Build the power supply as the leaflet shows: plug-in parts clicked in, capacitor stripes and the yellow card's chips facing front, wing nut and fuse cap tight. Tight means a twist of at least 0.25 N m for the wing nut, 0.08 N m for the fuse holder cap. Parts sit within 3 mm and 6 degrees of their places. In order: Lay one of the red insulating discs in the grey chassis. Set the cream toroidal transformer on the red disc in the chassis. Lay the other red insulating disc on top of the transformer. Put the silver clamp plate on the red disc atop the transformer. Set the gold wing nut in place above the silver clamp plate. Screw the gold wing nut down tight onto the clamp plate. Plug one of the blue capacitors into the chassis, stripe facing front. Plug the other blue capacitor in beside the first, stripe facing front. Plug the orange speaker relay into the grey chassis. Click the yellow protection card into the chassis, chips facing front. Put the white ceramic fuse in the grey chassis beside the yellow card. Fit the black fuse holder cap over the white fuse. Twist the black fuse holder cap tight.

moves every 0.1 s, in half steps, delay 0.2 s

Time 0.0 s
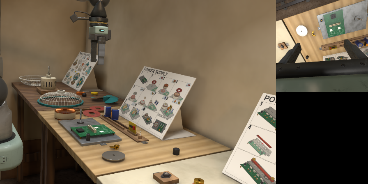C510 R465525514501600499464501593110e377458493

hold
R497510514500492500500
R494524539502478501500
R489540564502464501500
R486550580504452502500
R484556592504446502500
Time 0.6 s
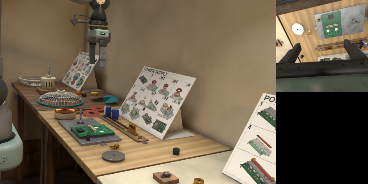C510 R464529520501600500454500589110e378458493

R485560595504446502500
R484562597505444503500
R483562599506444501500
R483560599507444499500
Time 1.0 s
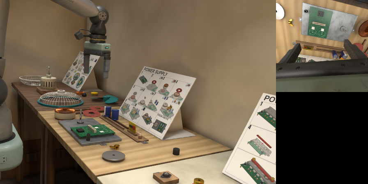C510 R461542541499600502422498562110e387458491

R483560599507444499500
R485562599507442499500e603532517
R485562599507442499500e603540526
R484560597507444499500e594544539
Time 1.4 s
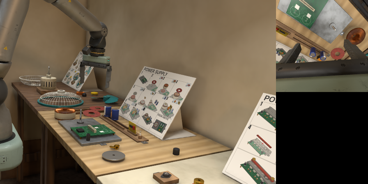C510 R457556563497600506403496523110e406461492

R483560599508444497500e586550551
R485562599508444497500e577556557
R485562599508444497500e569562565
R486558593508448497500e557562566
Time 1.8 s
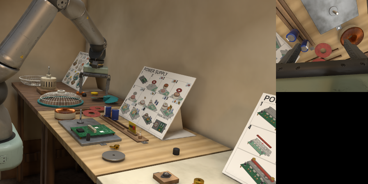C510 R453569585494599509402496478110e428471500

R488552583508452497500e545560562
R491544569506460496500e534552552
R492534552506470496500e523540540
R496520531504482497500e511524523
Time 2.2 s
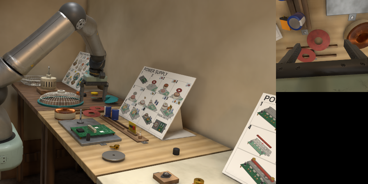C510 R450582604492599511418500442110e441485515

R500508513
hold
hold
hold
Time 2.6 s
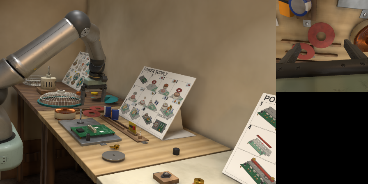C510 R449586610492599512425502434110e444491521

hold
R500514500504500502500
R500532504505500503500
R499542506505500503500
R496544507
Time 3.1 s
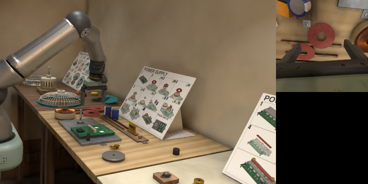C510 R449588610491599514425503434110e445492521

R497542505503500499500
R497536505
R498528504e510518507
R498520504e511516505
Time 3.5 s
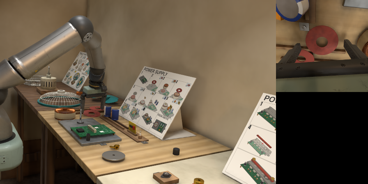C510 R449597612491598516425504434110e447496523

R499510502e504506502
Re499500502
hold
hold
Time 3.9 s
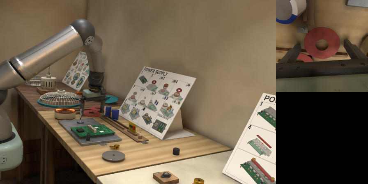C510 R448601613491598516425504434110e448498524

R500500500500500500495
hold
hold
R500500500500500500495
hold
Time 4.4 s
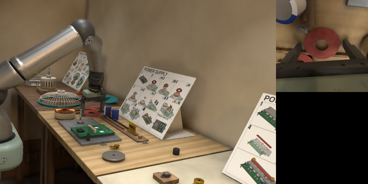C510 R448601613491598516425504434105e448498525

R500500500500500500495
hold
R500500500500500500495
hold
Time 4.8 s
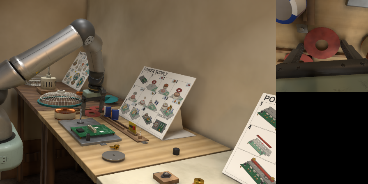C510 R448601613491598516425504434095e448498525

R500500500500500500495
hold
hold
R500500500500500500495
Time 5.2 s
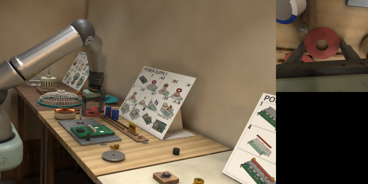C510 R448601613491598516425504434088e448498525

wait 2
R500474500
R501446498500498500500
R499422488500494500500
R497412474499488497500e483458458
R494418444496476494500e482452442
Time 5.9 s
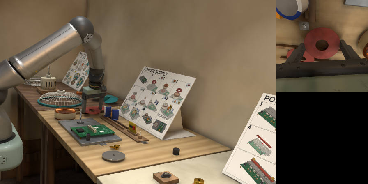C510 R448595612491598516426504433088e447495523

R491434413494462490500e478448427
R488454396492452489500
R488470387491448491500
R488482383491446491500e473462418
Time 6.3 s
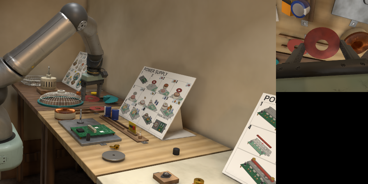C510 R447577601493599513439506421088e442484510

R488496383489446490500e474470421
R488528401490454493500
R492560425493464496500
R498580459494480499500
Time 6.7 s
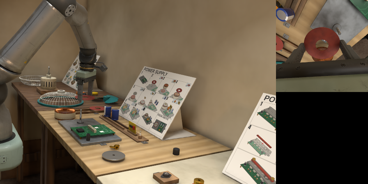C510 R444573575498600505476504403088e435475491

R498584486e537528525
R498568499500498500500e532526525
R500546500e520518519
R500524500e510508512
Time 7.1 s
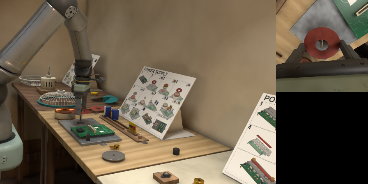C510 R443589565499600500493500400088e440478491

Re503502504
hold
hold
R500500500
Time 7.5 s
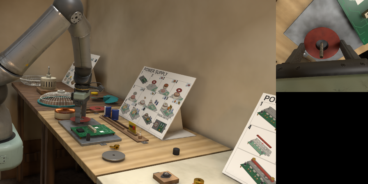C510 R443595565499600501494500400088e442481493

R500504500
R501508503502500501500
R501508503
R500508500
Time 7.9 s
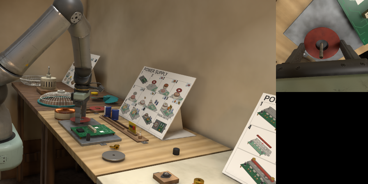C510 R443596565499600501494501400088e442481493

R500510500499500502500
R500510500
R500508500
R500504500
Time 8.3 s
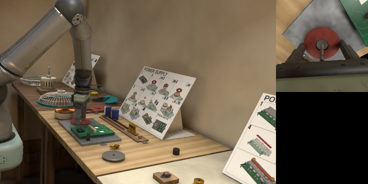C510 R443598565498600501494501400088e444482494

R500502500
hold
R500500500
hold
R500500500500500500520
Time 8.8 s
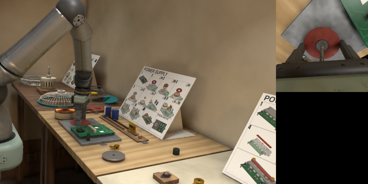C510 R443599565498600501494501400088e444483495

hold
hold
hold
hold
hold
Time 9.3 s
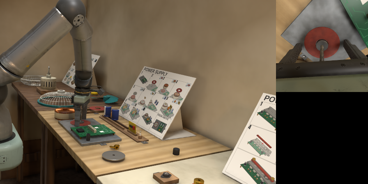C510 R443599565498600501494501400108e444483495

R500474500
R496448503503498499500e479480474
R483444512505486494500
R465452525508472488500
R448468537509458482500
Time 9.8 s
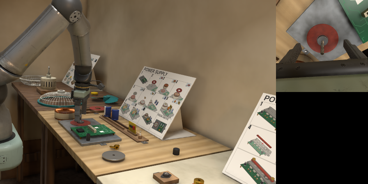C510 R443592566499600503496503400108e442480492

R439484544511450477500e462476528
R434492548510448474500e462480537
R435494546508450475500
R441494543505454476500
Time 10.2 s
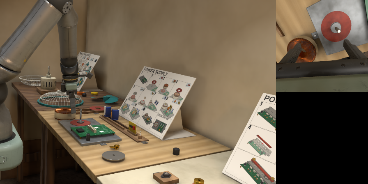C510 R433586573510599510525508403108e433474494

R450494538504460478500
R459494529504470482500
R472496520503478486500
R486498511502488492500
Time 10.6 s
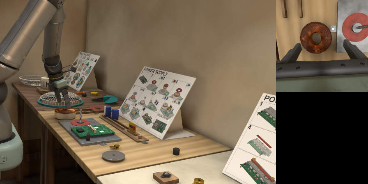C510 R418584583524595522560503420108e424470504

hold
R500500500
hold
R500502500
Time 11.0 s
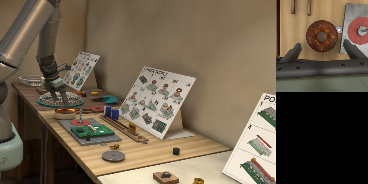C510 R416584585527593525566500425108e421469507

R505516504
R511532510497500501500e530524526
R514542513e537530534
R516548512e533530536
R513546511e528528534
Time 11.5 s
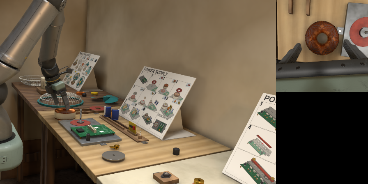C510 R417589587527594523566500425108e424472510

R511540510
R507530508
R506520505
R504510502
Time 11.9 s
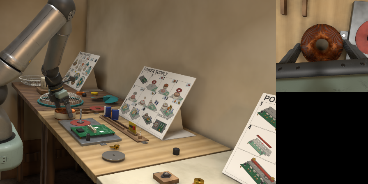C510 R420598589527594523566500425108e430478517

hold
R500500500
hold
R500500500500500500460
R500500500500500500460
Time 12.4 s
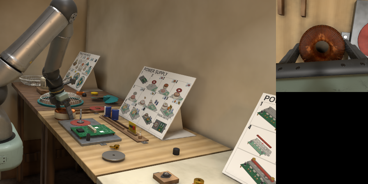C510 R421600590527593523566500425108e432480519

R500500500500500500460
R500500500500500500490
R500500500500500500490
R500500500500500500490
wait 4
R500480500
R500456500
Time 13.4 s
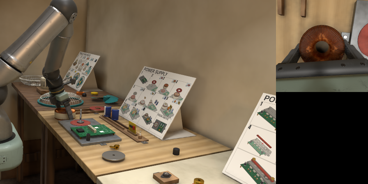C510 R421600590527593524566500425100e432480519

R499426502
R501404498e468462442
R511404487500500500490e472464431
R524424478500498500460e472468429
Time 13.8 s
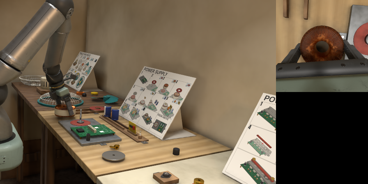C510 R420592590526594524566500425102e428475514

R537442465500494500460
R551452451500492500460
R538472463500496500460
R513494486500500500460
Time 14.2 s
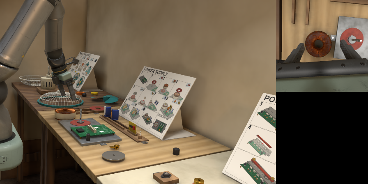C510 R424576586527593524567500426092e422468497

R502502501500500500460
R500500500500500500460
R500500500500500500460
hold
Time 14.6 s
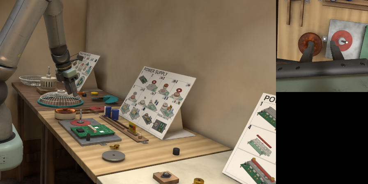C510 R430571580526593525569500428040e420466490

R498502499500496500540
R490512502497484501540
R481522506496468503540
R473530509496454503540
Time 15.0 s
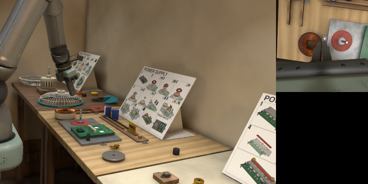C510 R430571580525593525570500429018e421467490

R470534507496446503540e564536502
R469536509499446502530e564540502
R471532508502452501500e555540502
R475524506502462501500e543532503
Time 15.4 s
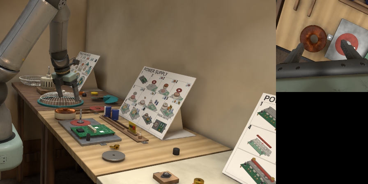C510 R424577582515595529589500455098e431472490

R485518504502474501500
R493510501502486501500
hold
hold
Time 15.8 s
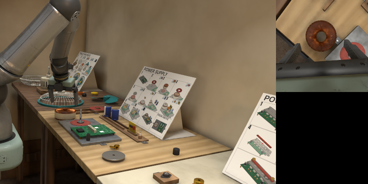C510 R419583583505594533599501484110e441479491

hold
R501516507
R503534512
R503546517
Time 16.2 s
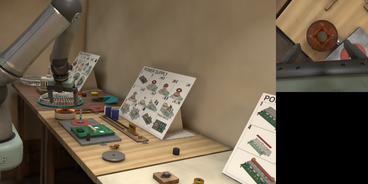C510 R419583583504594534599501486110e442480491

R501548516e508516546
R501546516499500497500e509518545
R502540514e510520538
R501530512
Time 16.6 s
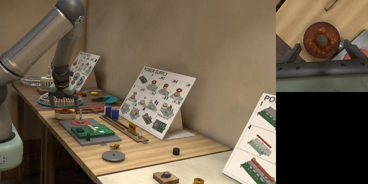C510 R420593587504594534599501486110e443482500

R501522507
R501512503
hold
hold
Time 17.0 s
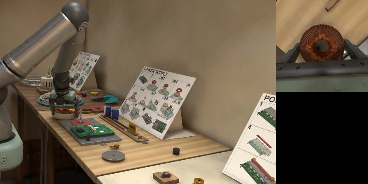C510 R420600589505594533599500486110e445486507

R499498502500500500460
R499498502500500500460
R500500500500500500460
R500500500500500500490
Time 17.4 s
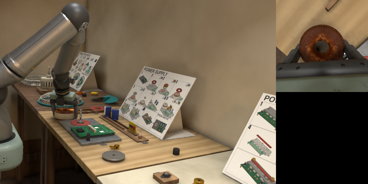C510 R420600589505594533599500486096e445486507

R500500500500500500490
R500500500500500500490
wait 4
R500480500
R500456500
R499428502502500501500
R501406498e484476446
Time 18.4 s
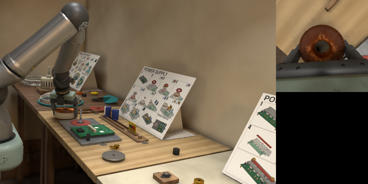C510 R420598589505594533599500486097e445486506

R510400489503504499500e485478435
R521406479503508499500
R537424465503514499500
R552440452501520498500
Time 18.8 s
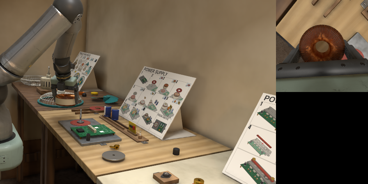C510 R421580587505594533599500483097e442481495

R561456443501524498500e481492424
R563470439503526499500
R564490438503524499500
R559512442503522499500
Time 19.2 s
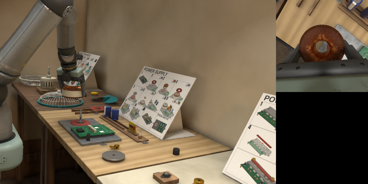C510 R431570578510594532596500470097e437477478

R539544461500516500500
R518568482500508500500e506502529
R502574496e513504546
R496564498e515506547
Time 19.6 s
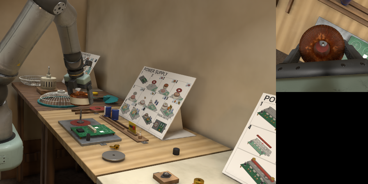C510 R444577566515594531589500455097e434476469

R496546498e510508538
R498532499e507508526
R498512499
hold
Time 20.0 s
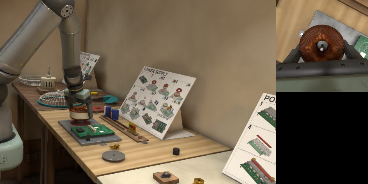C510 R444592566516594531589500454097e438477479

hold
hold
R499494497
R499498497
R500500500
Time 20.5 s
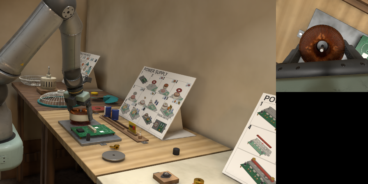C510 R444593566516594531589500454097e439478481

R498502499
R498502499
R499502497
R498500499
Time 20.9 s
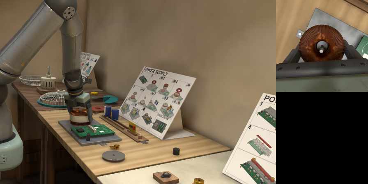C510 R444595566516594531589500455097e440478482

R498500499
R498498499501500498500
R499498497
hold
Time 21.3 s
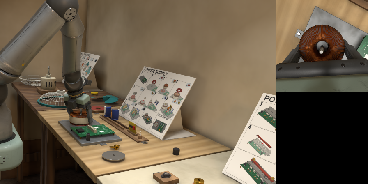C510 R444597566515594531589500455097e441479483

hold
R500504500500500500513
R500502500
hold
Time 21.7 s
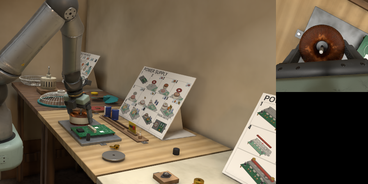C510 R444597566516594531589500455099e440479483

hold
hold
hold
hold
R500472500
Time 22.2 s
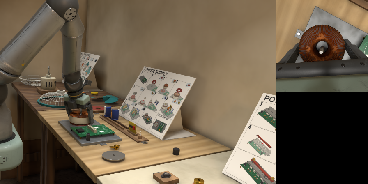C510 R444597566516594531589500455110e441479483

R501442503500498500500e476482464
R501426516500496500500e485492462
R506428538498492499500e505506480
R507456572496486500500
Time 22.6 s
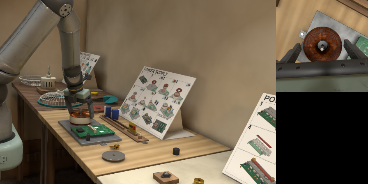C510 R444588567516594531590500456110e437477479

R512490599495480502500
R514508613495478502500
R514508612496476500500e556562590
R514508612496476500500e550566589
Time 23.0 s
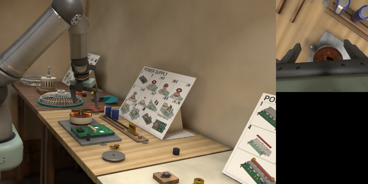C510 R446581584511595530594499467110e444482484

R514508612496478500500e536566591
R513508611497478501500e523566594
R514508609497478501500e515566592
R513508600498480499500e504560587
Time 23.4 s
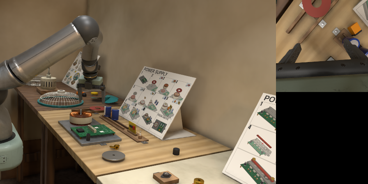C510 R449583609505596527599499484110e455496505

R510506589500482500500e497554579
R508504571500486500500
R509504551500490500500
R505502527
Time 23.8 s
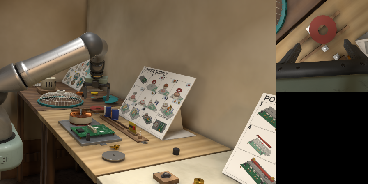C510 R452585630500597526600500500110e456510524

R503500508501498498500
hold
hold
R499520506
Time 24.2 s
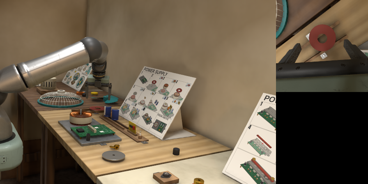C510 R452585635499597526600500504110e455514531

R501542512
R501552516
R500550513e505532518
R499542511500502500500
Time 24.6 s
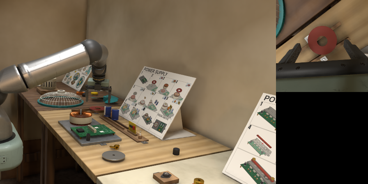C510 R453591637499597526600500503110e455517532

R500530509
R498514504
R500504500
hold
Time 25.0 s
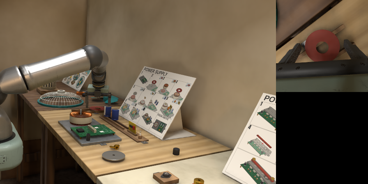C510 R452599639500597526600500503110e456522536

hold
R500500500500500500495
hold
hold
R500500500500500500495
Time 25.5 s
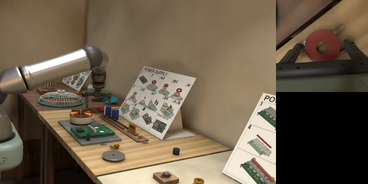C510 R452599639500597526600500503104e456522536

hold
R500500500500500500495
hold
R500500500500500500495
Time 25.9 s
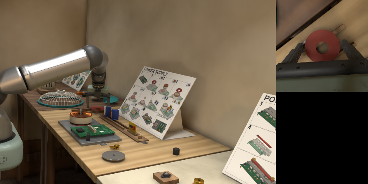C510 R452599639500597526600500503100e456522536

hold
R500500500500500500495
hold
R500500500500500500495
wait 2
R498486490
R497470474
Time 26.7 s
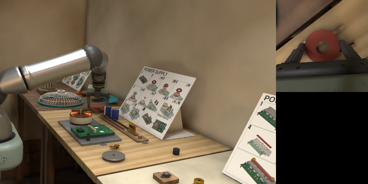C510 R452599639500597526600500503090e456522536

R494468448502504501500
R492474425500506500500e515454432
R488474410500506500500e514450420
R487472403499506502500
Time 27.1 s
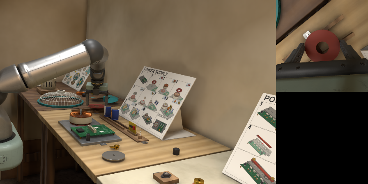C510 R451594631500596527600500500090e457516530

R487470398499506502500
R487470400499506502500
R487472400499506502500e491452409
R487472398499506502500e486456406
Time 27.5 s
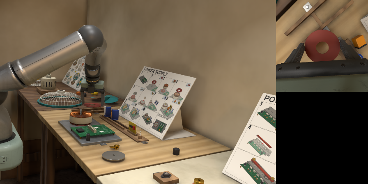C510 R449588609502596527600500496090e458504511

R489470399500506500500e477456406
R488470401500506500500e470458405
R488472401499506502500e466464406
R488476405499506502500e465472407
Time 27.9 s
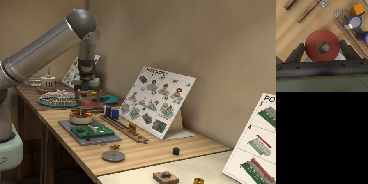C510 R446582590503596527600500491090e454493490

R489498426e475484432
R494520453500502500500e489496463
R499532479e500502491
R499532493e505506507
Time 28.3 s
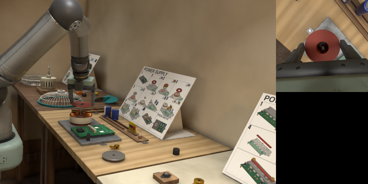C510 R444578570504596527599500487090e447486471

R500520500
R500506500
hold
hold
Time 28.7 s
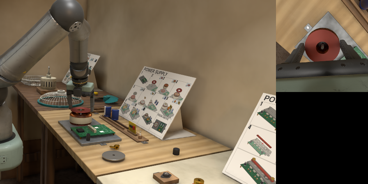C510 R443584567504596527599500487090e448487471

R500500500
R500504500
R500508500
R499510502498500499500
R499510502
R499508502
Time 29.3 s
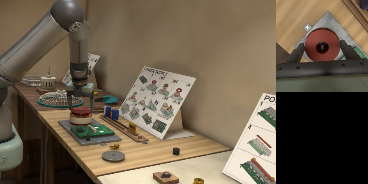C510 R443585567504596527599500487090e448487471

R500508500
hold
hold
R500502500499500502518
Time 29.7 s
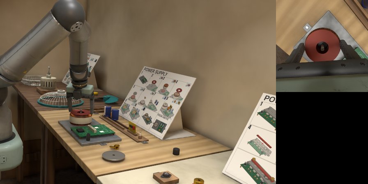C510 R443587567504596526599499487090e448487473

hold
hold
hold
hold
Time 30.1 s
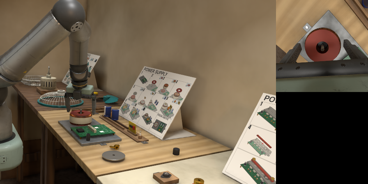C510 R443588567504597526599499487108e448487473

hold
R503474495500504500500
R508452484500508500500
R524468451497522501500e468482451
R541496420496538500500e460480440
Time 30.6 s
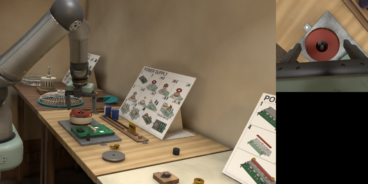C510 R444584566505597526599500484108e447486472

R550508402496548500500
R551510396496550500500
R552510394496550498500e438476450
R551510396499550497500e440480455
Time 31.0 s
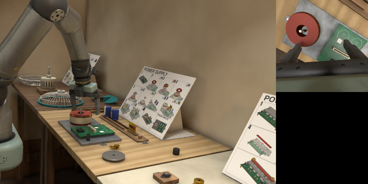C510 R453582548511597521590499456108e438481460

R552510398499550497500e442480465
R553508397500550496500e443480475
R553508397501550494500e445480480
R551510396503550495500e452484488
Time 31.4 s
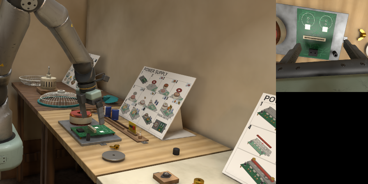C510 R464584525520597514566497425108e424476449

R553510397504550493500e459486493
R552508398504548491500e466488497
R546506407504544491500e473490500
R541506416504540493500e482494500
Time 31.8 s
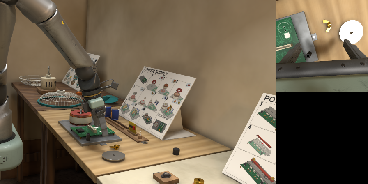C510 R475586504527596508537497407108e414473445

R532504434504530493500e490496502
R525502454503522495500
R512502475501512498500
hold
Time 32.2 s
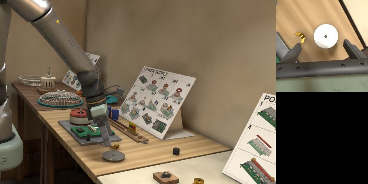C510 R484588485535594502506500400108e409472445

hold
hold
hold
R508518502500500500495
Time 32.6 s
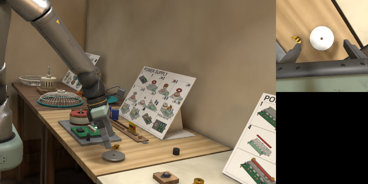C510 R485588483535594501503500400108e409472445

R517538502
R521546502501500503495
R517544502501500503495e548530488
R513536502e537526492
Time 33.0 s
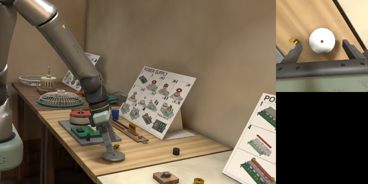C510 R488593483535594501503500400099e414473445

R511526501e527518495
R504514500
hold
hold
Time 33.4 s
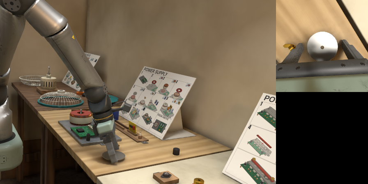C510 R491601483534594502503501400098e423479443

hold
R500500500500500500460
R500500500500500500460
R500500500500500500460
R500500500500500500490
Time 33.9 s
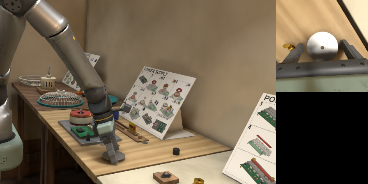C510 R490601483534594501503501400094e423479443

R500500500500500500490
R500500500500500500490
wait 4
R500474500
R498448504
R488432521500494500500e450472507
R478428540499488502500e449474504
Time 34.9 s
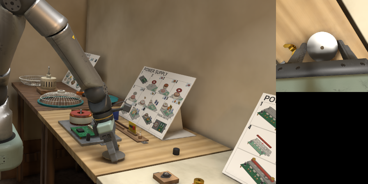C510 R491599483534594501503501400079e421478443

R463442567499480502500e463478513
R452462590499472502500e480484519
R445474598501470503500e492488521
R443480599501470503500e502492519
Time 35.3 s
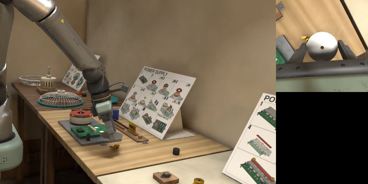C510 R485584492533594504512500401079e411472446

R444484602501470503500e509494522
R444486602501470503500e516496526
R444488602502470501500e519498529
R444490602503470499500e523498536
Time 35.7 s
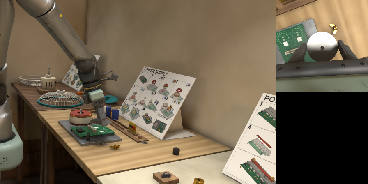C510 R473579514530595511534500406079e411469451

R444492602501470498500e526496542
R444494602503470499500
R444496602503468499500
R445498598503470499500
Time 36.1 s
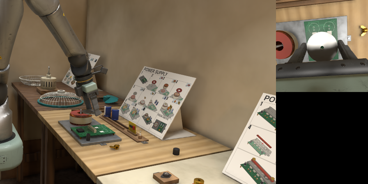C510 R460577537527595518555500416079e415468460

R449498591503474499500e525502554
R456498576502478496500e523504549
R471508550501484498500e516504539
R484516528503492499500e510502529
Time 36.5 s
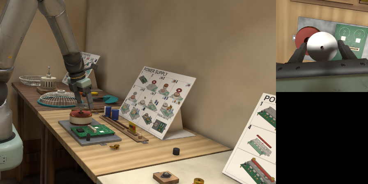C510 R448577559523594525572500431079e421468473

R495510511502496501500e506502514
R499502502e501500503
R500500500500500500500
hold
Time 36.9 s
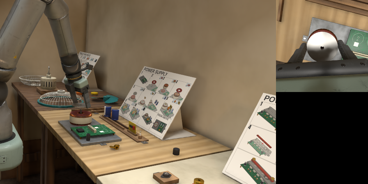C510 R444579566522594527577500437079e424468479

hold
hold
R500502500
R500508500
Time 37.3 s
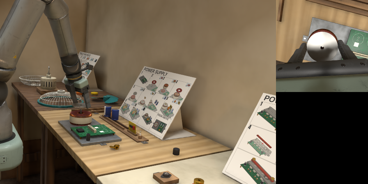C510 R444579566522594527577500437079e423468480

R500510500
R500508500
R500508500
R500510500
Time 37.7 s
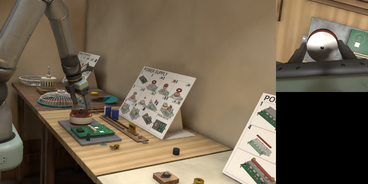C510 R444581566522594527577500437079e424468481

R500510500
R501508498
R500508500
R498510499
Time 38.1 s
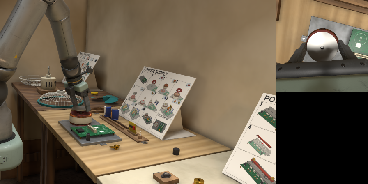C510 R444583566522594527577500437079e424468482

R498510499e506504505
R500508500e507504504
R501508498e505502504
R498506499e502500505
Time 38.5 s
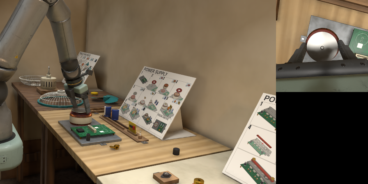C510 R444585566522594527577500437079e425469484

Re501500503
hold
hold
R501500498500500500517
hold
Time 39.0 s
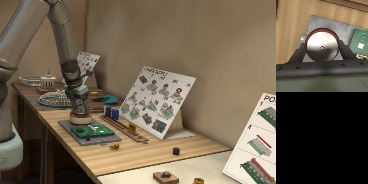C510 R444586566522594527577500437079e426469485

hold
R500500500
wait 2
R501472498500502500500
R506446492499508502500e480492459
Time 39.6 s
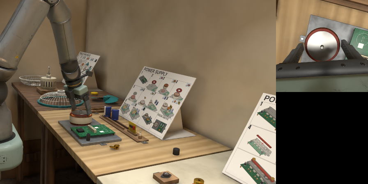C510 R444586566522594527577500437096e425469485

R522454468496528507500
R539474448495546511500
R544484437495556511500
R546490433495560511500e476492486
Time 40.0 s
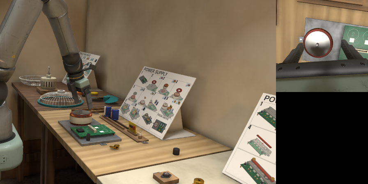C510 R448578561523595523567502426096e422467478

R548494434494560508500e478492494
R549494432493562505500e479490503
R549496432493562501500e478490509
R549498432494560499500
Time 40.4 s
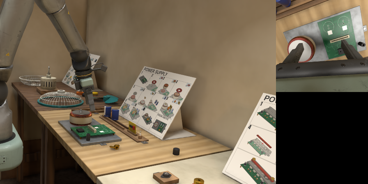C510 R457576548523597510533502405096e416465475

R549500432495560497500
R549502432493562496500
R549504432494562495500e512502508
R549504432494560490500e516504503
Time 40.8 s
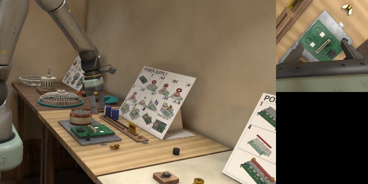C510 R469575531523597493479497402096e412464477

R547508432495560488500e521508503
R547514436494558486500e528512502
R541536444494548486500e544520501
R530556457496536489500e557526501
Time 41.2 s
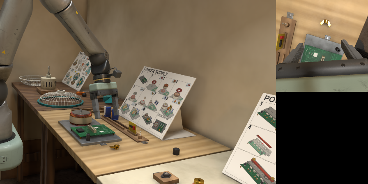C510 R480577516523595477437497423096e416465478

R517560475499522493500e552526503
R506550492e540522504
R500528500498502499500
R500508500
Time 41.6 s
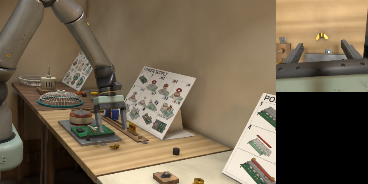C510 R485588508523593470420500440096e427470478

hold
hold
R504516495501502498460
R510532489
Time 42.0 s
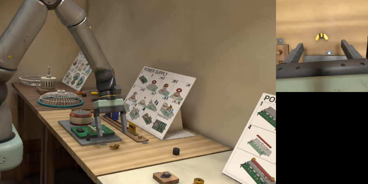C510 R485590508522592469420500441096e430471479

R511538487500502500500
R508536488
R507530490
R505520494
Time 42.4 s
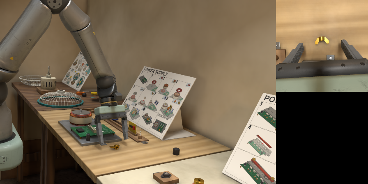C510 R487596506523592469419500442096e434474479

R502510496
hold
R500500500
hold
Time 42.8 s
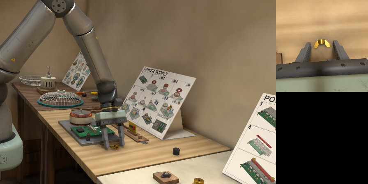C510 R488601504523592469419500442056e437477479

R500500500500500500460
R500500500500500500460
R500500500500500500460
R500500500500500500490
R500500500500500500490
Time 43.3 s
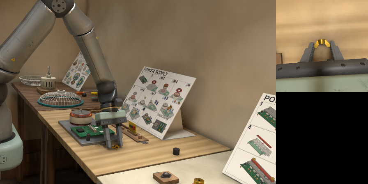C510 R488601504523592469419500442039e438477479

R500500500500500500490
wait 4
R499476502e485490490
R496450507503500504500
R482436523514500513500
R468436542524498523500
R451452563536498531500e473490456
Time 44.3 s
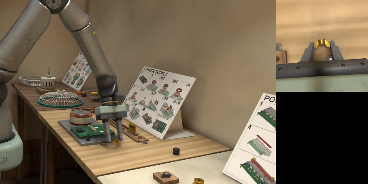C510 R487594506520593471419500442039e434474477

R441470580544498537500e502512441
R436478585549496542500e522528433
R436480586550496542500e536542431
R436480589550496542500e549556428
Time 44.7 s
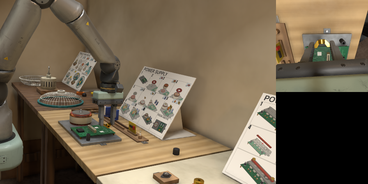C510 R476584521497600499420497440039e428472469

R436482586549496542500e558570431
R436482585551498541500e564584433
R436484585551498541500e568598438
R439486584551498541500e572614448
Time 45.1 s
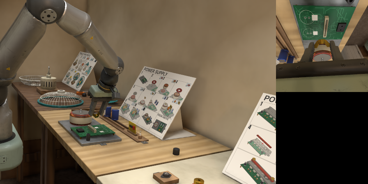C510 R462580540467588534423496436039e437483454

R440486582550498540500e572626457
R445488571545498535500
R453492559539500530500
R468502542528500520500
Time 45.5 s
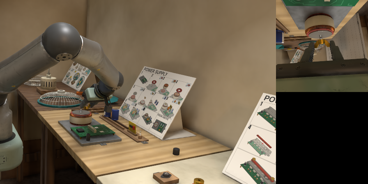C510 R449576558445557561425498434039e452506443

R484512523514500511500
R493510510506500505500
R496504503
hold
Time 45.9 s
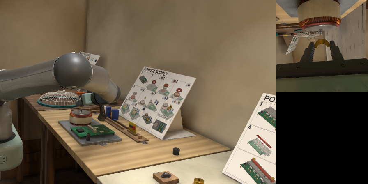C510 R443577565438538569425500433039e460525441

hold
hold
R500504500
R500508500499500502500
R500510500
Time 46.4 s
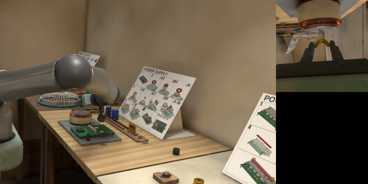C510 R443577566438538569425500433039e461526441

R500510500
R500510500
R500510500
R500510500
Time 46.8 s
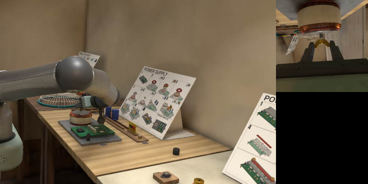C510 R443579566438537569425499433039e461527442

R500508500
R500508500
R500506500
hold
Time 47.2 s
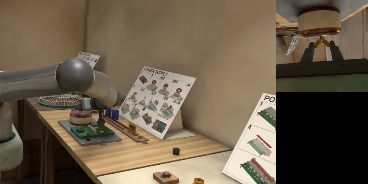C510 R443581566438537569426499433039e462528442

hold
R500504500500500500517
hold
hold
hold
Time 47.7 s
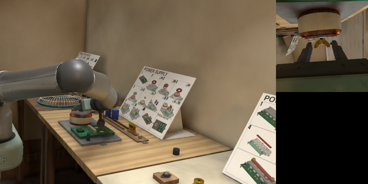C510 R443582566438537569425499433056e462529442

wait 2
R501484498498498490500e494482499
R503472499496494480500e488456505
R501482498495488464500
R504498497492482452500
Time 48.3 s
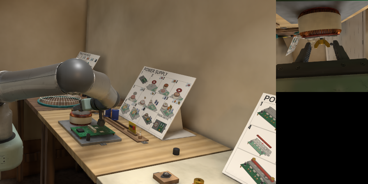C510 R443581565439539568426501433056e461527442

R502502496491476445500
R504504497488472443500
R504502495484468446500
R505500494483466447500e463418558
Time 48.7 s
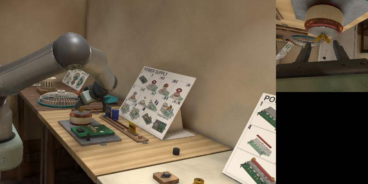C510 R443579565448562558439521423056e457509448

R506500492483464449500e461428557
R506500492479462452500
R505498494477460455500
R507498495475460459500
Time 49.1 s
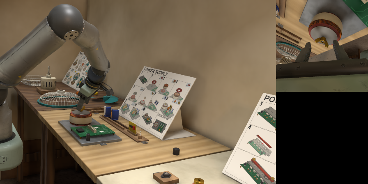C510 R445579563466586537472529408056e448491461

R508496493476462464500
R505496494475466470500e471470555
R505496494478474476500e481482544
R504498497484480483500
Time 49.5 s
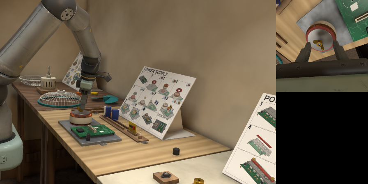C510 R446579562488598513509514401056e439479475

R501498498
hold
R501500498500500500500
hold
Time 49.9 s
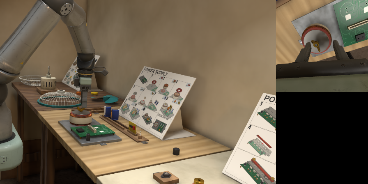C510 R447578561500600500525500403056e436476482

R500500500500500500460
R500500500500500500460
R500500500500500500464
hold
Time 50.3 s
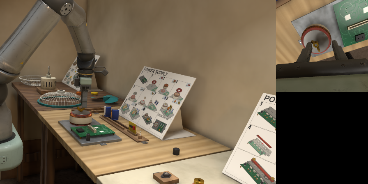C510 R447578561500600500525500403035e436476482

R500502500
R500508500
R500516500
R500520500
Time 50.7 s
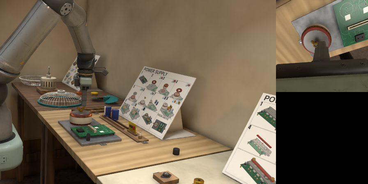C510 R447578561500600500525500403000e436476482

R498518499
hold
R499502502
hold
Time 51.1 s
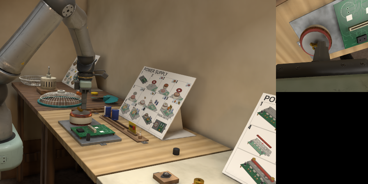C510 R447582561500600500525500403000e438477484

hold
R492500494
R482500491
R473500496
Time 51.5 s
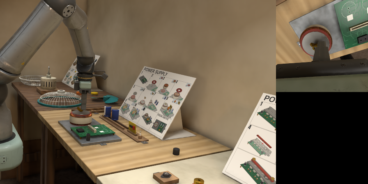C510 R447582561500600500525500403000e438477484

R470500503
R471500515e497498514
R475500523e506504521
R487500531e512508526
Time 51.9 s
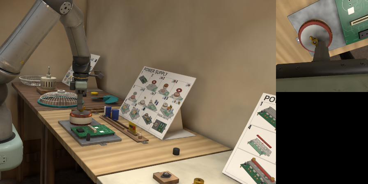C510 R442582560500600500525500403000e435475484

R498500537500498500500
R513500533
R523500525
R531500515
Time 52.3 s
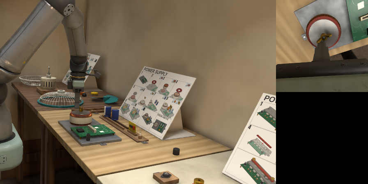C510 R439582566500600500526500403000e437476490

R538500505
R534500490
R527500477
R515502469e499498470
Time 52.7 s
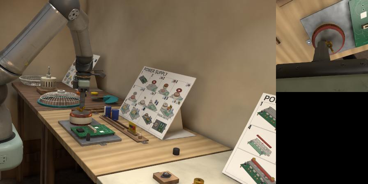C510 R444582570500600499526499403000e440479492

R507502463
R495500464
R481500471
R471500481
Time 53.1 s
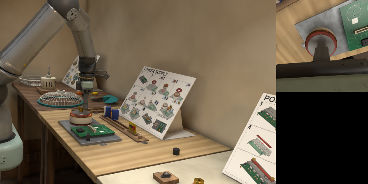C510 R448583564500600500526500403000e440478486

R466500492
R464500505
R469500518
R480500528e510506520
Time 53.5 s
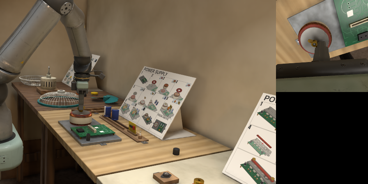C510 R443583560501600500526500403000e435475484

R488500534
R500500536
R516500532
R527500522
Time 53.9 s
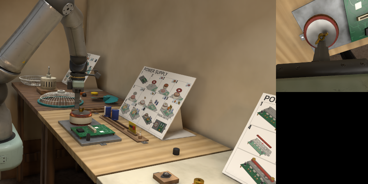C510 R438583565501600499526499403000e436475489

R532500511
R536500500
R533500487
R525502477e503502475
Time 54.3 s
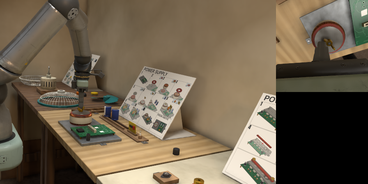C510 R443583570500600499526499403000e440478492

R515502469e499498470
R505502462
R490500466
R477500475
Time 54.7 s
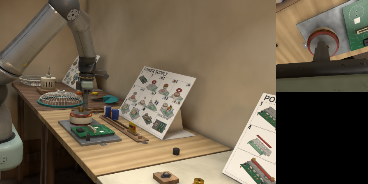C510 R448583566500600500526500403000e440479488

R469500485
R464500496
R465500507
R472500522
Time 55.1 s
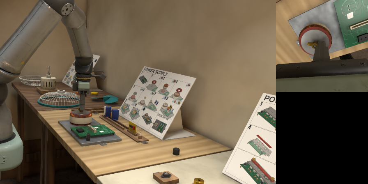C510 R444583560501600500526500403000e436475484

R481500529e511508523
R494500535
R507500537
R519500529
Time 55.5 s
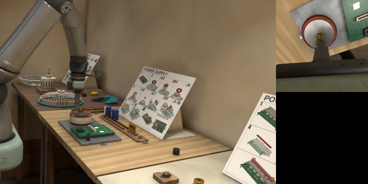C510 R438583563501600499526499403000e435475488

R528500520
R536500509
R537500498
R530500484
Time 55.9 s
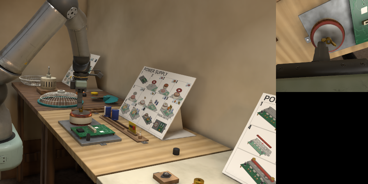C510 R441583569500600499526499403000e439478492

R520500472
R510500465e495496469
R501500462e492492471
R485502471
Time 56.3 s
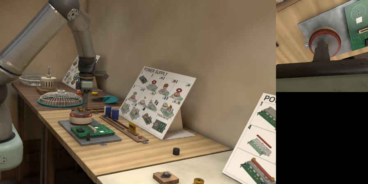C510 R447583567500600500526500403000e440478489

R475500479
R468500489
R463500498
R467500513
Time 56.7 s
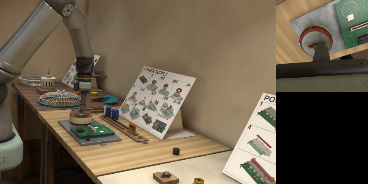C510 R446583561501600500526500403000e437476484

R475500523
R486500533
R495500538e520516523
R512500535
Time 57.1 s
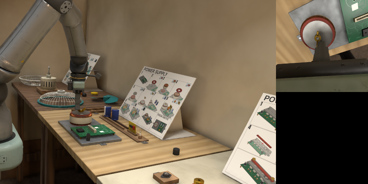C510 R439583562501600499526499403000e434474487

R523502527
R530500517
R536500509
R537502493
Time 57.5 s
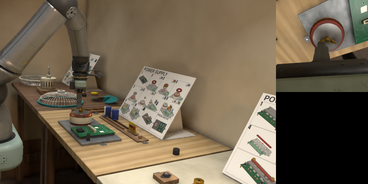C510 R440583569500600499526499403000e438478492

R528500478
R517500470
R510500465e494494471
R494500466
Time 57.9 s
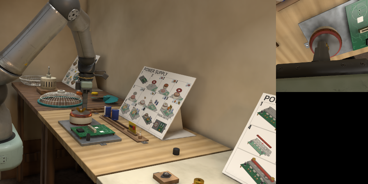C510 R447583568500600500526500403000e440479490

R480500472
R472500484
R469500491
R470500499
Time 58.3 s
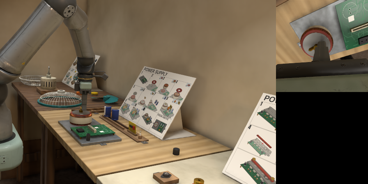C510 R446583561501600500526500403000e437476485

R476500508
R477500511
R476500513
R478500514
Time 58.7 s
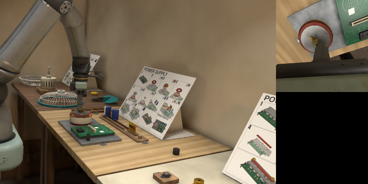C510 R442583561501600500525499403000e435474486

R480500515
R481500515
R482500518
hold
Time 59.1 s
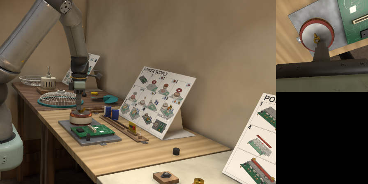C510 R441583561502600498525498403000e434474488

hold
R491500505e510506485
R498496495
R502486492
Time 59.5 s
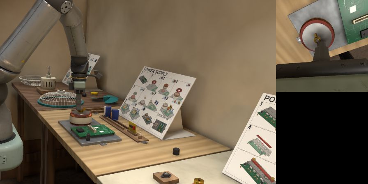C510 R441583562502600498525497403000e434474488

R504480495
R504488497
R500496500
hold
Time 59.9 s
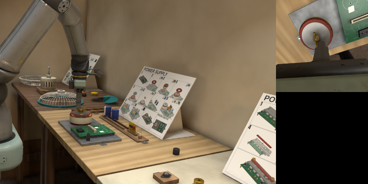C510 R441581560501600499526499403000e433474484

hold
R514486518506492496540
R530472539511480492540
R545474562514468485540e521514508
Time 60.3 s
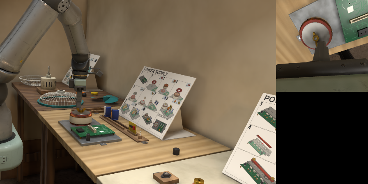C510 R442580561501600500527500404000e433474484

R556482581519460478521e533522518
R564492592519454474500e535526528
R569500596519452471500e535530537
R564508592517456470500e531530537
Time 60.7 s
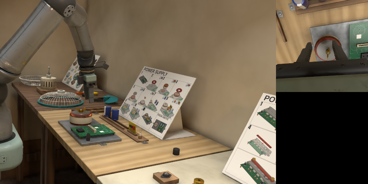C510 R453574576512598514551506414052e438476485

R554512577516464472500e527526536
R536522553510476480500
R522530528506486487500
R510522512
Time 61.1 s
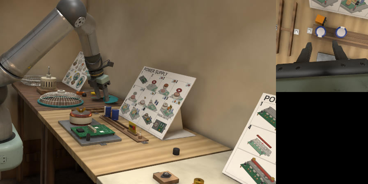C510 R465577594524592530576502434052e445483494

R501508503501498498500
hold
hold
R506518505
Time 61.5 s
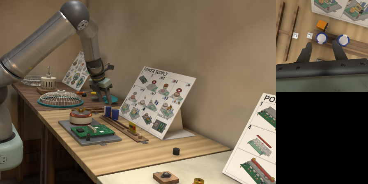C510 R467580596526591533579500438052e447485497

R512538512
R514548518
R512546517
R511536514e518526518
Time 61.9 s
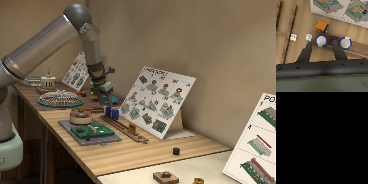C510 R469586598526591533579499438052e449488499

R507526508
R505514504
R501504503
hold
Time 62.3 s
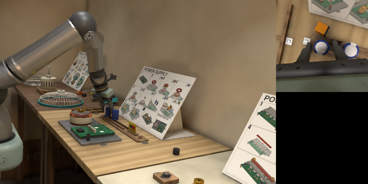C510 R471593601526591533578500438052e452493504

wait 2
R500500500500500500460
R500500500500500500460
R500500500500500500463
hold
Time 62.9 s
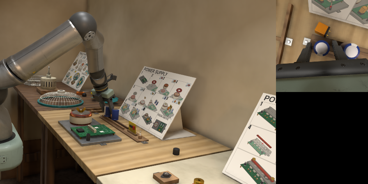C510 R471593601526591533578500438037e453493504

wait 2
R500474500
R499448497
R500430487
R502428470e478466449
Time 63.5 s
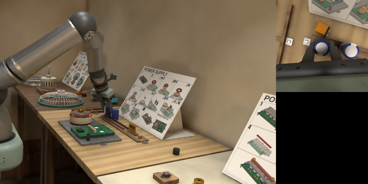C510 R471591601527591533579500438034e452492504

R499458433e479466430
R497498401e473466418
R497516387e470468416
R498518386e465472416
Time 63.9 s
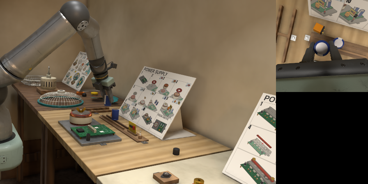C510 R471578593527591533578499438034e447485493

R498518386e462476419
R499520388
R498516399500498500500
R498514417
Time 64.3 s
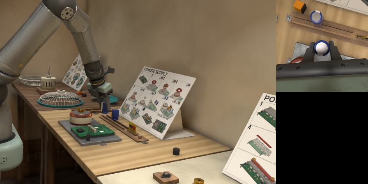C510 R470582568527590533578500438034e439478475

R499520444
R500522469e498502486
R500514487
hold
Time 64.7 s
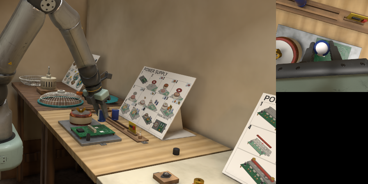C510 R470586549526590534579500439034e431476463

hold
hold
R500500500
R500504500
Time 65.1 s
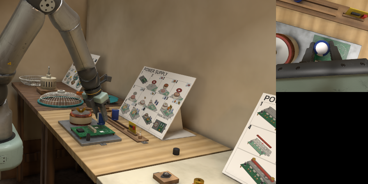C510 R470588547526591533579500439034e432476462

R500508500
R500510500
R500510500
R500510500
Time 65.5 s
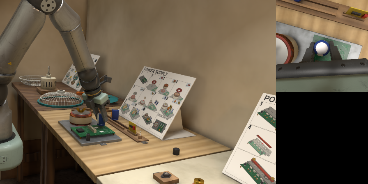C510 R470589547526591533579500439034e432476463

R500512500
R500514500
R500516500
R500518500
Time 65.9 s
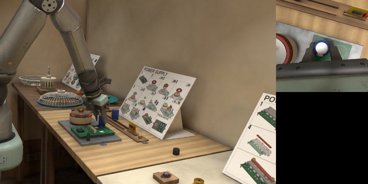C510 R470590548527590534579499439034e433476465

R500520500
R499520497
R500500500
hold
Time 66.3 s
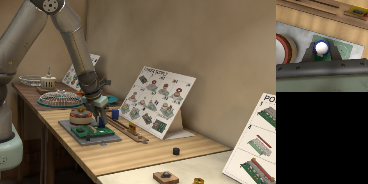C510 R470592548527590534579500439035e433476466

hold
hold
hold
hold
R498498499500500500517
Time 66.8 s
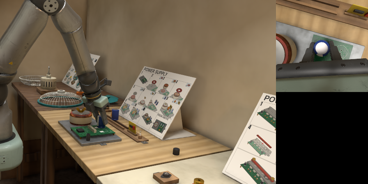C510 R470592548526591533579499439034e433476466

hold
hold
hold
hold
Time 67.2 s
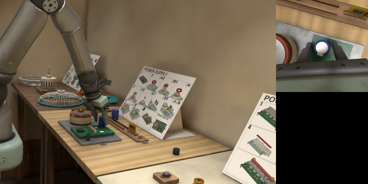C510 R470591548526591533579499439051e433476466

hold
R500474500
R503448504500498500500e482498464
R510448525496484500500e518524462
R517462553488466501500
R521478575485454504500
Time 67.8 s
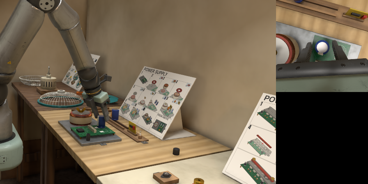C510 R470587548527591533579499439051e431475462

R524490583485446504500
R526498584488444503500
R524498583489444504500e580578559
R522498578492448503500e568574562
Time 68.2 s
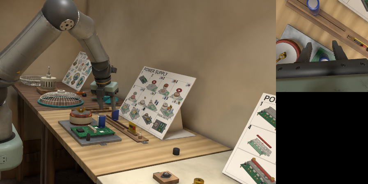C510 R475580563514594531595496469051e448489464

R522500569494454504500
R515498552496464503500
R510500538499476502500
R506498521500488500500
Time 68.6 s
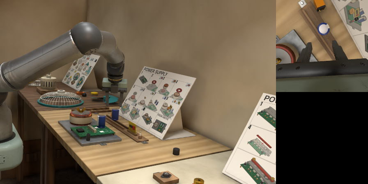C510 R479579578500596527600498504051e463505477

hold
hold
hold
R499520506
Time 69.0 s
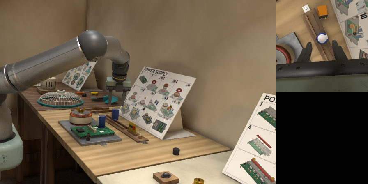C510 R481579585495597525598500520051e465509483

R499542511
R499552515
R498550513e513528515
R497540512
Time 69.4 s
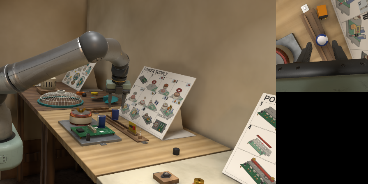C510 R481584586495597526598500520051e466510484

R496528507
R498514504
hold
hold
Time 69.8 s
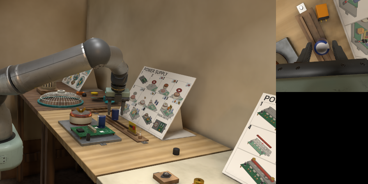C510 R480593589495597526598500520051e468515487

hold
R500500500500498500460
R500500500500498500460
R500500500500500500463
hold
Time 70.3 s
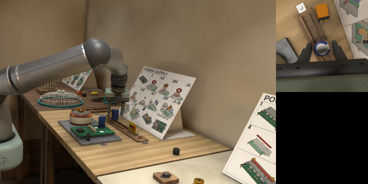C510 R480593589495597526598500520037e468515487

hold
hold
R501474498500502500500
R502450496499506502500
R500440487496520505500e484466492
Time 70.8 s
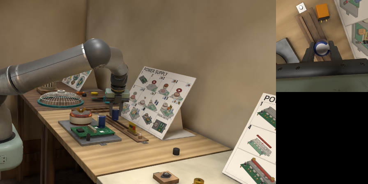C510 R480593589495597526598500520034e468515487

R498444477492536507500e478458489
R498460468488550510500e476456490
R497478465488558512500e475458492
R498490463488560510500e474458494
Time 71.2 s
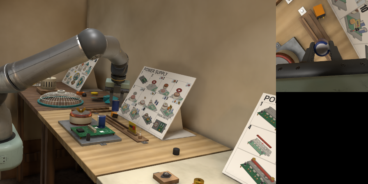C510 R480580585496597522600504499034e464507485

R497490461488562507500e473458496
R497488461488562507500
R498490463488560507500
R498488463488560505500
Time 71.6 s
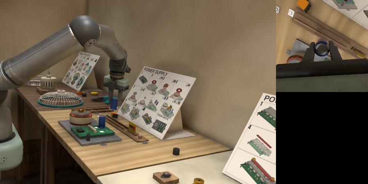C510 R480578576498599515588509453034e458498484

R498488463489562504500e467464499
R497490461488562503500e469466500
R497492461488562501500e467466504
R498492463489562499500
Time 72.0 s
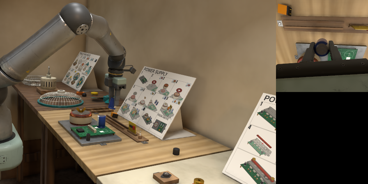C510 R479575568499600507556506417034e451489483

R499492462489562499500
R497494461490562497500
R497496461491562496500e466472506
R496496462491562496500e471476506
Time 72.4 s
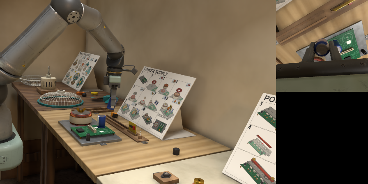C510 R479574559501600498511498401034e443481485

R498498463491562496500e471478510
R496498462490562493500e468478511
R497498461491560491500e469480509
R499498462492560489500e471480510
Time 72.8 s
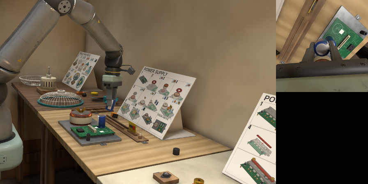C510 R478573551502600491463492407034e436475486

R498498463492562489500e472482511
R498498463491562487500e472484511
R497498461492560485500e473486509
R496502462492560485500
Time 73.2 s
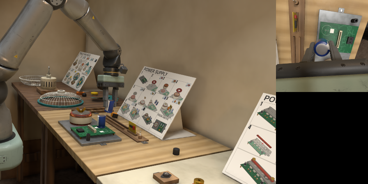C510 R477573542504598483424492436034e429471489

R497510465494556486500
R498540477495536491500
R501566489498516495500
R501566498
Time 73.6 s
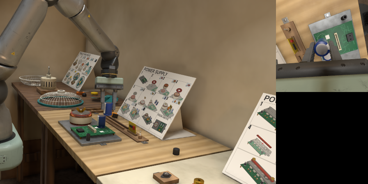C510 R477575534506597475404499474034e424468491

R500546500
R500522500500500500500
R499506502
hold
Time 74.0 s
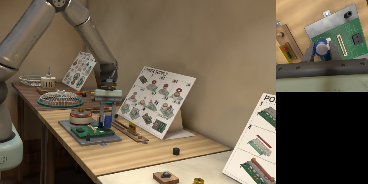C510 R477587534506597474403500478034e431472494

hold
R500500500
R500504500
R500508500500502500500
R498510499e509506495
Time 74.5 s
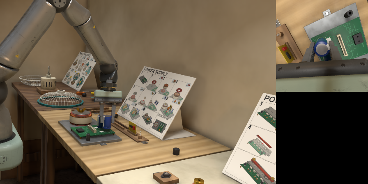C510 R477587534506597475403500478034e431472494

R498510499
R501510498
R502512501
R500514500
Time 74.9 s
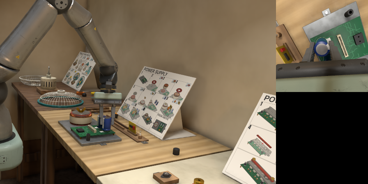C510 R476589534505597474402500478034e433473494

R500518500
R500522500
R500524500
R500524500
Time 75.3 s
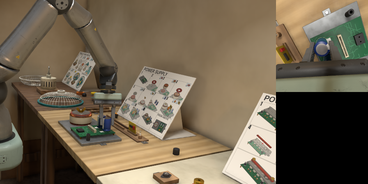C510 R476590534506596474402500478034e433474494

R500500500500500500500
hold
hold
hold
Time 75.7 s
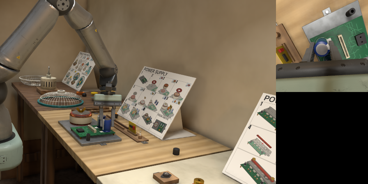C510 R476591534506596474403500478034e433474495

hold
hold
R500500500502502501517
hold
R501500498500502500500
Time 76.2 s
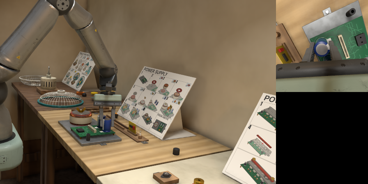C510 R476591534506596474403500477034e433474495

R500500500
hold
hold
hold
R500472500
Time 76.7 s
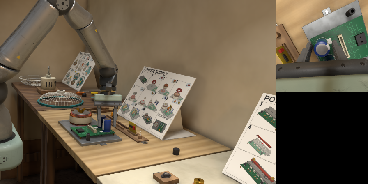C510 R476591534506597475402500479051e433474494

R501446503
R499436520496498498500
R499442544493496496500
R499470575487494496500e519516543
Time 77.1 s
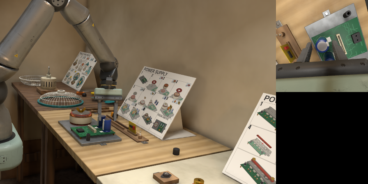C510 R477583534506596474402500479051e430472493

R500500596483494494500e547540568
R502518606481492493500e547552585
R500516605479492492500e538558594
R500516605481492493500e530564597
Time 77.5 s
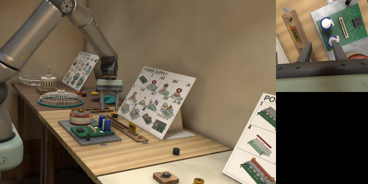C510 R477579552511593465403501474051e433475503

R500516605481492493500e521568599
R500514605481492493500e510574603
R499514606481492493500e499582606
R500516605481492493500e489590608
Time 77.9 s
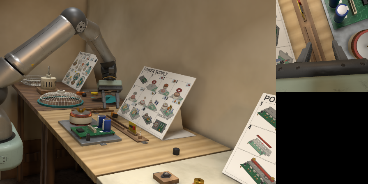C510 R477582575518586452405502468051e440489524

R501514603481492493500e479600608
R501514594483494494500e469604600
R499512584485494495500e460608592
R502508565487494496500e460602574
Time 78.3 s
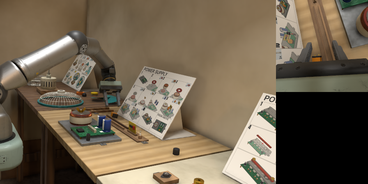C510 R477585599524577441407501463051e438509548

R502508546491496496500
R502504523
R501500507
hold
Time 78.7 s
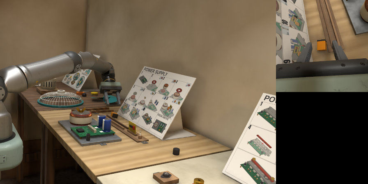C510 R476587612528571435408500461051e429531565

hold
R500500500500500500489
hold
hold
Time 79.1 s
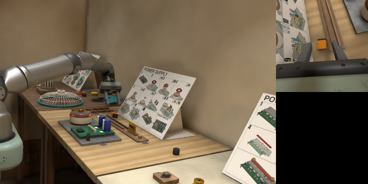C510 R476587612528571435408500460051e428533566

hold
R501504498
R503518495
R504534491497498501500
R506542487
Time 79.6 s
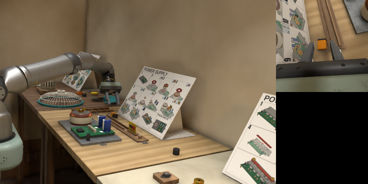C510 R476587612528571435408500460040e428533566

R506542487500500500500
R505532489
R504524493
R502512496
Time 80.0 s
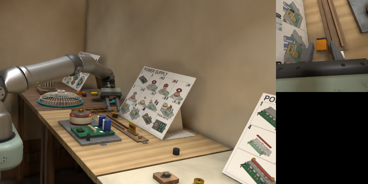C510 R478595609528570435408500460040e430534565

hold
hold
R500500500500500500460
hold
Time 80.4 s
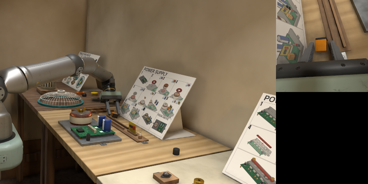C510 R478598608528570435408500460040e431534564

hold
hold
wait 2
R500480500
R496462500502496501500
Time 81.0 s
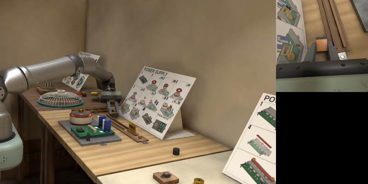C510 R478598608528570435408500460027e431534564

R474468494506482505500
R452486488509468509500e512398452
R436492484512460512500
R430496484512456512500
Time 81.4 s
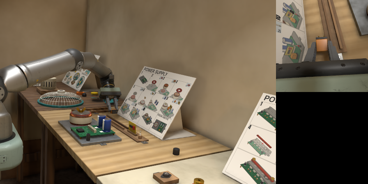C510 R476593608531572438411499454027e432525561

R428498483509454509500
R430500484508454506500
R436502485505458503500e484444465
R448504488504466502500
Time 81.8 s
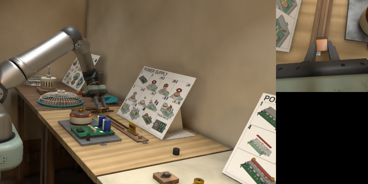C510 R461592604544579457432498427027e431503550

R471518495502480501500
R492528498
R498524499
hold
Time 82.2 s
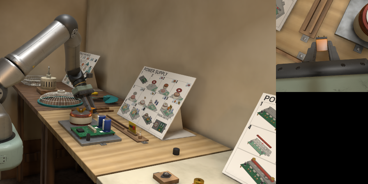C510 R450594602552581472453500412027e428494545

hold
hold
R500504500
R500508500
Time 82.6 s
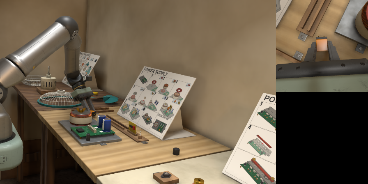C510 R450597602552581472453500412027e428496546

R502510501499500502500
R500508500
R500508500
R500508500
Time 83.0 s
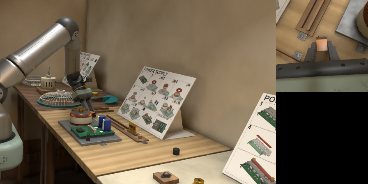C510 R450598602551581472453499412027e428497546

hold
hold
R500500500
hold
hold
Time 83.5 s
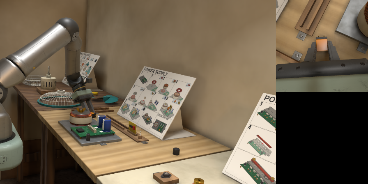C510 R450599602551581472453499412027e428497547

hold
R500500500500500500513
hold
hold
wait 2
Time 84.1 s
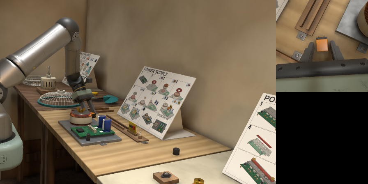C510 R450599602551581472453499412040e428497547

hold
R500502500497500496500
R500502500494500486500
R500504500489500477500
R500502500487500476500
R500500500490500480500
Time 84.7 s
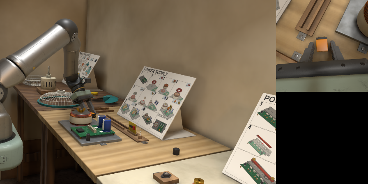C510 R450600602557576469453500412040e427498549

R500500500495500488500
hold
hold
hold
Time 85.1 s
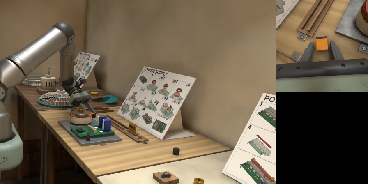C510 R450600602565567465453500412040e422502555

R500500500500500500460
hold
hold
hold
hold
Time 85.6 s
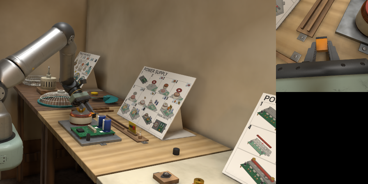C510 R450600602565567465453500412027e422502555

hold
R500476500
R500450500
R501426498e494460471
R501410498e493454465
R498398499e485450462
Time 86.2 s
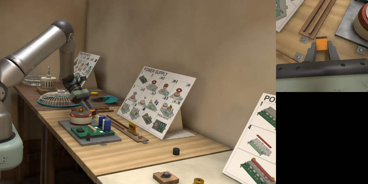C510 R450594602565567465453500412027e421498553

R499392497499500502500e482450460
R502392487496498507500e486450451
R502396472494496517500
R502414450489490532500
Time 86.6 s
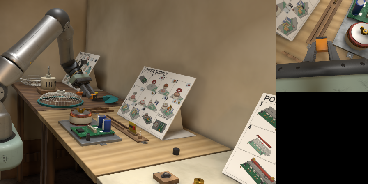C510 R450573602565568465453500412027e418487544

R502432428484486546500
R503460412484482555500
R501482407485478562500e515466410
R502494405489478564500
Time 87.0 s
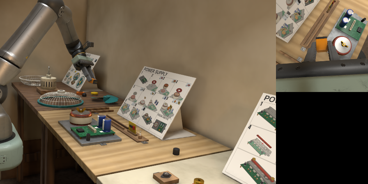C510 R450553591551578464462483409027e417475527

R501498407492478563500
R499500406493474564500
R502502405495474564500
R502506405500476564500e528502438
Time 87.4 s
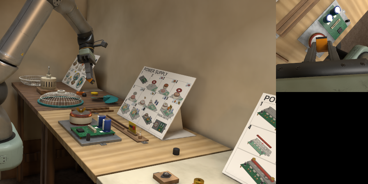C510 R450550570517591463491464407027e419469509

R501508407504476564500e534508439
R502512405507476563500e540514441
R501520407510476563500e548522443
R502544414512478557500e561534448
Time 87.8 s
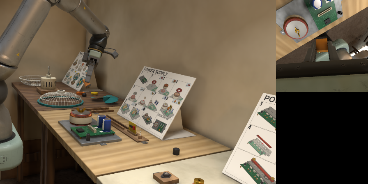C510 R450551549480591463527469409027e424468495

R502568428512482548500e571546455
R502590450508490533500e573554469
R501600471505494518500e567554486
R499594488501496507500e554548499
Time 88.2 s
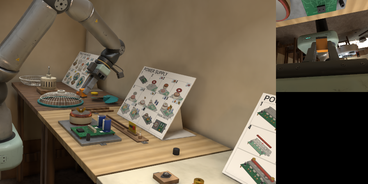C510 R451560531449578465551494414027e436475483

R499582497e541542507
R502564501
R502544501
R500522500
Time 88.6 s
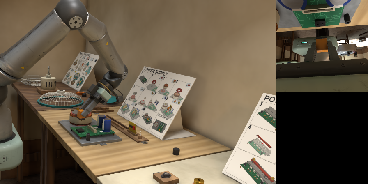C510 R450581527443574464553500415027e449486482

hold
hold
R500500500
hold
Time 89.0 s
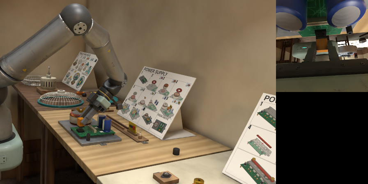C510 R451587527443574464553500415027e451489483

R499504502
R499508502499502502500
R500510500
R500510500
R500510500
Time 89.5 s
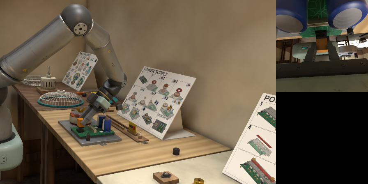C510 R450588527443574465553500415027e452490483

R500510500
R500514500
R500516500
R500518500
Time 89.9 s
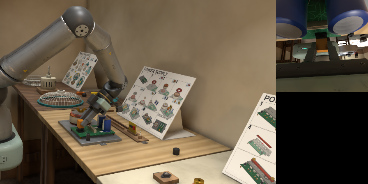C510 R450589527442573464553500415027e453491483

R500518500
R500522500
R500500500501500498500
hold
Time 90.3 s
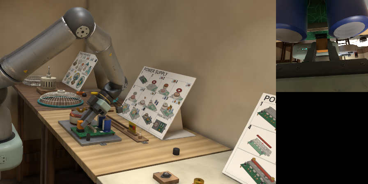C510 R450590527442573464553500415027e454492484

hold
hold
hold
hold
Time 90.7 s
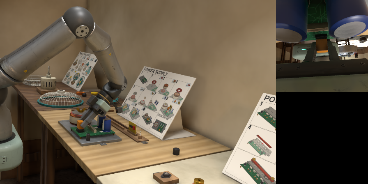C510 R450590527443574464553500415027e453491484

R500504500
R500508500
R500514500
R500518500503500499500
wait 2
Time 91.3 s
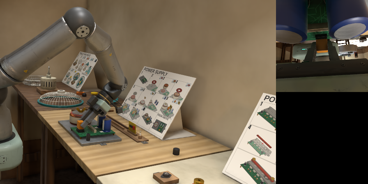C510 R450590527442573464553500415027e454492484

R500514500
R500512500
R500510500
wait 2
R500506500501500498517
R500504500
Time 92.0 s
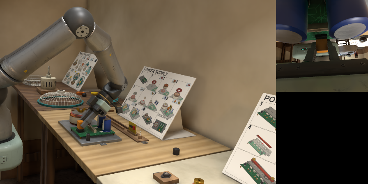C510 R450590527442573464553500415027e454492484

R500502500502500501500
hold
R500500500500500500500
hold
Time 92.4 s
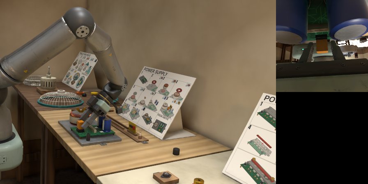C510 R450591527442573465553501415044e454492484

hold
hold
R502474501500500500532
R506446501502500496500
R529442510511500481500e458456482
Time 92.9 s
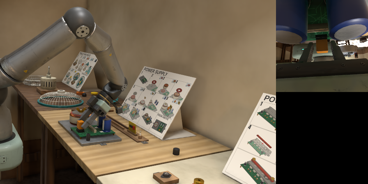C510 R450591527442573464553501415044e454492484

R555454520521500466500
R576474526528500456500
R585488530531500451500
R591498533533500447500
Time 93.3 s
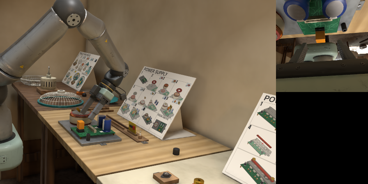C510 R457579529453583471553500415076e445482481

R591502533533500445500e462474482
R591506533533500447500
R592508531533500447500
R583508530531500451500
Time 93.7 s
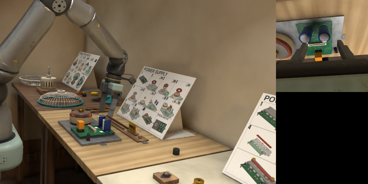C510 R476578536490599493553500415076e435475477

R572508526528500456500
R552516521520500468500
R530522512514500480500
R515518505507500490500
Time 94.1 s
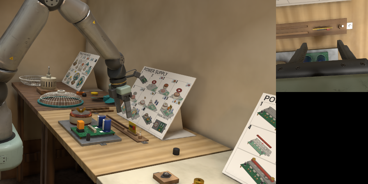C510 R495580543526595516553499415076e430472478

hold
hold
hold
R506520505
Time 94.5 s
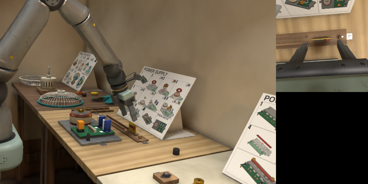C510 R499583544535591521553500415076e431472480

R514538509
R517546511e536524518
R515544510e534524517
R512536508
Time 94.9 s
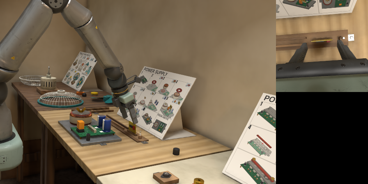C510 R501587545535591521553500415076e434474482

R508524506
R505512503
hold
hold
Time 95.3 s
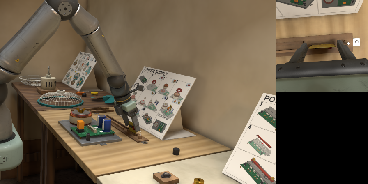C510 R503595547535591521553500415076e440478486

hold
R500500500500500500460
R500500500500500500460
R500500500500500500460
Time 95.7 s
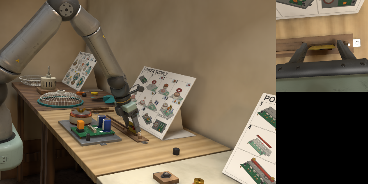C510 R504595547535591521553500415076e440479486

R500500500500500500490
R500500500500500500490
R500500500500500500490
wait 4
R500484500
R498464499
R495446497
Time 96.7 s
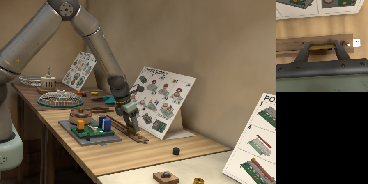C510 R504595547535591521553500415059e440479486

R485436495
R461430488499500502500
R437434483498500504500
R418450476498500504500e417458478
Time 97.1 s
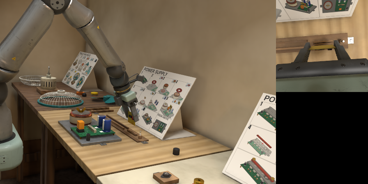C510 R501582546535591521553500415059e434474482

R408466470498500504500
R403478470497500505500
R404488473
R425500477498500504500
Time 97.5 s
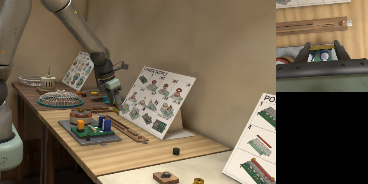C510 R483572541533592520553500415059e415464478

R444510482498500504500
R455514487500500504500
R460516487e478496496
R476522490499500502500e499500497
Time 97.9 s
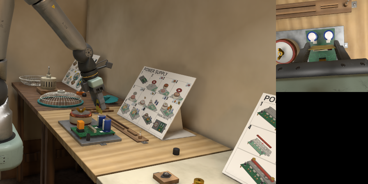C510 R467572536531593519553500415059e396459482

R492528498e514502507
R496532503e527504509
R500532500e535506501
R501534498e538506501
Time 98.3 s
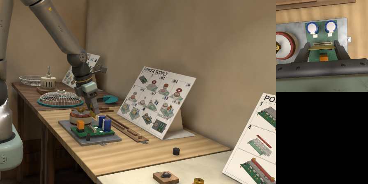C510 R462578535530594518553500415059e395459483

R500536500e537508507
R500524500e523506507
R500508500
hold
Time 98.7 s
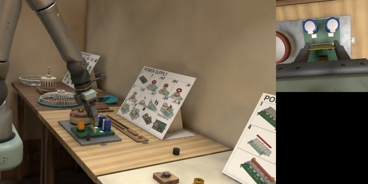C510 R462585535529594518553500415059e403460483

R500500500
hold
R500504500
R497508501
R497512501
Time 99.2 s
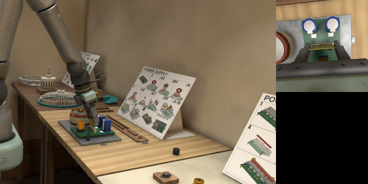C510 R462586535530594518553500415059e404461484

R498512499
R500514500
R500514500
R497514501500500500500
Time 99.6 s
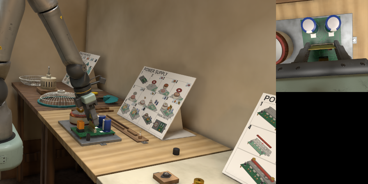C510 R462588535530594518553500415059e406461485

R497516501
R497518501
R497518501
R497520501
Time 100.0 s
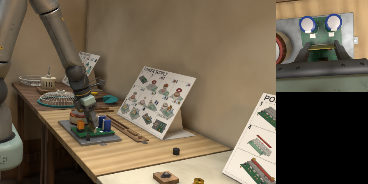C510 R462590535531593518553499415059e407461487

hold
R498512499
R497506501
R497504501
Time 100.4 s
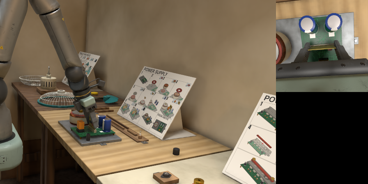C510 R462591535531593519552500415059e407461488

hold
hold
R500500500500500500500
hold
hold
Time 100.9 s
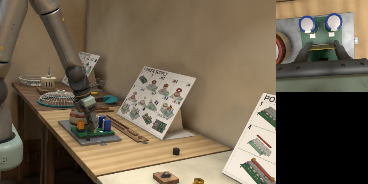C510 R462591535531593518552500415059e408462488

hold
R500500500500500500517
hold
hold
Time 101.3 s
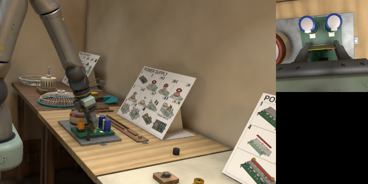C510 R462591535531593519552500415059e407461488

hold
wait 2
R500476500499500502500
R500452500
R503444499e440488491
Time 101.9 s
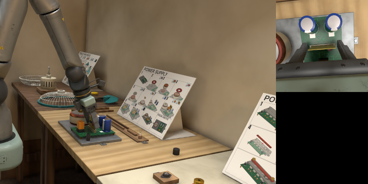C510 R462590535531593518553499415076e407461488

R506444501e430488515
R511446501
R527468500499498502500
R547494499500498504500
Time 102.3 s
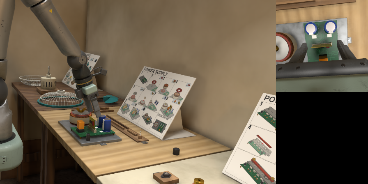C510 R463577534530594518552499415076e395459486

R555504496500500504500
R562508497498502504500
R582516496496500503500
R597524492496500505500
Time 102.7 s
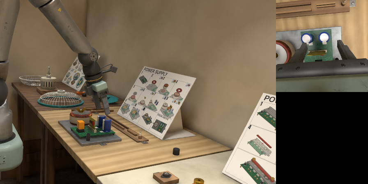C510 R473575534528594518553500415076e402460481

R598526495497500505500
R592524494498500504500
R583520494496502503500
R569516496
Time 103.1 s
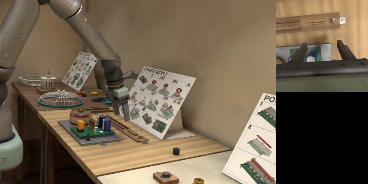C510 R494581533524596515553501415076e424469476

R553512497499500502500
R535506497
R516502499
hold
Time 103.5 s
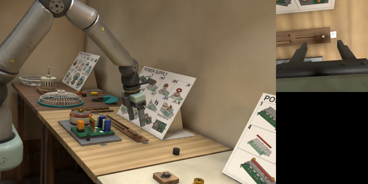C510 R508584532522597514552501415076e437477475

hold
hold
R503516504500500500460
R508532506500500500460
R510540507500500500460
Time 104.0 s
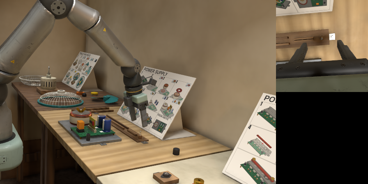C510 R509584531522597514552500415076e438478475

R506538505500500500480
R507530504e521516503
R505522503e515514501
Re506506501
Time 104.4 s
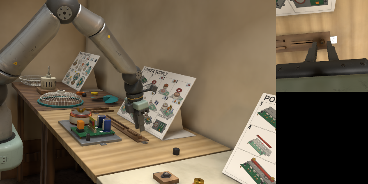C510 R511592533522597514553500415024e443482477

R499502502
hold
hold
R500500500500500500493
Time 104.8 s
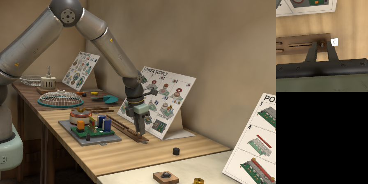C510 R512595533522597514553500415024e445483477

hold
R500500500500500500493
R500500500500500500493
R500500500500500500496
R500500500500500500497
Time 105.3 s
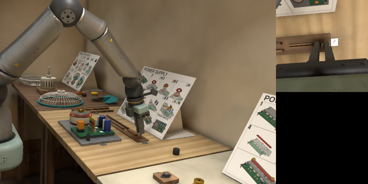C510 R512595533522597514553500415012e445483477

R500500500500500500497
hold
hold
R500500500500500500504
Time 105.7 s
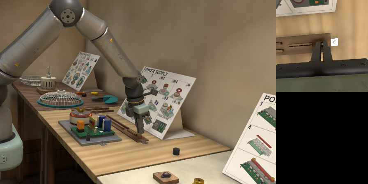C510 R512595533522597514553500415005e445483477

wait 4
R500484500
R496466498
R476460490500498500500
R452464479500494500500
R426474468500492500500
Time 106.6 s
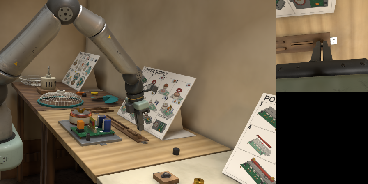C510 R511590533522597514553500415005e443482476

R408486460499490502500
R400490458499490502500e421458475
R399492455499490502500e417460478
R399492455499490502500e411462486
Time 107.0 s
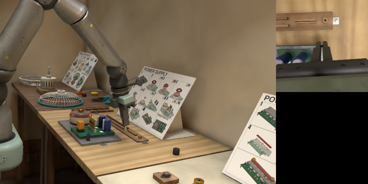C510 R496585527521597515557500418005e429472473

R402490459500490500500e407466490
R416492466500490500500e416474499
R434494472501492503500e427478513
R451502478501494503500
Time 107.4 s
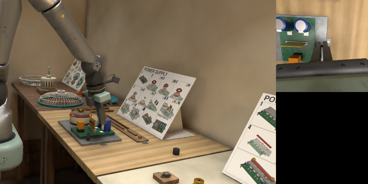C510 R472583516521596516564499423005e409464469

R469512487
R486514493
R495506497
hold
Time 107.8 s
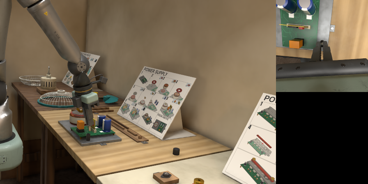C510 R462584512519597517567500425005e398460472

hold
hold
R500504500
R500508500499500502500
R500510500
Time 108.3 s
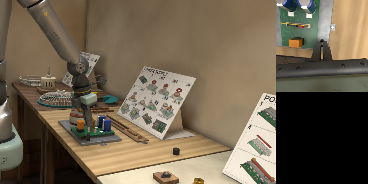C510 R462584512519597517567500425005e398460472

R500510500497500501500
R499510502
R499510502
R500510500
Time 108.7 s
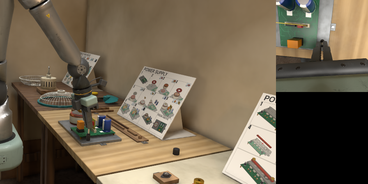C510 R462587512518597516567500425005e401461472

R500510500
R500510500
R500512500
R500512500
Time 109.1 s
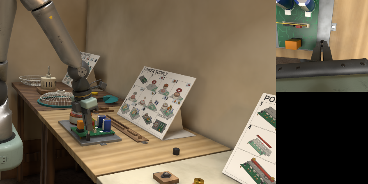C510 R462589512518597516567500425005e403461472

R500510500
R500508500
R500508500
hold
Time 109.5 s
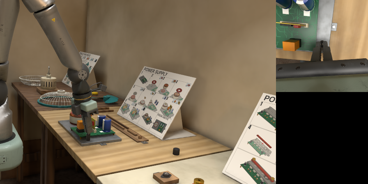C510 R462591512518597516567500426005e406462472

R500502500
hold
hold
R500500500
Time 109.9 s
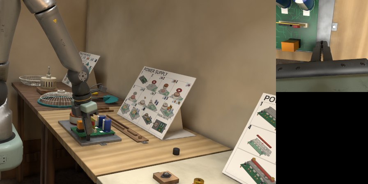C510 R462592512518597516567500425005e407462472

hold
hold
hold
R500500500500500500517
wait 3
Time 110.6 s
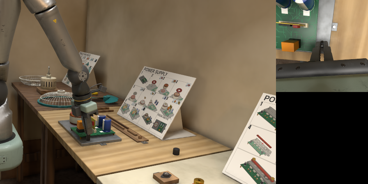C510 R462592512518597516567500425021e407462472

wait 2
R504476500500500500521
R514456498
R546470493498500504500
R580492490496500507500
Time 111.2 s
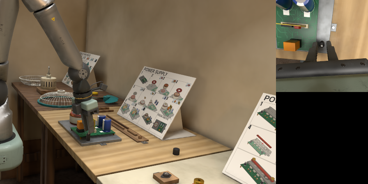C510 R463589512518597516567500425036e405462472

R598504490495498506500
R601504489493500505500
R606504487493502505500
R606504487493500505500e582550478
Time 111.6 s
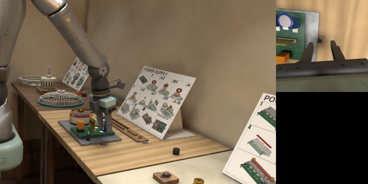C510 R480587510514598513567500426043e414466467

R604504488495500506500
R605504486495500506500
R604502488494500504500
R603502490494500504500
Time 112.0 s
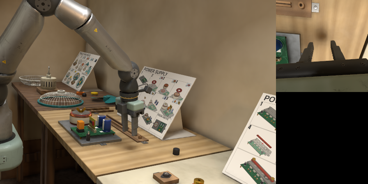C510 R504587507508599508567501425043e433477462

R605504489493500505500
R604504488493500505500
R594502490496500505500
R580502490496500503500
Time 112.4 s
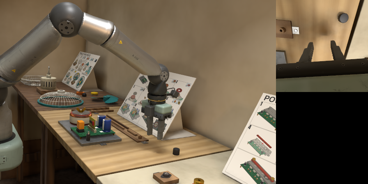C510 R524588505504600504567500426043e449491464

R563502493496500503500
R546502496497500501500
R524502496
R507500499498500499500
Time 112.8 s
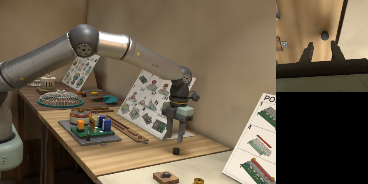C510 R543589502500600501567501426043e461505470

hold
hold
R500516500e504510493
R500534500
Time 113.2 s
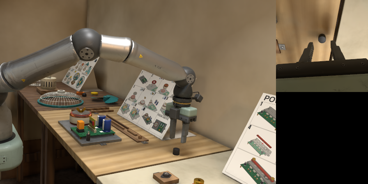C510 R545589502500600500567500426043e463508472

R500542500
R500536500
R500532500
R500522500
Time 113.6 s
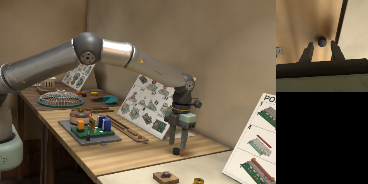C510 R545596502500600500567500426043e464510471

R499512502
hold
hold
hold
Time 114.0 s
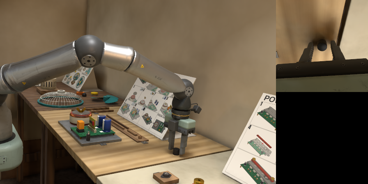C510 R545600502500600500567500426043e465512471

R500500500500500500460
R500500500500500500460
R500500500500500500462
hold
hold
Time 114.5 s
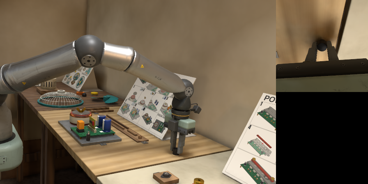C510 R545600502500600500567500426024e465512471

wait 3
R488486501500494500500
R470472503500486500500
R444472506500474500500
R420482508500462500500
R403484511500454500500e451438463
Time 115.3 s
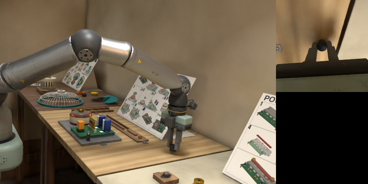C510 R540596503500600500572500431024e463508469

R395482511499450502500
R393482510501448503500
R394482513501448503500
R394482513499448502500
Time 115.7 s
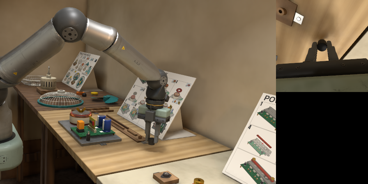C510 R519593505501600500592499461024e452494462

R394482513500448500500
R392482512502448501500e439460479
R392482512501450503500e440464482
R395484511499450502500e439464488
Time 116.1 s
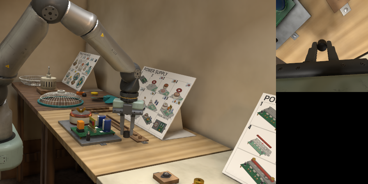C510 R495589508501600500600499501024e438482459

R398482513499450502500
R408484511501454503500
R424488510502462501500
R450500507502476501500
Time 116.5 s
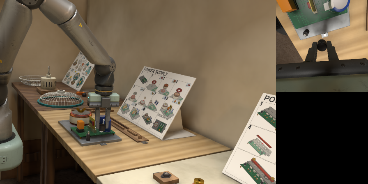C510 R472585511501600499592500538024e424474456

R471512504499486502500
R489510504
hold
R500500500
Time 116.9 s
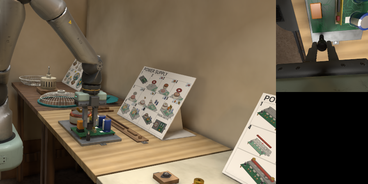C510 R461586512500600500585500553024e418471456

hold
hold
R500504500
R500508500
R500510500
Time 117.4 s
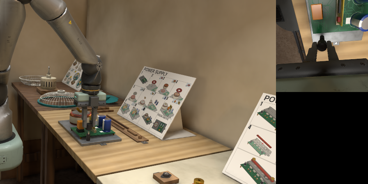C510 R461586512500600500585500553024e418471456

R500510500
R500510500
R500510500
R500510500
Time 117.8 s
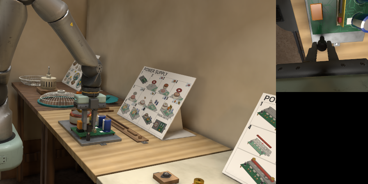C510 R461588512500600500585500553024e420471456

R500510500
R500510500
R500510500
R500508500
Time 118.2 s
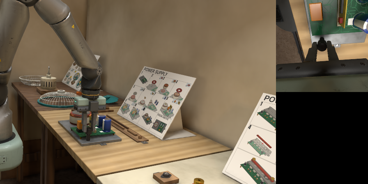C510 R461590512500600500585500553024e421472457

R500506500
hold
R500500500
hold
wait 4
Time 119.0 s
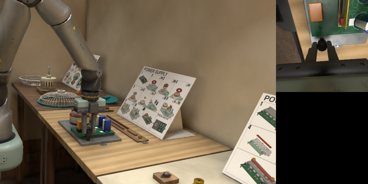C510 R461592512500600500585500553024e423472457

R500500500500542500500
R500500500500582500500
R500500500500596500500
R500500500500596500500
R500500500500596500500e484484537
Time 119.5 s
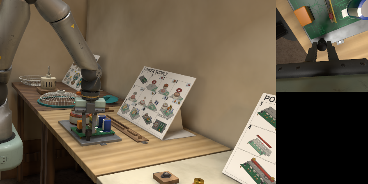C510 R461592512500600500599500515024e420470462

R500500500500596500500
R498500499499596502500
R498500499499598502500
R497500501500596500500
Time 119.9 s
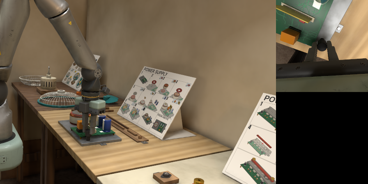C510 R462592512500600500583500444024e417466471

R497500501500596500500
R497500501501598503500e492496516
R497500501502598501500
R497498501502596501500
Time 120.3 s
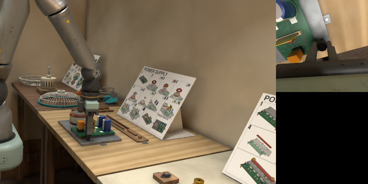C510 R462592512500600500522500402024e414464478

R497498501501596503500
R496498503501596503500
R498498504500596500500
R498498504500596500500e496498509
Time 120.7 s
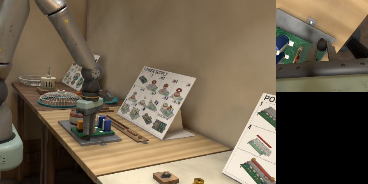C510 R462592512500600500449500414024e412463482

R498498504502596501500
R498498504502596501500
R498498504500596500500
R498498504502598501500
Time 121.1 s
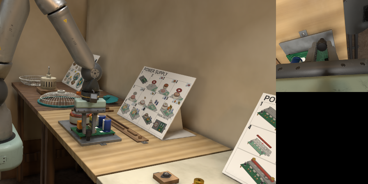C510 R461592511500600500404500471024e411463485

R500498504502590501500
R500498504500554500500
R501498503500518500500
hold
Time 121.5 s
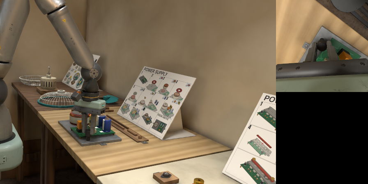C510 R461592511500600500408500539024e410462488

hold
R500500500500500500500
hold
hold
hold
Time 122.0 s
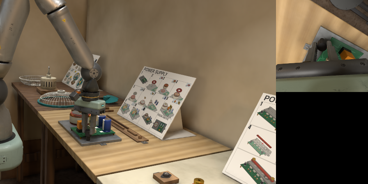C510 R461592511500600500410500543024e410462489

R500500500500498500514
hold
hold
hold
R499500502500484500500
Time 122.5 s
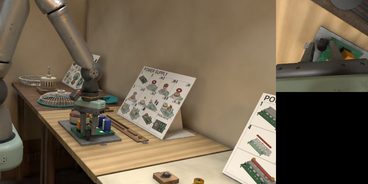C510 R461592511500600500409500542038e410462489

R501498503500442500500
R501498503500408500500
R500500500500398500500
R500500500500398500500
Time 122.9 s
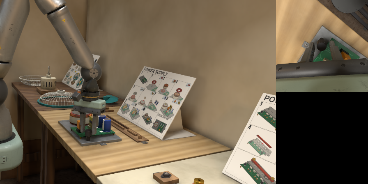C510 R461592512500600500403500523038e410462488

R500500500500398500500
R500500500500398500500e507502481
R500500500500398500500
R501500498500398500500
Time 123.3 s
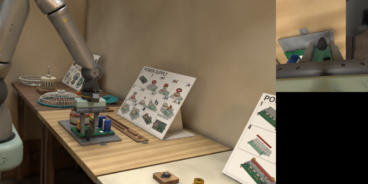C510 R461592512500600500415500447038e410463486

R500500500500398500500
R500500500500398500500
R500500500500398500500e510504474
R498500499500398500500
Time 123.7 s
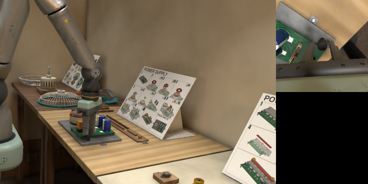C510 R461592512500600500478500402038e412463482

R500500500500398500500
R499500502500398500500
R500500500500398500500e511510468
R501500498500398500500
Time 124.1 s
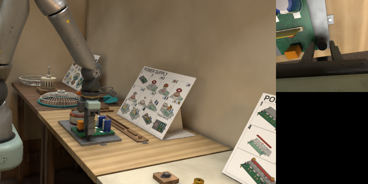C510 R461592512500600500554500416038e414464477

R501500498500398500500
R500502500500398500500
R498502499500398500500e519518456
R500500500501398498500
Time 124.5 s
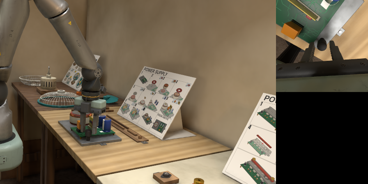C510 R462592512500600500598500480038e417466470

R500500500501398498500
R499500502500398500500e525528448
R500500500500398500500
R500500500500398500500
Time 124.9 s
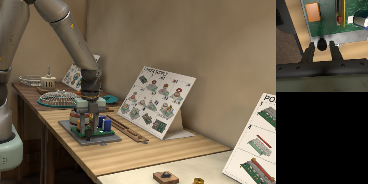C510 R461592512500600500583500556038e421471460

R500500500500398500500
R502500501501398498500e528544447
R500500500501398498500
R500502500500416500500
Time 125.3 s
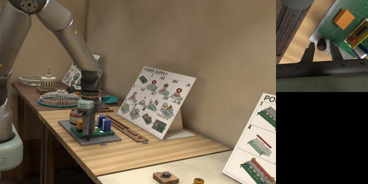C510 R461592512500600500519500598038e427479448

R500502500500456500500
R500500500500488500500
hold
hold
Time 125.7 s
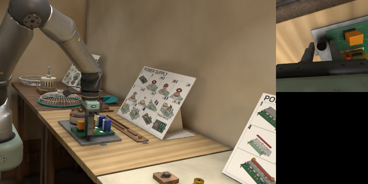C510 R461592512500600501461499592038e431487440

R500500500500500500462
hold
hold
hold
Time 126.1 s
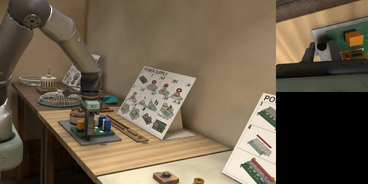C510 R461592512500600500460500592024e431487440

R499500502500516500500
R499500502500556500500
R499500502500588500500
R499500502500598500500e476460544
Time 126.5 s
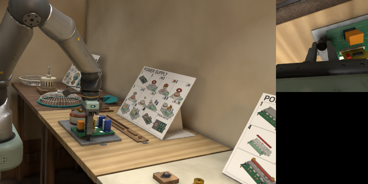C510 R461592512500600500470500596024e431486440

R499500502500598500500
R499500502500600500500
R499500502500600500500
R499500502500598500500
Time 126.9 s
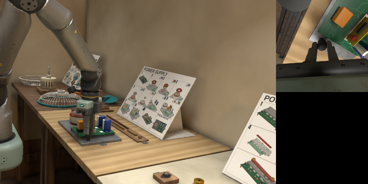C510 R461592512501600500544500590024e426477450

R499500502500598500500
R499500502502600501500
R499500502502598501500e483484539
R499500502499598502500
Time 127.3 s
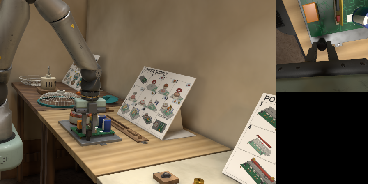C510 R461592512501600500594500534024e420469462

R499500502499598502500
R499500502500600500500
R499500502502600501500
R499500502502598501500e489494522
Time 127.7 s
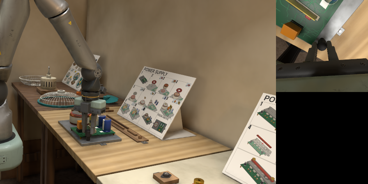C510 R461592512500600499591500459024e416466471

R499498502500598500500
R499498502502600501500
R499498502502600501500
R499498502502598501500
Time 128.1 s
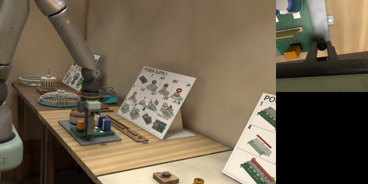C510 R461592512500600500538500407024e414464478

R499498502502598501500
R499498502500598500500e495498511
R499498502500600500500
R499498502502600501500
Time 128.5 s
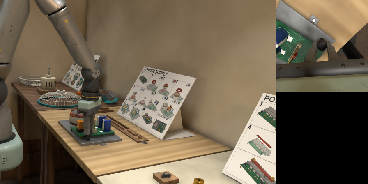C510 R461592512500600500463500407024e412463483

R499498502502598501500
R499498502502598501500
R499498502500600500500
R499498502500600500500
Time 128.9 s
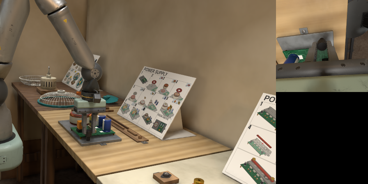C510 R461592512500600501409500459024e411463486

R499498502502582501500
R499498502500544500500
hold
hold
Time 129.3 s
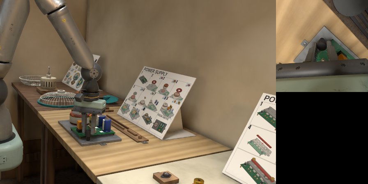C510 R461592512500600501403500524024e410462489

R500500500500500500500
hold
hold
hold
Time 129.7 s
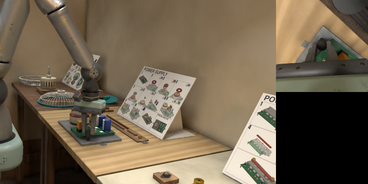C510 R461592512500600500404500527024e409462489

R500500500500498500514
hold
hold
R499500502500472500500
R499498502500432500500
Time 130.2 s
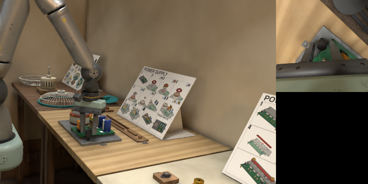C510 R461592512500600500403500526038e409462489

R500498500500408500500
R500500500500402500500
R500500500500400500500
R500500500500402500500
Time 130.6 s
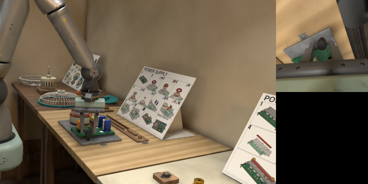C510 R461592512500600500404500473038e410462488

R500500500500402500500e507502481
R500500500500400500500
R501500498500402500500
R500500500500402500500
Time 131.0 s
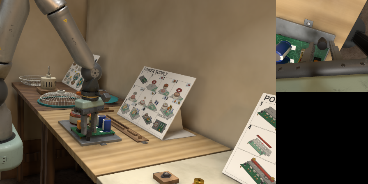C510 R461592512500600500449500414038e411463485

R500500500500402500500
R500500500500402500500
R500500500500402500500e510506474
R500500500500400500500
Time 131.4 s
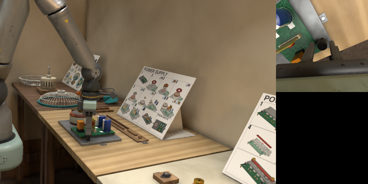C510 R461592512500600500523500403038e412463482

R500500500500400500500
R499500502500402500500
R498500499500402500500
R501500498500402500500e513510464
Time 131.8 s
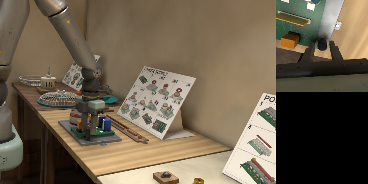C510 R461592512500600500584500446038e414465476

R500500500500428500500
R500500500500470500500
hold
R500500500501500498500
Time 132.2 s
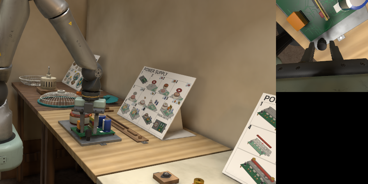C510 R461592512499600500600501504038e417467470

hold
R500500500500500500462
hold
hold
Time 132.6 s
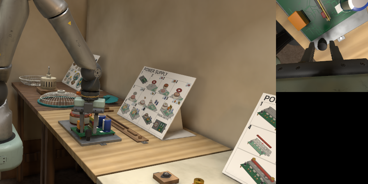C510 R461592512500600500600500505037e416466470

hold
hold
R500500500500528500500
R500500500500570500500
R498500499499594502500
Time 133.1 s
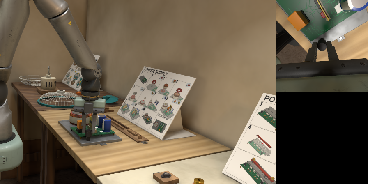C510 R461592512500600500600500505024e417466470

R498500499499600502500
R498500499499600502500e493494523
R498500499499600502500
R497500501500600500500
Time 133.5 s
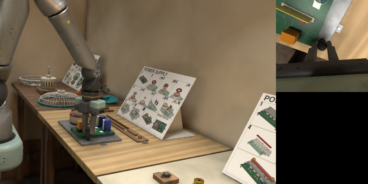C510 R462592512500600500583500444024e414464476

R497500501500600500500
R497500501501600503500
R497500501501600503500
R497500501500600500500
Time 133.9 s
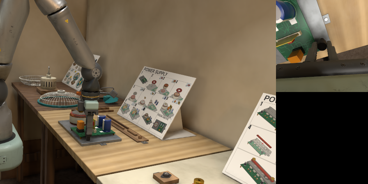C510 R462592512500600500519500402024e412463481

R496500503500600500500e496498509
R496500503502600501500
R498500504502600501500
R498500504502600501500
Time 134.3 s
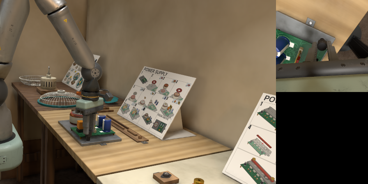C510 R462592511500600500445500416024e411463485

R498500504502602501500
R498500504502602501500
R498500504500600500500
R499500502500600500500
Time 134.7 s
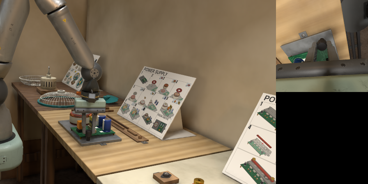C510 R461592511500600500402500479024e410462488

R498500499500602500500
R498500499500576500500
R498500499499534502500
hold
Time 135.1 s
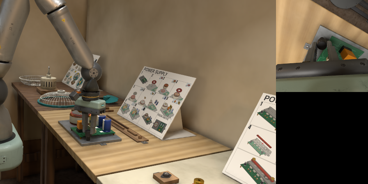C510 R462592512501600501415500553024e409462491

hold
R498500499500502500517
hold
hold
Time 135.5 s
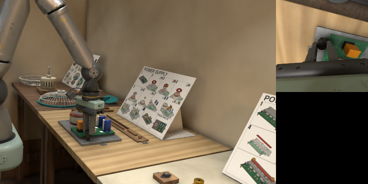C510 R462592512500600500424500565024e409462491

hold
hold
hold
R500470500
R500440500
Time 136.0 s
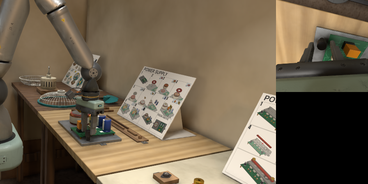C510 R461592512500600500424500565041e409462491

R496420500
R494412499
R485412495
R478422491
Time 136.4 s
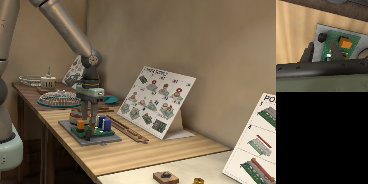C510 R461578512501600500424500565041e399460490

R477440493
R481458493
R489478495
R496494498
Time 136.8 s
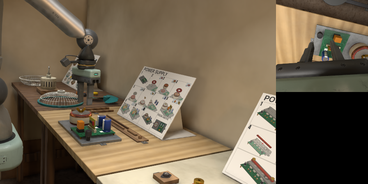C510 R456562510501600500424500565041e382458487

hold
hold
hold
hold
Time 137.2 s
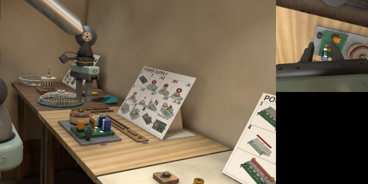C510 R455560510500600500424500565041e379458487

hold
hold
hold
hold
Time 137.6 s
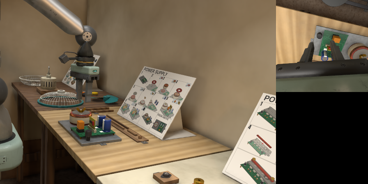C510 R455560510500600500424500565041e379458487

hold
hold
hold
hold
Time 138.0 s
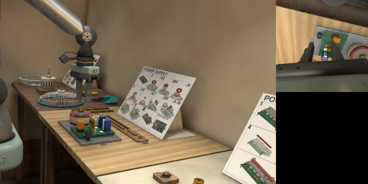C510 R455560510500600500424500565041e379458487

done
